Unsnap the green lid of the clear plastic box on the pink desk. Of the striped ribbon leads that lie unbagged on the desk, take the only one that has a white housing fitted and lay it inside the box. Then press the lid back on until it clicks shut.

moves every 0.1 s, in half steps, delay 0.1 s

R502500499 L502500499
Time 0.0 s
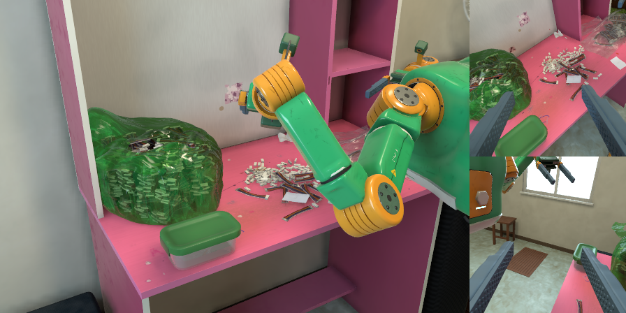C526 R584601527436507423423497564080e658603537 L514584461503550587598514489080e543593397

R502494499 L502494499
R502480499e500482500 L502480499e500482500
R502464499e500464500 L502464499e500464500
R502452499e500454500 L504452499e500454500
R502450499e500454502 L504448499e498452500
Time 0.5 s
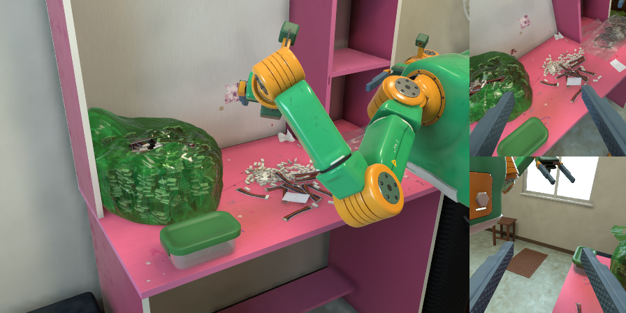C526 R584594527436507423423498564080e658597537 L514577461503550587598514489080e542587397

R502454499e500456500 L502452499e498456500
R502468499e500460498 L502468499e504464501
R502484499 L502486499e506482499
hold
hold
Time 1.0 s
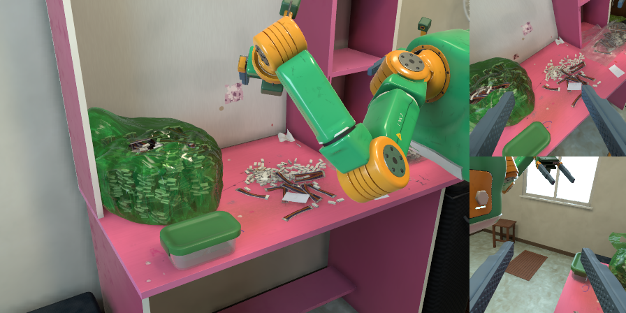C526 R584587527436507423423498564080e658589537 L514570461503550587598514489080e543579397

L502498500
R504500501
L502500500500500500460
L494504509501498494460
L482510522503494486460
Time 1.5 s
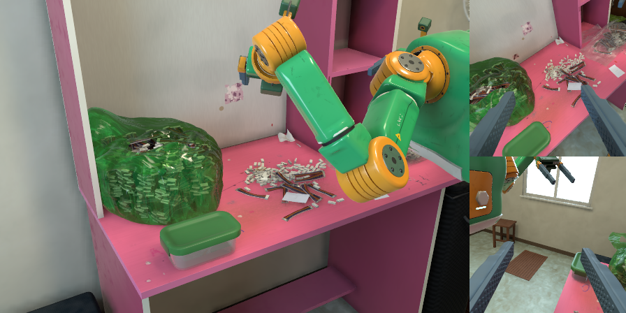C526 R584587527436507423423497564080e658589537 L513571462503549587599512489057e542579397

L463522540504486476479
L446536553506480468500
L437554556506472467500
R500502498 L432568551506464468500
R501516496500506500500 L433580539502458474500
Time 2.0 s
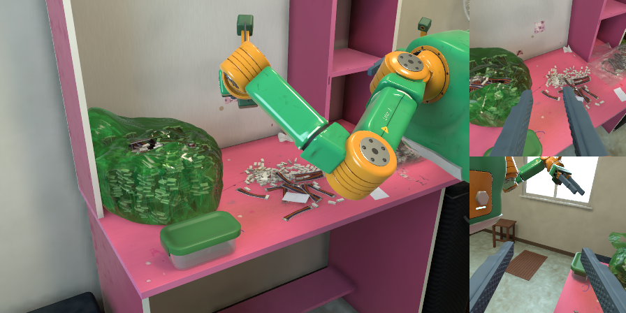C526 R584587527436507424423498564080e658589537 L500582475500545589599486508036e539579398

R499532494500514500500 L435588529501452478500e511512499
R496556493500524500500 L439592520500444482500e517512496
R494576492500532502500 L443592513500440484500
R492584492498536501500 L452586503498438483500
R492586492498536500500 L462580497496440484500e496470493
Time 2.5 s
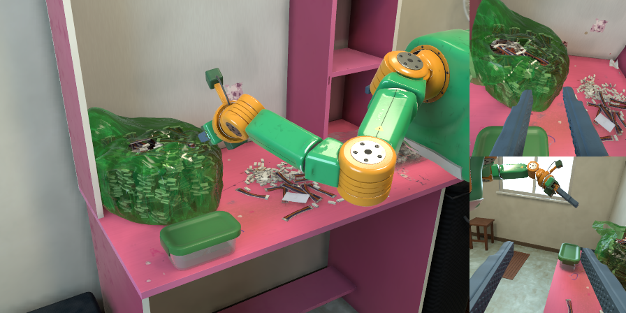C526 R582603525420505440440498580080e668595528 L484606481467548581580468551036e541579397

R493582494500534498500 L475570494494444484500e489494503
R493580494500534498500 L483564494494448482500e492536515
R494580492500534498500 L488562489493446480500e496564526
R494584492500536500500 L494564484489444477500e487564536
R496576493498532500500 L499554485487452478500e479546536
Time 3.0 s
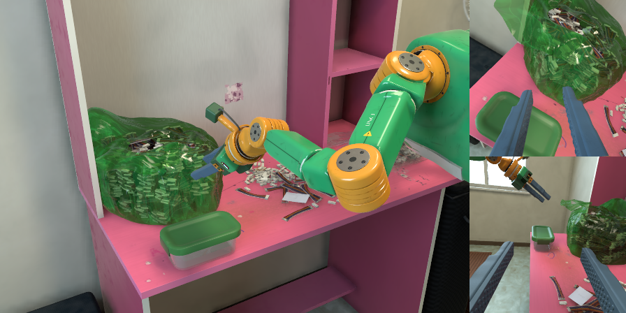C526 R579624524405505468468499595080e674603515 L480624479444561555541462583036e539587402

R497556495499524498500 L503538488488464483500
R497542497500518498500 L507530489489472485500
R497540497500516498500 L505524487491474487500e455468514
R499540498500516498500 L509526490489472487500e419408521
R499538496500516498500 L518532492483464484500e391374558
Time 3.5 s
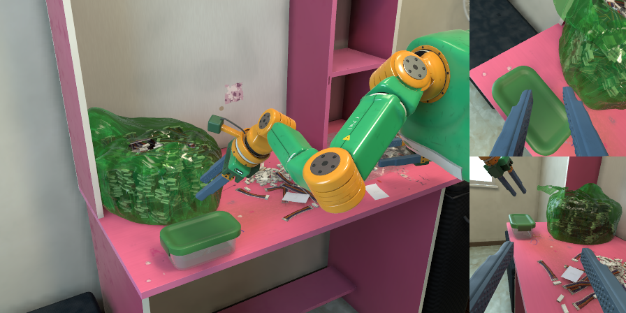C526 R578637523401505486486499599080e673608505 L480632476440574532510468594036e528583408

R499534496500514500500 L527536492478456480500
R500522500498508500500 L532526494476450482500e418410630
Re497504497 L536512497473448485500e446446633
L539498501474452489500e469476616
L540492504477458492500e485494595
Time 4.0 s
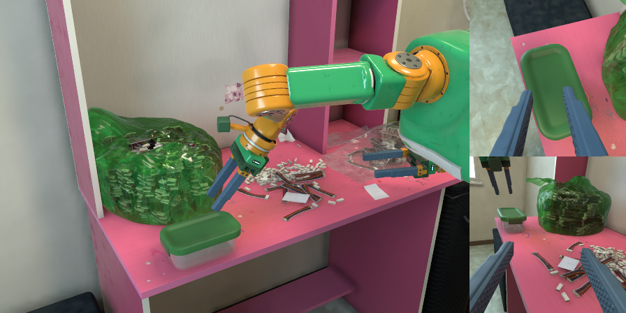C526 R577642523400505493493500600080e671611501 L488638474446584488466491594036e510563438

L530488503484470496500e494500565
L522492501490482498500e499502539
L511496499496492499500
hold
L500498500500500500500
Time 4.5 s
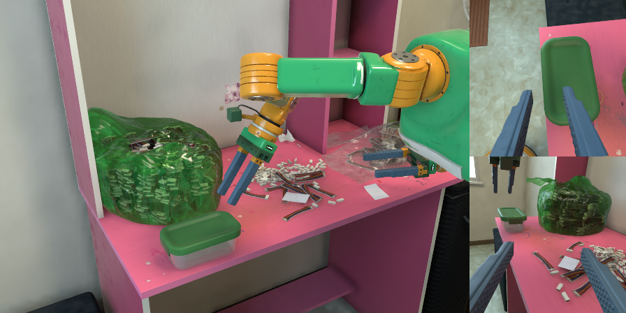C526 R578641523400505492492500600080e671610501 L492636475451583473452500588036e509563447

R502500499 L502500500
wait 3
L502498499
R502498499
L502498499
hold
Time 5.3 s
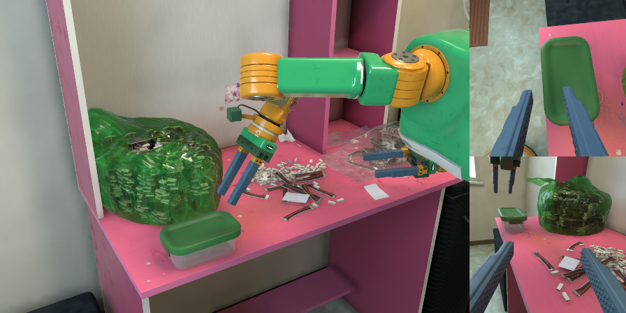C526 R578641523400505492492500600080e671610501 L492636475451583473452500588036e509563447

hold
L502502499
L499516496500500498500
L496534491503500497500e500520490
L493556488504500493500e501530486
L491568485504500491500e501532486
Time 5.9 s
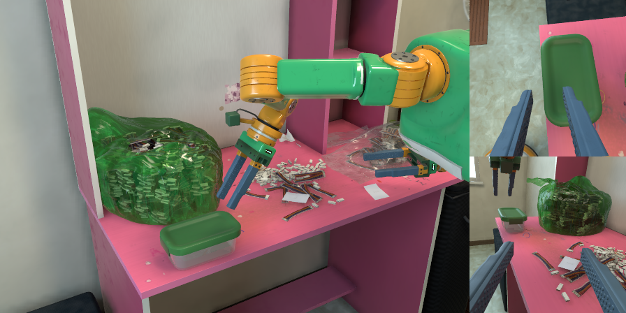C526 R578641523400505492492500600080e672611501 L492641474452584474452500588036e509567446

L491560487e502526492
L496548491503502497500e502518500
L499536498
L500528498
L502516500502500500500
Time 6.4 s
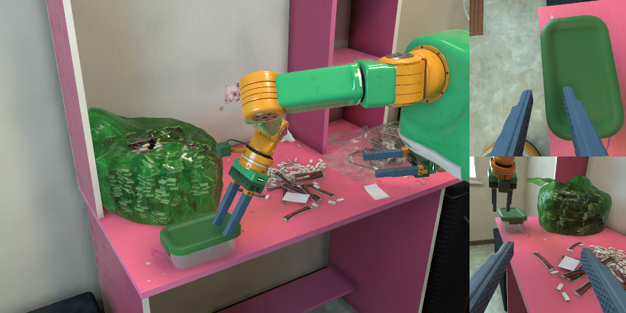C526 R578641523400505492492500600080e671610501 L490655472456586475452501588036e510572447

R502500499
hold
hold
L502500499500500500465
hold
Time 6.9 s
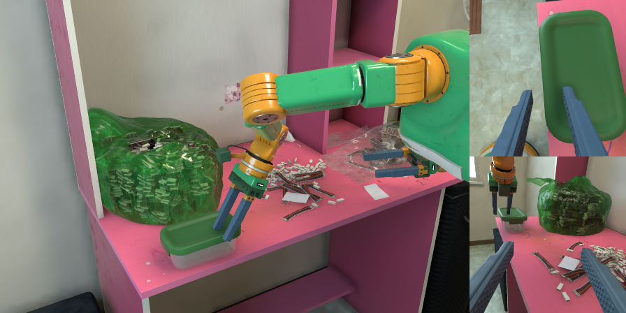C526 R578641523400505492492500600080e671610501 L490656472456587476452500588021e510572447

hold
hold
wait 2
R495502495500506500500 L500482498
R486504488502514500500 L502464499
R478506482502524500500 L506440501500502500500
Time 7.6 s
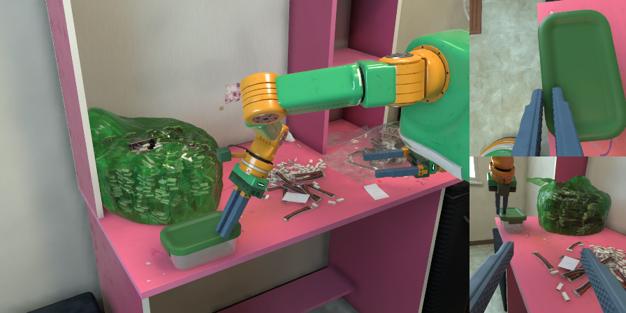C526 R577642523400505495495500600080e671611498 L490654472456587476453500588011e509571445

R472508479500530500500 L517428508500504502500
R476508482500526500500 L543436527500512502500
R484506488500520500500 L567456545500522502500
R495504495 L582474559500528500500
L589484565500528500500e506494578
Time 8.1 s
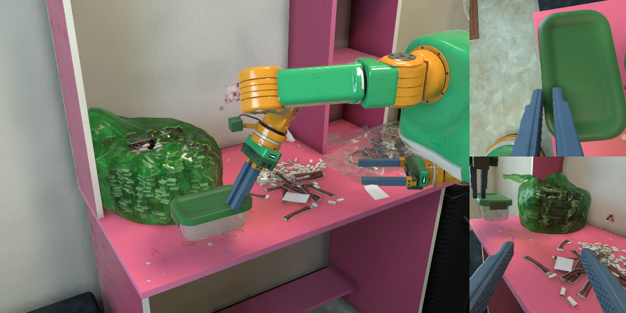C526 R570644518401505517517500599080e667614485 L500640478453586482463500593011e509567449

L591488564500528500500e512496585
L590488561500530500500
L592490560500530498500
L592488560500530498500
L592488562500530498500
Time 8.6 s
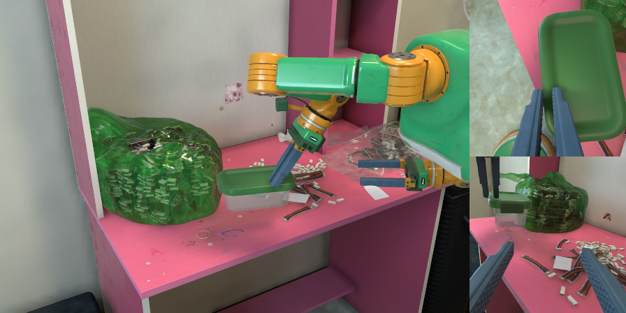C526 R571644518401505516517500599080e667614485 L523637494449586494488500599011e516568471

L592488562500530498500
L590490561500528500500
L585490556502526500500e560498564
L569492544502522499500e550486547
L549494529502516499500e537480532
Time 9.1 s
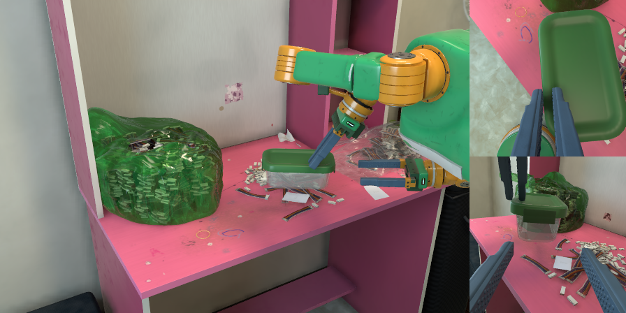C526 R571644519401505516516500599080e667614485 L545634509449586506513501599011e531568489

L525498514500508498500e522482518
hold
hold
hold
L500498498502500500500
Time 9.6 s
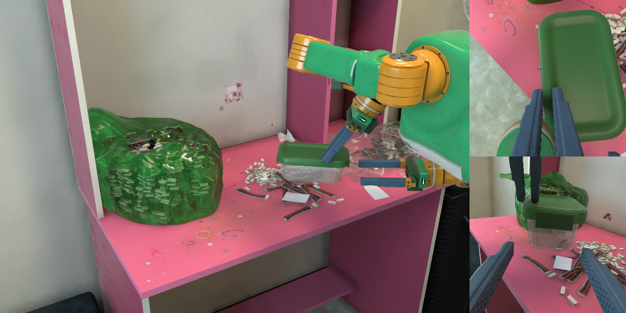C526 R571644518401505516516500599080e667614485 L549633511450586509518501598011e533566491

hold
hold
hold
R487502501
R473506508
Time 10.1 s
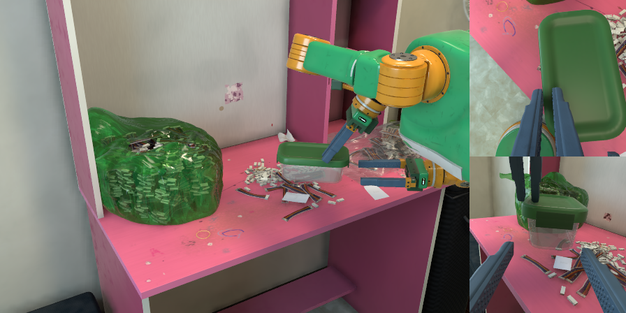C526 R570644519401505516516500599080e666615485 L549633511450586509518500598011e533566491

R460506511 L500500498
R453508513501500502500
R452508511
R452504509500500500500
R451502506
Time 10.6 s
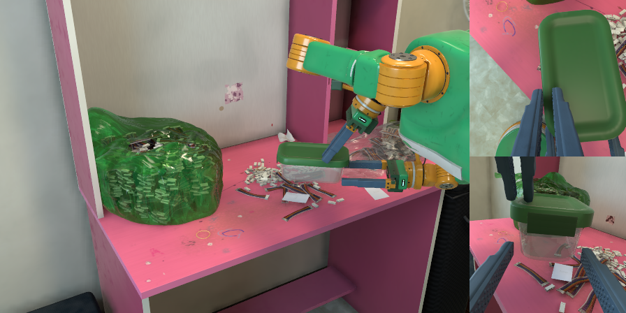C526 R558646522401503516516500599080e655618489 L549633511450586509518500598011e533566491

R452504504
R460504504
R468502503
R481500502
hold
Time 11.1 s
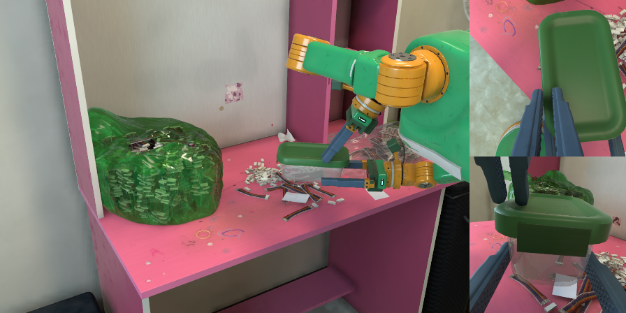C526 R548646524401503516516500599080e647620492 L549633511450586509518500598011e533566491

R502500499
hold
hold
R500500498500500500480
hold
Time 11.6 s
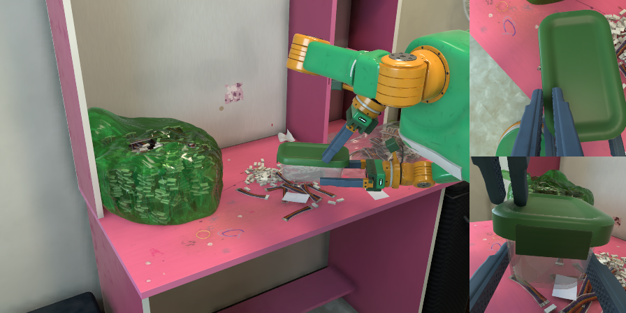C526 R548646524401504516516500599075e647620492 L549633511450586509518500598011e533566491

hold
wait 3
L502492499
L502484499
L502478499
L502474499e500474500
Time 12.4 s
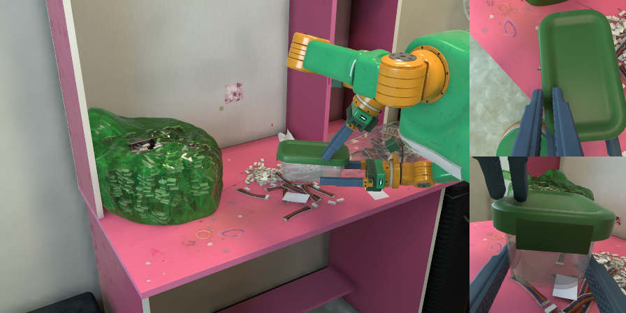C526 R548646524401504516516500599074e647620492 L549630511450586509518500598011e533564491

Re501498506 L500472498e502466500
L500466498e502466499
L500466498e503468497
L502470499e505462497
L500482498e505472497
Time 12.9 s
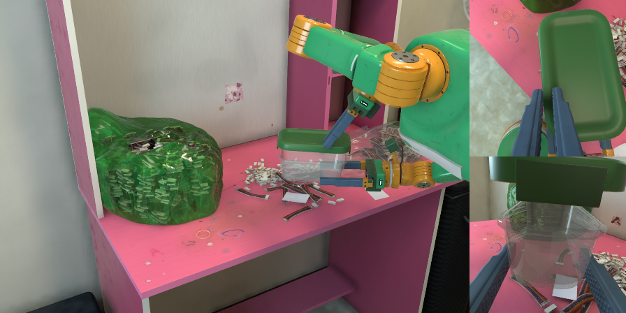C526 R548646524401504516516500599074e647619492 L549623511450586509518500598011e534555490

hold
hold
hold
hold
L492496498500506500500
L480494499500514500500
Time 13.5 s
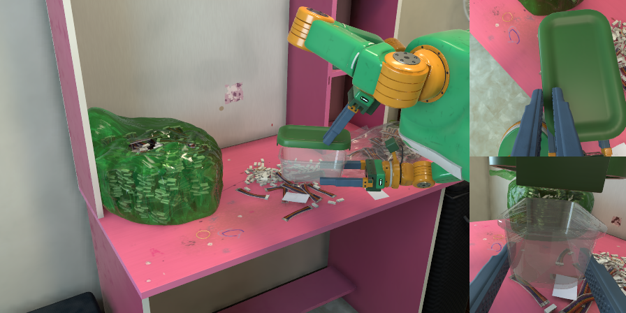C526 R548646524401504516516500599074e647619492 L549622511450586509518500598011e533553489

L455496499500526500500
L433500498500536502500
L413504501500542502500
L402504505500546502500
L399502500501546502500
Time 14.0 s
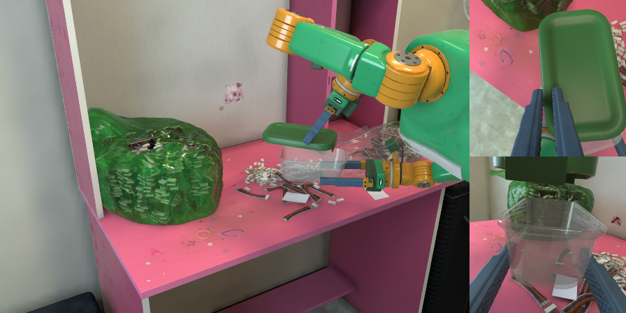C526 R548646524401504516516500599074e647619492 L533622512456587523546500589011e517553471

L400500488501544504500
L407500467499544504500
L416500446499544504500
L437500429500544502500
L460508422500542502500
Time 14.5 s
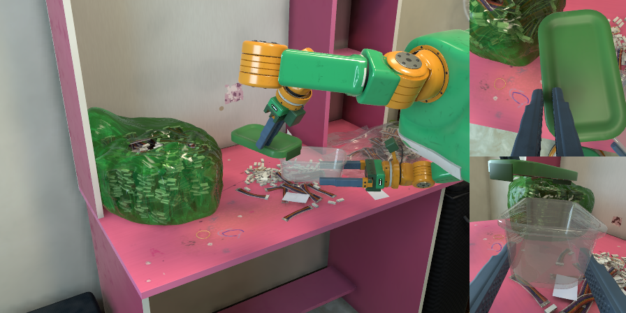C526 R548646524401504516516500599074e647619492 L509622506468586540578499563011e511561431

L482538440499532504500
L492566465497518503500
L498584485
L499588496
L500588498
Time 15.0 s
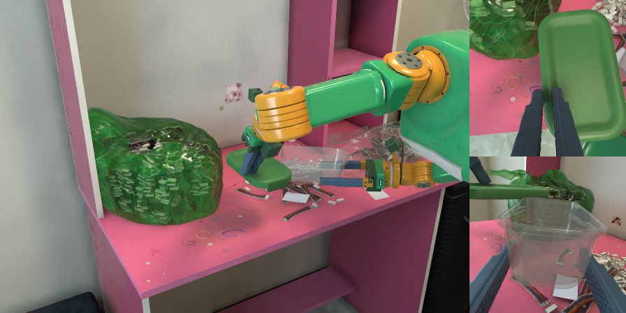C526 R548646524401504516516500599074e647619492 L505636495476586545588501547011e514567422

Re498500500 L502586499e483512543
L502586499502500500500e487526542
L507590498502500500500e491540543
L506572499e496538534
L504550501500500500500e503538513
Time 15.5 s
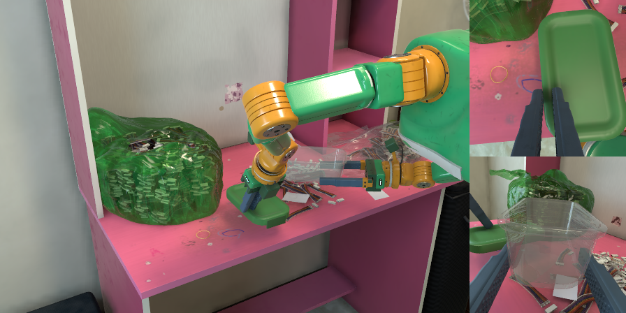C526 R548646524401504516516500599074e647619492 L505659495476586545589501546011e511574433

L504536501e509538498
L503528497e513538491
L501518496e510526492
L501508496500500500519
hold
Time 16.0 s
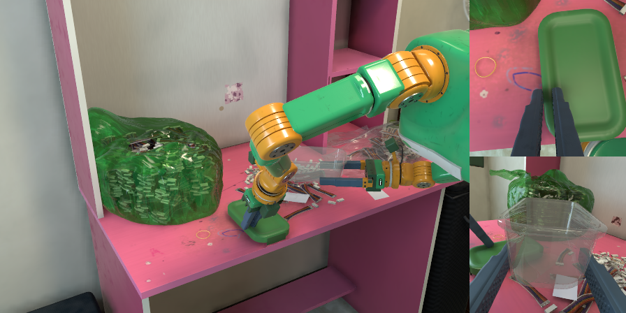C526 R548646524401504516516500599074e647619492 L505667495476586545589500547011e513581431

hold
hold
hold
hold
L504482501
L502460500
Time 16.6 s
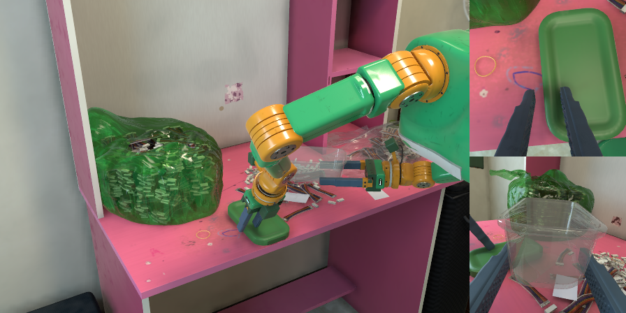C526 R548646524401504516516500599074e647619492 L505667495476586545589500546030e513580431

L502436500
L502420499
L502412499
L502410500
L503410503500498500500
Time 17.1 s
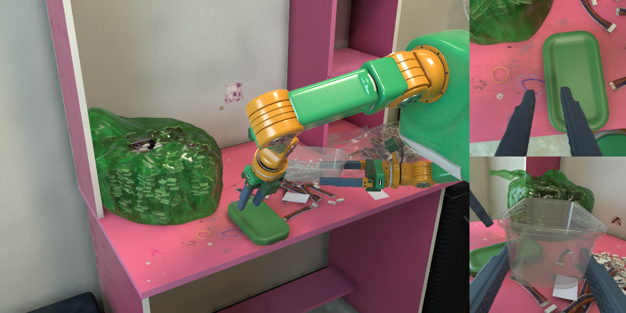C526 R548646524401504516516500599074e647619492 L505648495476586545589501546030e514569424

L508414510500494500500
L515434532502480499500
L525458556505466497500
L545478567505454497500
L564486567505450497500e485558626
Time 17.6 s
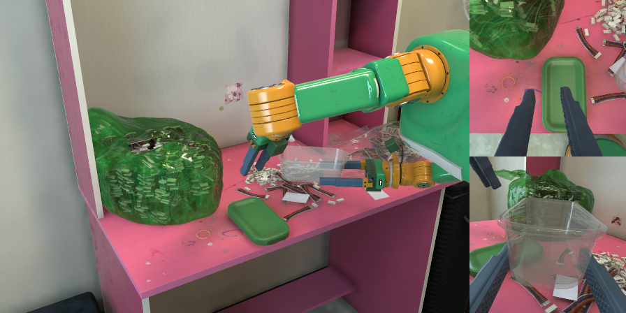C526 R548646524401504516516500599074e647619492 L508632503470586541579499561030e511573434

L582484553505448497500e501548638
L594480536505448497500e519536641
L601476517505448495500e538518639
L599476506505448495500e546488631
L591480500505450495500e549456617
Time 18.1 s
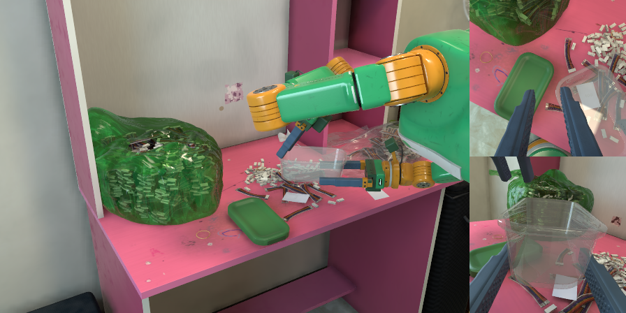C526 R548646524401504516516500599074e647619492 L531627513457586527543494590030e518580470

L577492498503456497500e549446594
L546524497501470496500e536468554
L521552497501486496500e519486523
L505558495e505498505
L501542496e505502503
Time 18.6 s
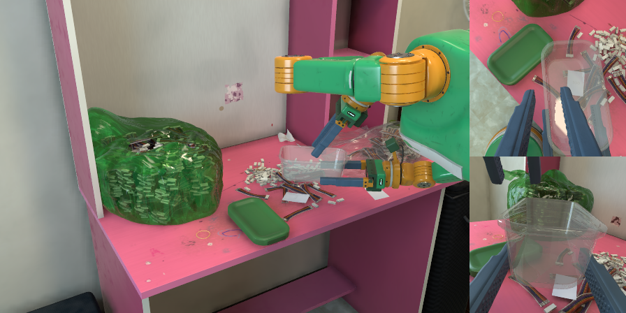C526 R548646524401504516516500599074e647619492 L544632513451586516517491598030e526573484

L503522497499500498500e502506500
L502506499498500500470
hold
L502500499
hold
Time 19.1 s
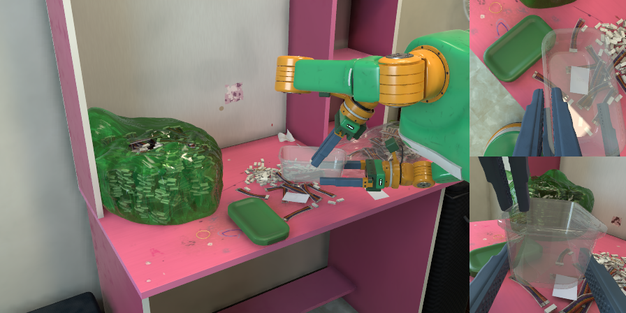C526 R548646524401504516516500599074e647619492 L543636513452586515517492598006e527574484

hold
hold
R502498499500500500510
hold
hold
hold
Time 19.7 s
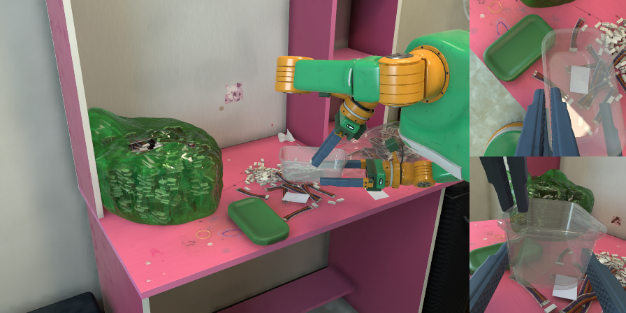C526 R548646524401504516516500599080e647619492 L544636513452586515517492598006e526574484

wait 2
R509500498 L500492498
R521500497 L500480498
R541500494 L500470498
R561502488 L495468495502498500500e494468499
R576502486 L480478481502492500500e484464488
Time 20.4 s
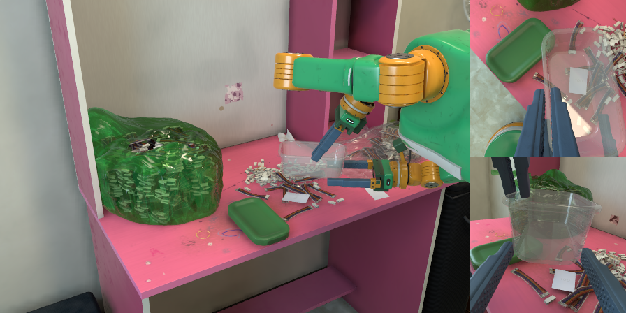C526 R556646522401504516516500599080e654618490 L543631512452586516517491598006e525570484

R583500488 L455496464500484500500e467482465
R583500488 L434512449500478500500
R580502487 L421522437500474502500
R567502488 L416526432500472502500
R551500492 L414526431498470501500
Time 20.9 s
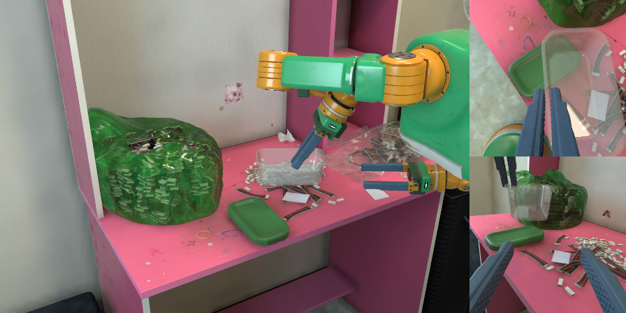C526 R576647519401504516516500599080e668613485 L526634500451587507498491600006e515569469

R532500496 L414526431498470501500
L414526431499472504500
L414526431499472504500
L414526429497472503500
L414526429500472502500
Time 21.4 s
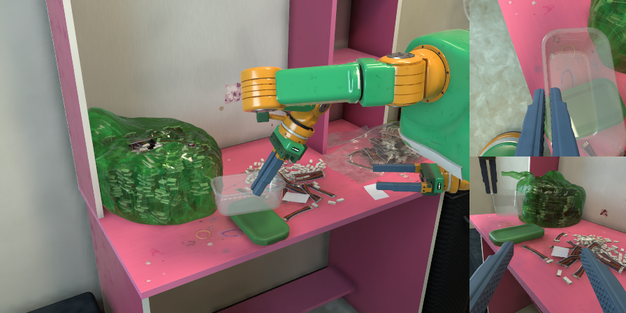C526 R580647518401504516516500599080e670612484 L504641483451587493472492596006e509570447

L416526432500472502500
L423532438499474504500
L439544448499478504500
L459550465500486502500
L482550483
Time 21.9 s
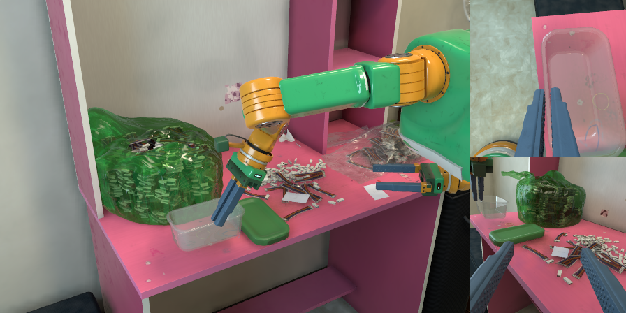C526 R580647518401504516516500599080e670612484 L486652470453586482453492588006e510571438

L497542497
L502534500
L504522499
hold
R502500499 L502502499500500502522
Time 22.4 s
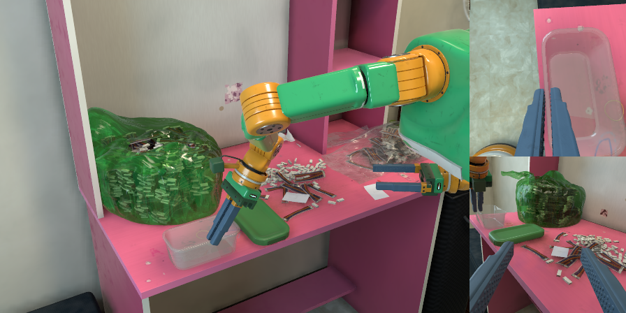C526 R580647518401504516516500599080e670612484 L485659469453586482453492588006e510575441

hold
hold
hold
hold
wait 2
L502498500
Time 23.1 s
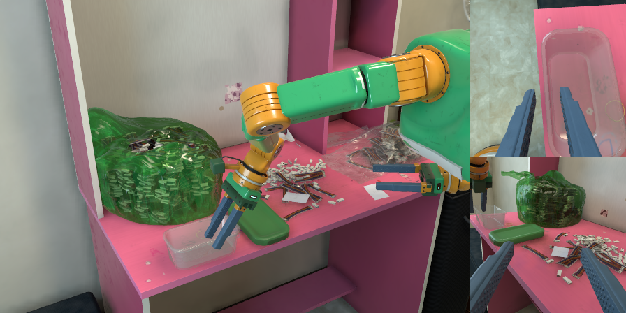C526 R580647518401504516516500599080e670612484 L485660469452586482453492588028e510575441

R504500501
hold
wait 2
L502482499
L504466501500500500504
L506450516500506500500e496474491
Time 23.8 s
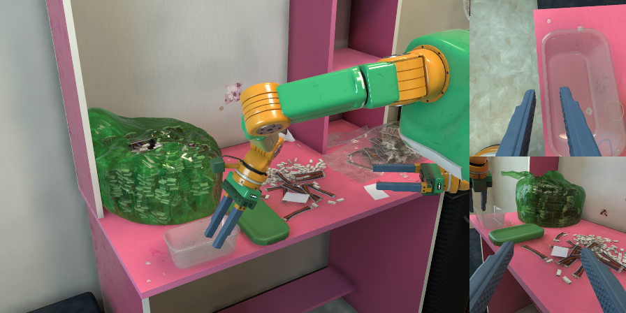C526 R580647519401504516516500599080e670612484 L485657469452586482453492588028e510573440

L512446534500516502500
L519466564497528503500
L525494589497538505500
L528510604496542507500
L531512607496544507500
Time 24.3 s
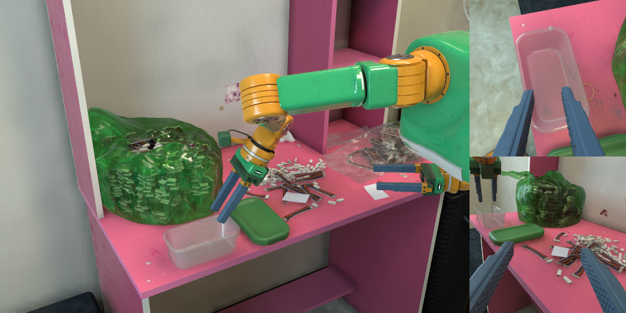C526 R580647519401504516516500599080e671612484 L489650484447584492474493596032e510572450

R502500499 L532512605497546505500
L534512603499546506500
L534510605499546506500
L534510605499546506500
L534512605499546506500
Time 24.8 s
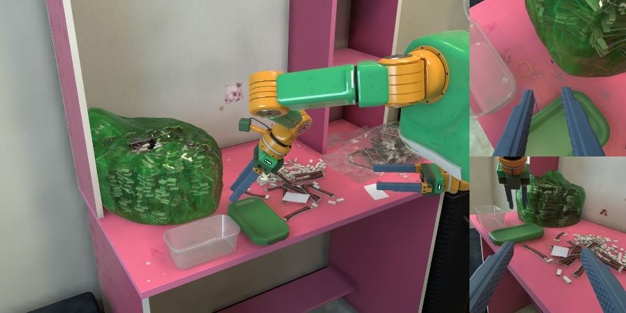C526 R580647518401504516516500599080e671612484 L497653511442581511513496599032e515577467

L534512603499546506500e533508558
L531510598499544504500
L529508590499540504500
L524508568499530504500
L516506543500520502500
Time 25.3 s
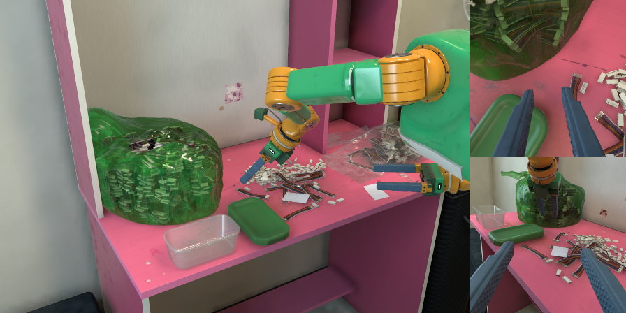C526 R581647519401504516516500599080e670612484 L505656536446579529548500588032e524579480

L509502521500512500500
hold
L500500500
L500500498502500500500
L500500498
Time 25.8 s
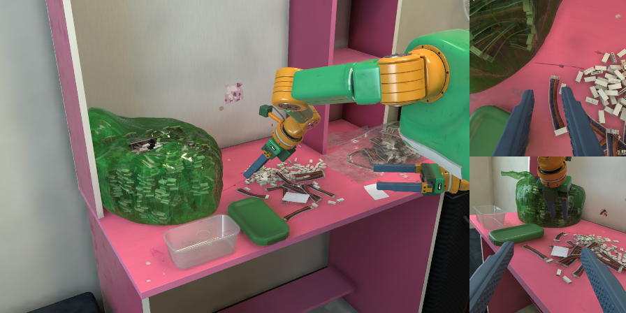C526 R581647519401504516516500599080e670612484 L507657540448579533554501584032e525580481

hold
hold
hold
L504516499500496498500
L506532499499490498500
L508546502497486497500
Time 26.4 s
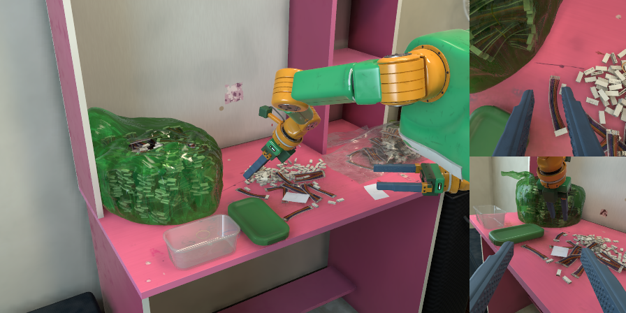C526 R581647519401504516516500599080e670612484 L507659540448579532552500585032e527582482

L510550502497486495500
L510546500
L507538498500496498500
L503532497
R500500498 L500526498
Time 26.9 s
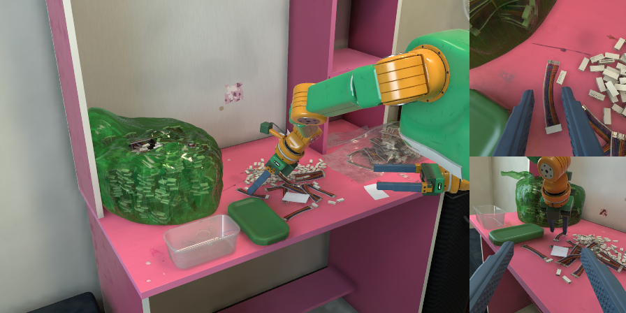C526 R581647519401504516516500599080e670612484 L509671541447581526545500589032e537591485

L500516498
hold
hold
hold
hold
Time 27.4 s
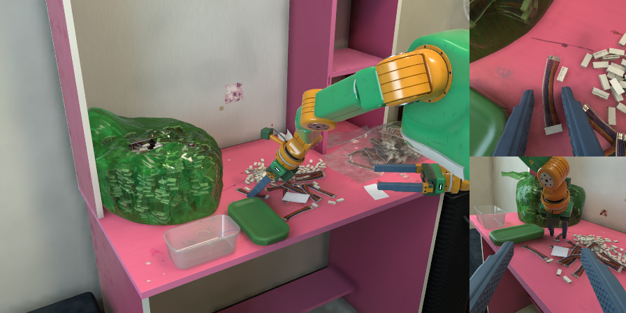C526 R581647518401504516516500599080e670612484 L509672541447580527545500589032e539592485

hold
L500504498
L500500498498500500497
hold
hold
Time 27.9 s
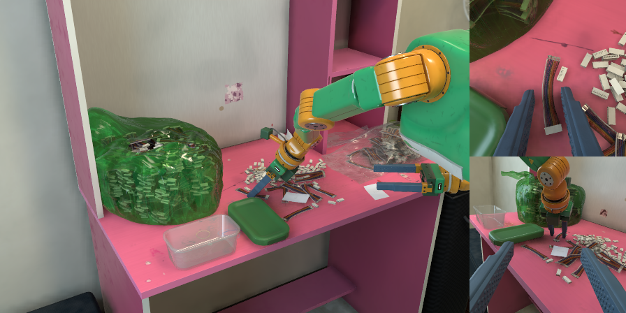C526 R581647519401504516516500599080e670612484 L509672541447581526545500589029e538592485

L500500498500500500497
hold
L499500496500500500497
hold
L499500496500500500497
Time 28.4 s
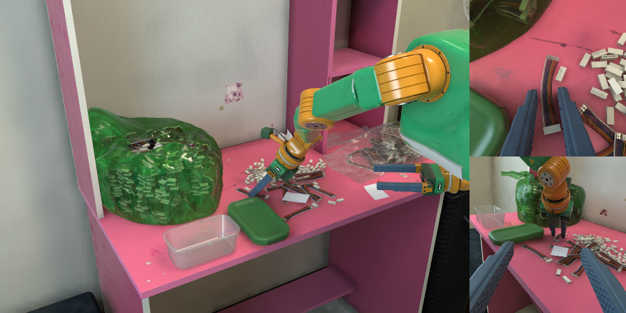C526 R581647519401504516516500599080e670612484 L509672541447581527545500589023e538592485

hold
L499500496498500500497
hold
L499500496500500500497
hold
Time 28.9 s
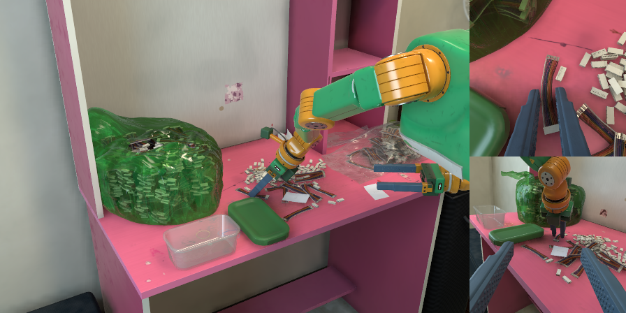C526 R581647519401504516516500599080e670612484 L509672541447581526545500589015e538592485

L499500496500500500497
hold
L499500498500500500497
hold
hold
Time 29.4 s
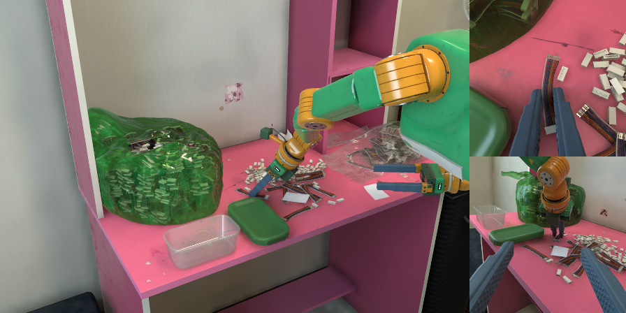C526 R581647519401504516516500599080e670612484 L509672541447581526545500589013e538592485

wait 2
L503484497
L503466495
L503448486500498500500
L504442476500494500500
L504446450500484500500
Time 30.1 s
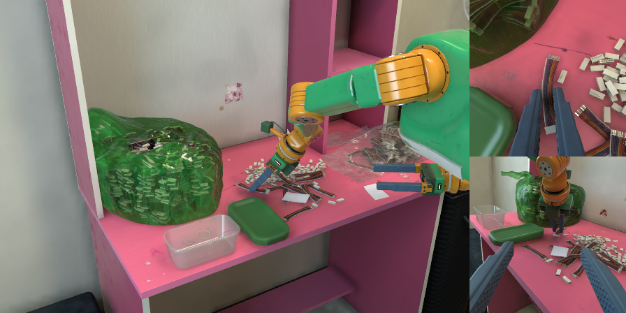C526 R581647519401504516516500599080e670612484 L509665539447581526544500590013e530585483

L502456424500474500500e457464473
L499464403500466500500e459472465
L496470392500462500500e463478460
L489476388498458500500
L478480388498458500500
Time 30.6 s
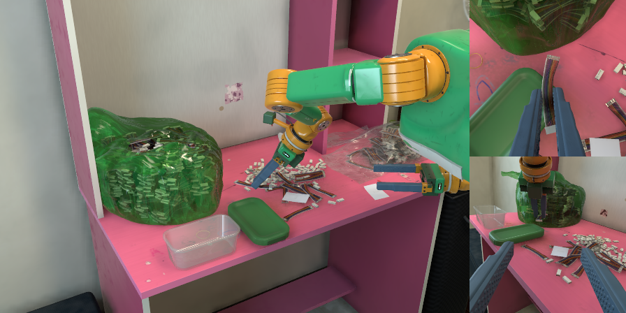C526 R581647519401504516516500599080e670612484 L509654517443581513520499598013e518578473

L463484392498458501500
L449486397498458501500
L437492406498460501500
L428496416498464500500
L423498421498466500500
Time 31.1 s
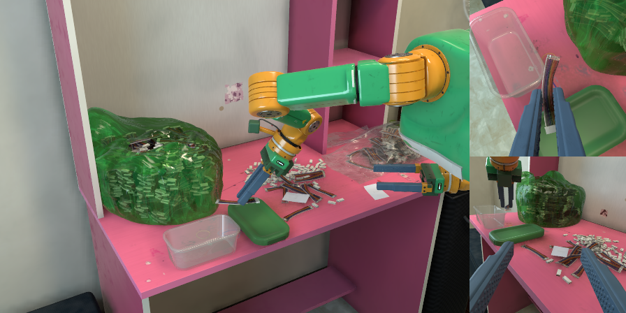C526 R581647519401504516516500599080e670612484 L496651492442581492485499599013e511575457

L425498428498468501500
L442500444498474501500e496492476
L462500462500484502500e497492487
L482498481500492502500
L494498492
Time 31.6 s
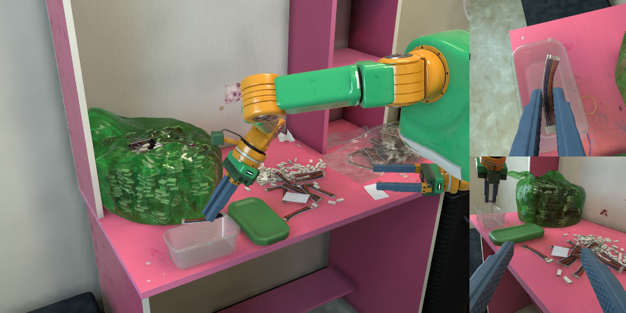C526 R580647519401504516516500599080e671612484 L481651478445581479465500594013e510573449

hold
hold
L502514499
L500532498
L500550500
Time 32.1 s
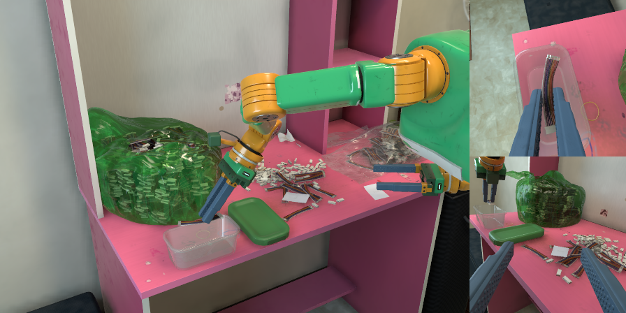C526 R580647519401504516516500599080e671612484 L480653478445581479464500593013e510574451

L500560500
L502562500
L502554499
L504542499
L504530499
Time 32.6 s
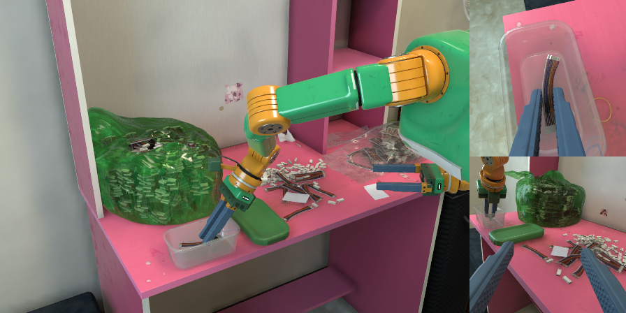C526 R580647519401504516516500599080e671612484 L480668478445581478464501593013e513583456

L504516501
L502504500500500500509
hold
hold
hold
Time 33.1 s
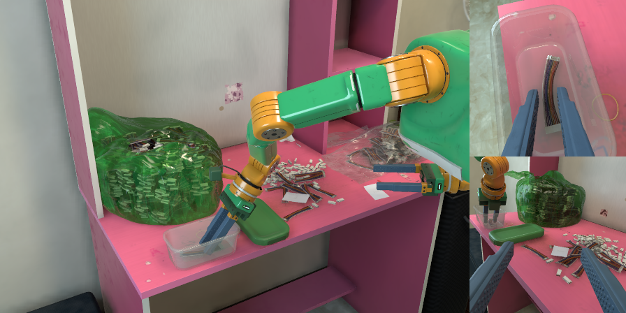C526 R580647519401504516516500599080e671612484 L480671478445581478464501593022e514584457

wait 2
L502482499
L502460499
L502436499
L502418500500500500514
L505410503500508500500
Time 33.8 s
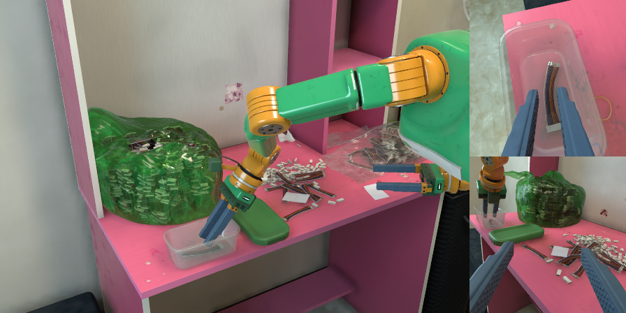C526 R580647519401504516516500599080e671612484 L480661478445581479464500593024e511577452

L511416507500518500500e489454460
L518442511499532498500
L525470516497542497500
L528490519497550497500
L530500520497552497500
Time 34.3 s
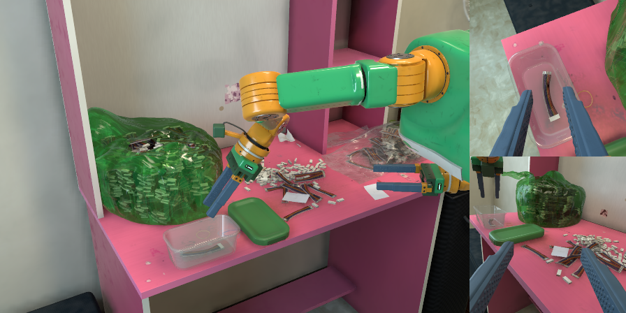C526 R580647519401504516516500599080e670612484 L484646481443582493489501599036e509570442

L532502520499554496500
L534502521499554496500
L534502519499552496500
L534502519499552496500
L534502519497552495500
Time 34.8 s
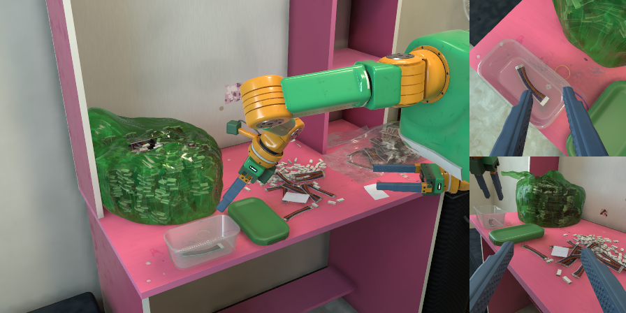C526 R580647519401504516516500599080e670612484 L492647486449584518536502593036e511569433

L534502519497554497500
L534502519499554498500
L537504517499552496500
L535502517499548496500
L531502516499544496500
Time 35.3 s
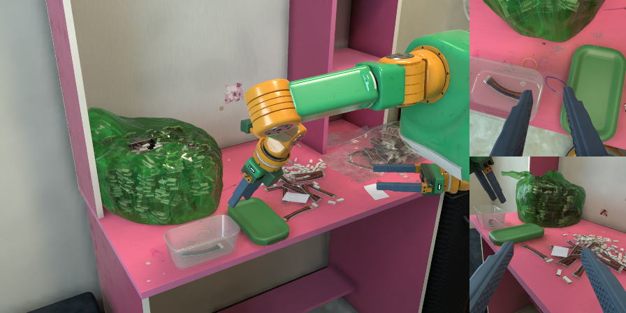C526 R580647518401504516516500599080e670612484 L501647491465586538575502566036e513569426

L524500512499534496500
L517500506500522498500
L510500502500510500500
hold
hold
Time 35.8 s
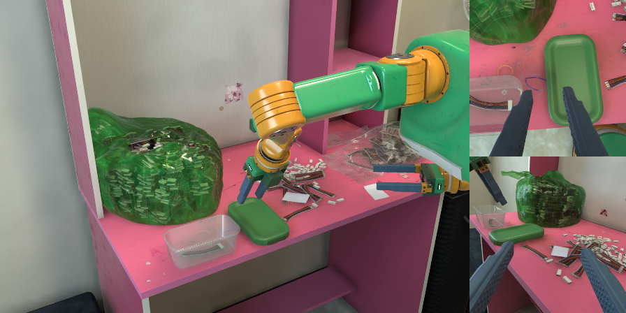C526 R580647518401504516516500599080e670612484 L506647493476586544588500548036e513568424

L502500500500500500500
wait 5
L500498498
Le502500499
Le502502500
Le502502500
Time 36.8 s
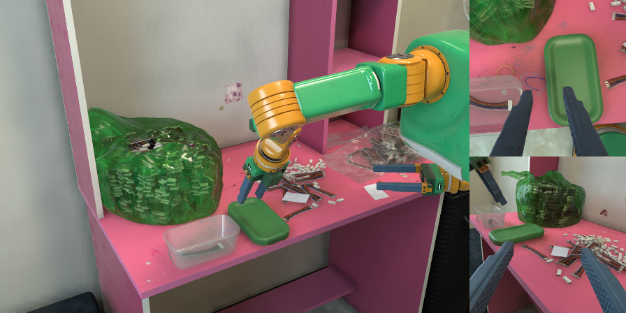C526 R580647519401504516516500599080e670612484 L505647493476586544588500548036e513568424

Le502502500
Le502500500
Le502500500
Le502500500
Le502502500
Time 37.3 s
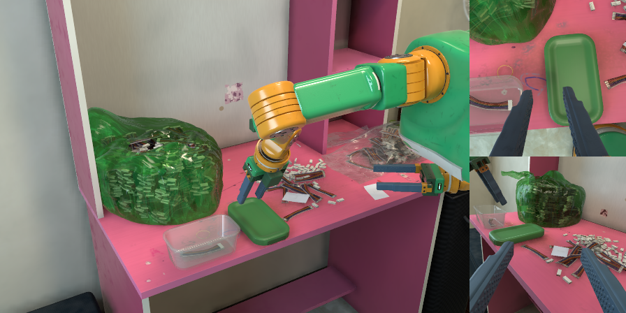C526 R580647518401504516516500599080e671612484 L506647493476586544588500548036e513569424

Le502502500
Le502500500
L504500499e501500502
L504500501e501500502
Le515536479
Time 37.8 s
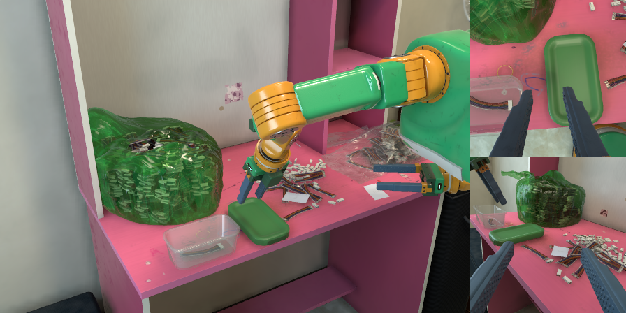C526 R580647519401504516516500599080e670612484 L506647493476586544588500548036e513569424

Le521550474
Le530562464
Le541574452
L482502475e553586443
L470516464e557584444
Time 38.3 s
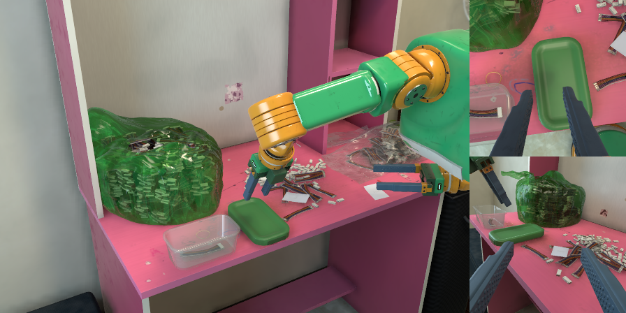C526 R580647519401504516516500599080e670612484 L510648498480586546591499542036e515578423

L463532458499486504500e555572454
L476556473502492507500e545560478
L495570503507498506500
L501566511507500504500
L502552509
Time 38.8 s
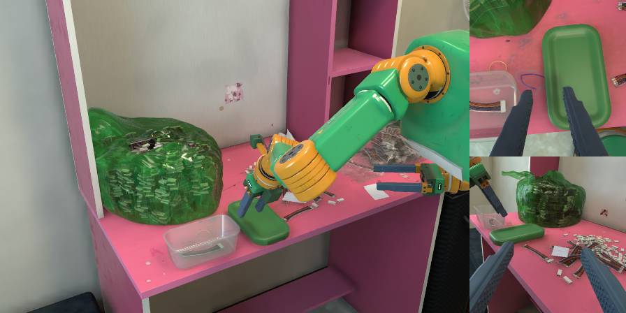C526 R580647518401504516516500599080e670612484 L505660494475584547588499548036e526594418

L501538504
L502530500
L502518500
hold
L502500500500500502500
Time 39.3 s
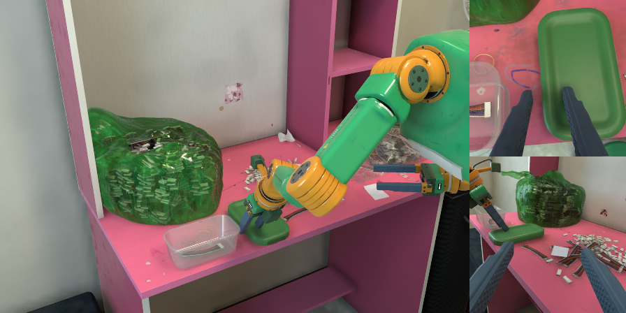C526 R581647518401504516516500599080e670612484 L505668495474584549588499548035e529598420

L500500500500500502465
hold
hold
hold
hold
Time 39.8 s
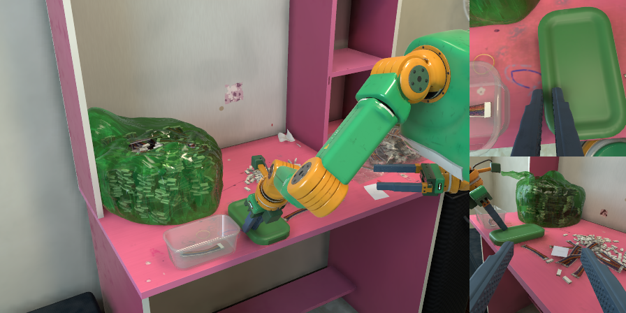C526 R581647518401504516516500599080e670612484 L505668495474583549588500547011e529598420

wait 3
L500502502
hold
hold
L500502500
hold
L500500500
L502486499
L503464495
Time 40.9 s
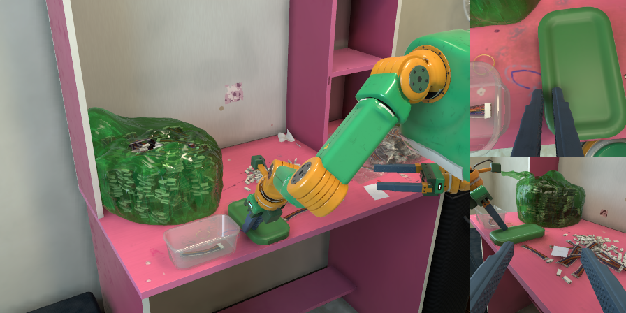C526 R580647519401504516516500599080e670612484 L505667495474583549588500548011e529598420

L505440489500498500500
L506422485500496500500
L502428476498482500500
L494446466499466498500e498476483
L485468459497454497500e509498490
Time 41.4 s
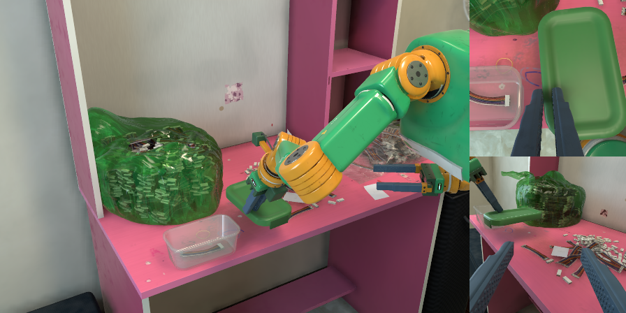C526 R580647518401504516516500599080e670612484 L505651490469584544581500558011e526588414

L482484456495448497500e513516497
L482492456494446499500
L481494458494446499500
L482494465494444499500
L481494470495444497500
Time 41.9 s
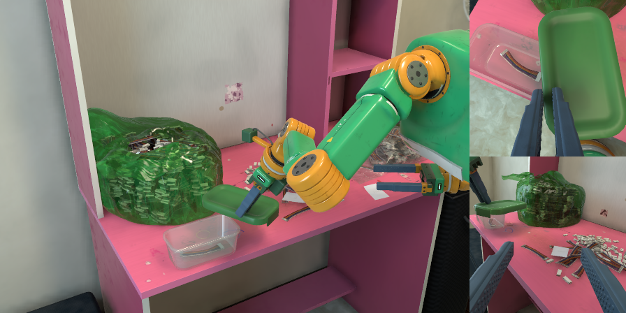C526 R580647518401504516516500599080e670612484 L500648479455587522546502589011e529594416

L481494479495446497500e492526541
L480496483495446497500e480514547
L479494486494446499500e473506549
L481494487494446499500e473500551
L482492489495448497500e475498550
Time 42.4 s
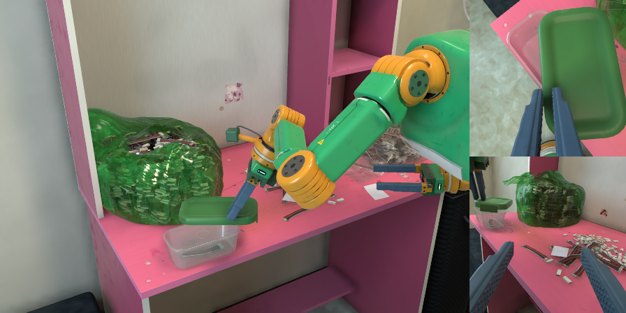C526 R580647519401504516516500599080e670612484 L494647475454588494499506600011e524598428

L482494489497448497500e478496548
L483494492496450499500e481492545
L487494493496456499500e482488541
L491494494496466499500e486490530
L495496495498478500500e491494518
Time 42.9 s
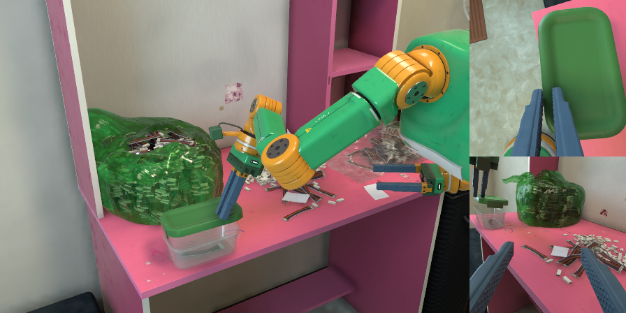C526 R580647519401504516516500599080e670612484 L489646473463589473459511591011e519596439

L499498498500488500500
hold
hold
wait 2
L502498499
L504498499
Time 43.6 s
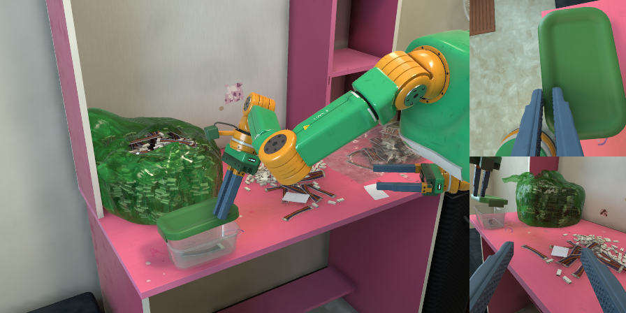C526 R580647519401504516516500599080e671612484 L489646473465589471454511588011e519596440

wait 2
L502498499
hold
L502504500
L501516502e497496505
L501522504498500500500e496494507
L501520502e497494505
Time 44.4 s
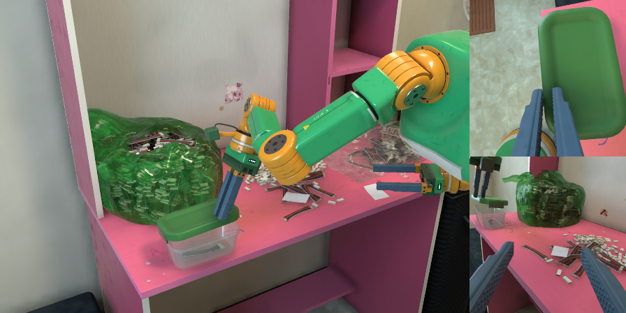C526 R580647519401504516516500599080e670612484 L489648473465589470454512588011e519595441

L501518502e498496501
L504514499e499498498
L507510498e499498498
L511504497e497496495
L511500497e497494495
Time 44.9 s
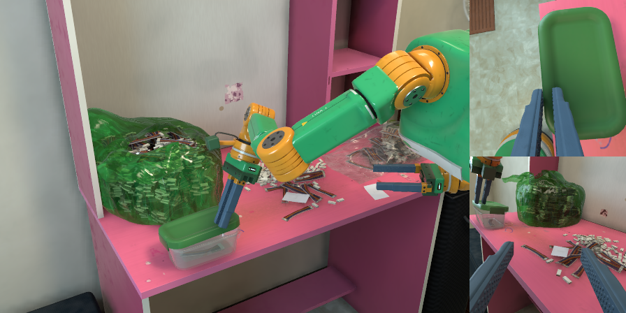C526 R580647519401504516516500599080e670612484 L489652473465589470455512588011e518595441

L511500497501500502500e498494493
L511504499503500505500e498494493
L509508498505500505500e498496491
L507508498505500505500e498496491
L505510497504500507500e499496494
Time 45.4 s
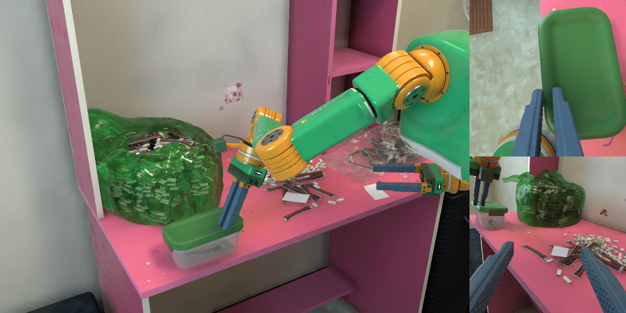C526 R580647519401504516516500599080e670612484 L491653473462588472454508588011e518593439

L504512499504500507500e499498494
L504510499505500505500
L504508499505500503500
hold
L502502499500500502513
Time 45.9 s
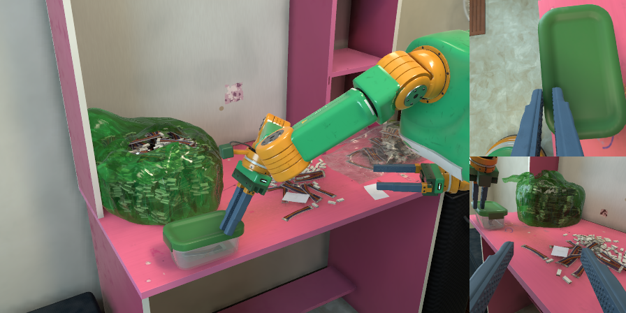C526 R580647519401504516516500599080e671612484 L492656472457587475454503589011e518593437

hold
hold
hold
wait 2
L500500502
L500502502500500500476
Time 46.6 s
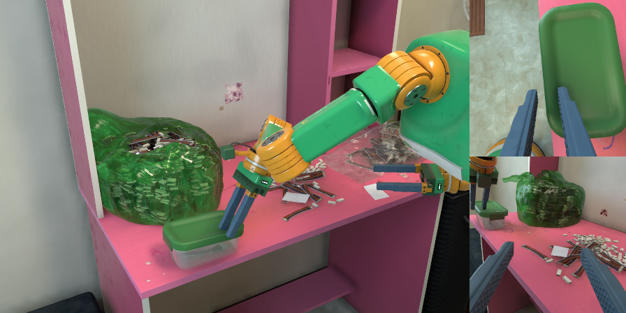C526 R580647519401504516516500599080e670612484 L492656472456586475454503589024e518593438

L500502502
hold
hold
hold
hold
L502498500499500504500
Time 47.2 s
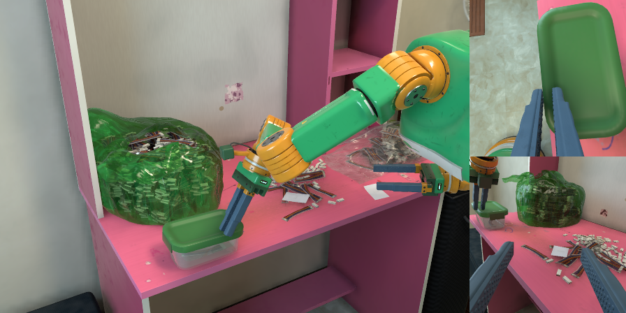C526 R580647519401504516516500599080e670612484 L492656473456586474454503589011e518594438

L502496500499500506500
L498496500e495492505
L494498499e493488504
L494500499
L496500499501500496500
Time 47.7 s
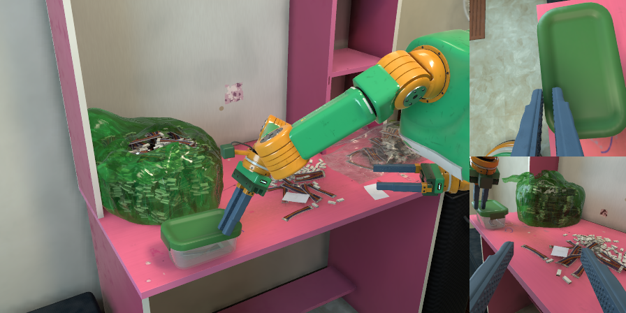C526 R580647519401504516516500599080e670612484 L491656473455585474454503589011e517593439

L498500500499500494500
L500502500500500492500
L502502500500500492500
L502502500500500492500
hold
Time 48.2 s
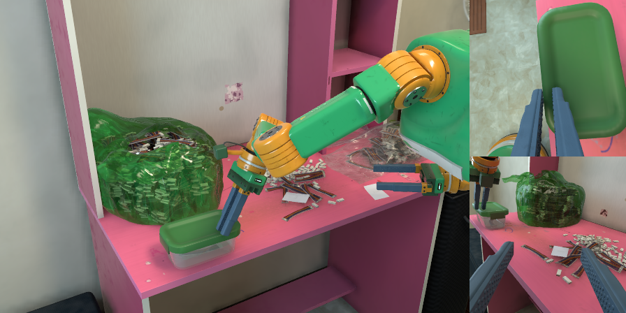C526 R581647519401504516516500599080e670612484 L490656473461588473454506589011e517592440

L502502500500500498513
hold
hold
hold
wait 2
L500482498
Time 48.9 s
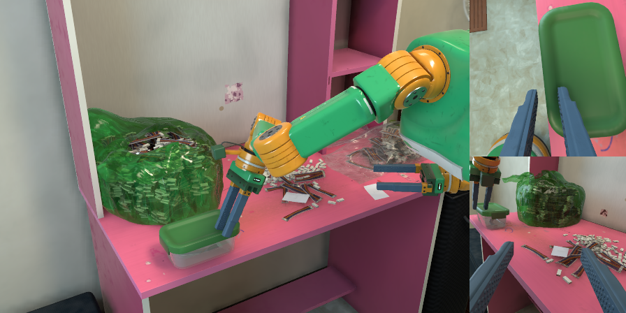C526 R581647518401504516516500599080e670612484 L490656473461588474454506589024e517592440

L496466501502500499500
L475468508508498492500
L457482514516496485500
L446492518519496482500
L448500520519496482476
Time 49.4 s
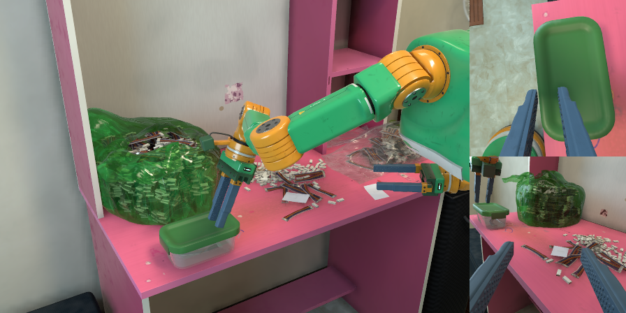C526 R580647519401504516516500599080e670612484 L484650475469593480453504588024e514587439

L464512514514498487500
L482522508508498494500
L493526502504500499500
L500526500
L502524499
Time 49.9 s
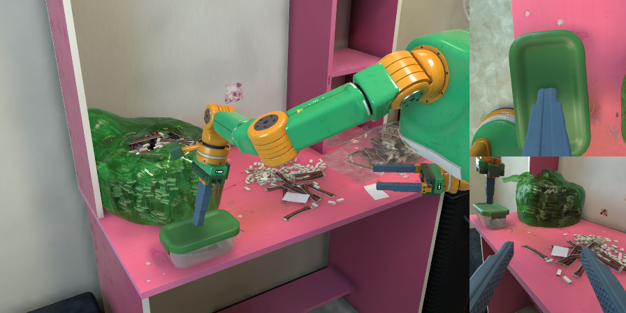C526 R580647519401504516516500599080e670612484 L477655478478597487451501587000e515589442

L502520500
L502522500
L502528500
hold
L502528500
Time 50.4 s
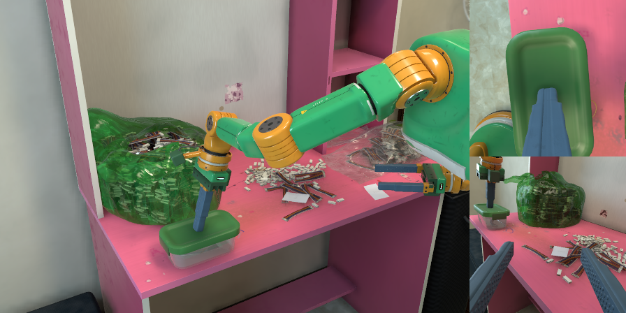C526 R581647518401503516516500599080e670612484 L477657478476596488451499587000e515589443

hold
hold
L493506502500500498510
L493506502500500498505
L495506503500500500500
hold
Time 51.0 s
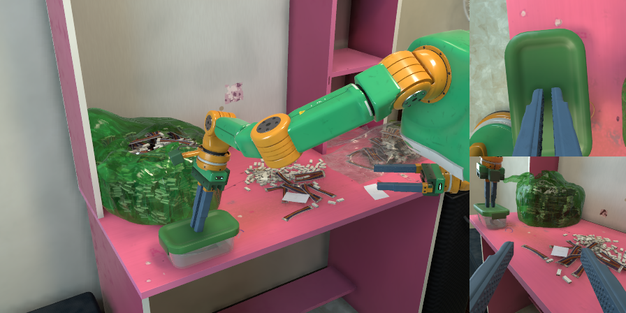C526 R581647519401504516516500599080e670612484 L476657478476596488451499587001e515589443

hold
L500504498
L500502498
L500500498
L500494498
L500476498
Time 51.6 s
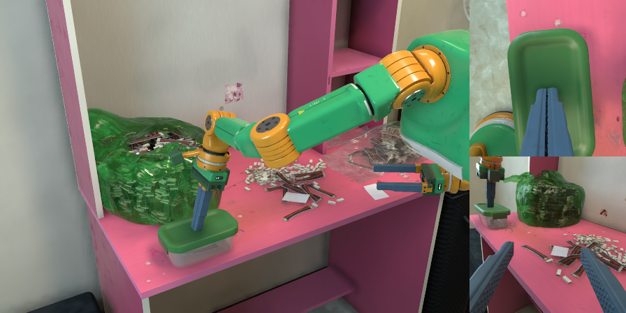C526 R581647519401504516516500599080e670612484 L476657478476596488452499587000e515589442

L503456497500500500540
L509438490500500500540
L516428477500500500540
L527420459500500500539
L529424449
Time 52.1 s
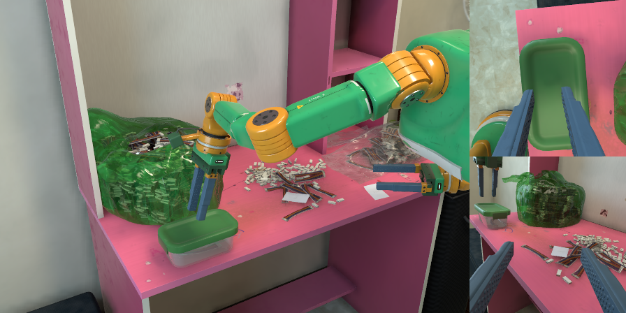C526 R580647519401504516516500599080e670612484 L477643475476596488452499588040e513580434

L527442457
L519462472
L510482486
hold
L502500499
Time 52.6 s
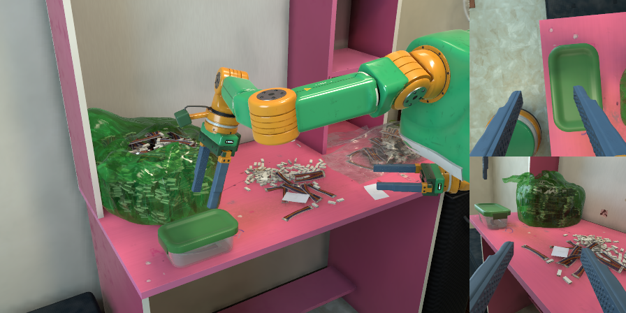C526 R580647518401504516516500599080e670612484 L482632467476596488452499588060e513571427

hold
hold
hold
hold
hold
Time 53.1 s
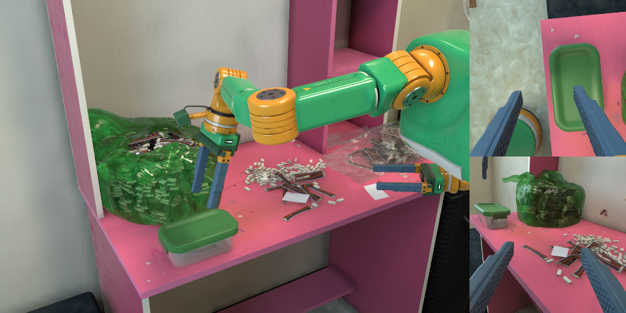C526 R580647519401504516516500599080e670612484 L482632467476596488452499588060e513572427

hold
hold
hold
hold
hold
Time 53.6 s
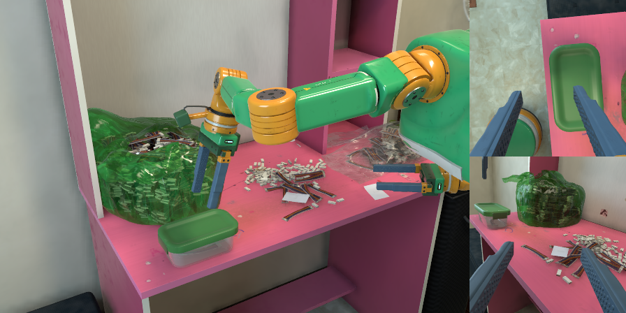C526 R580647519401504516516500599080e670612484 L482632467476596488452499588060e513572427

done
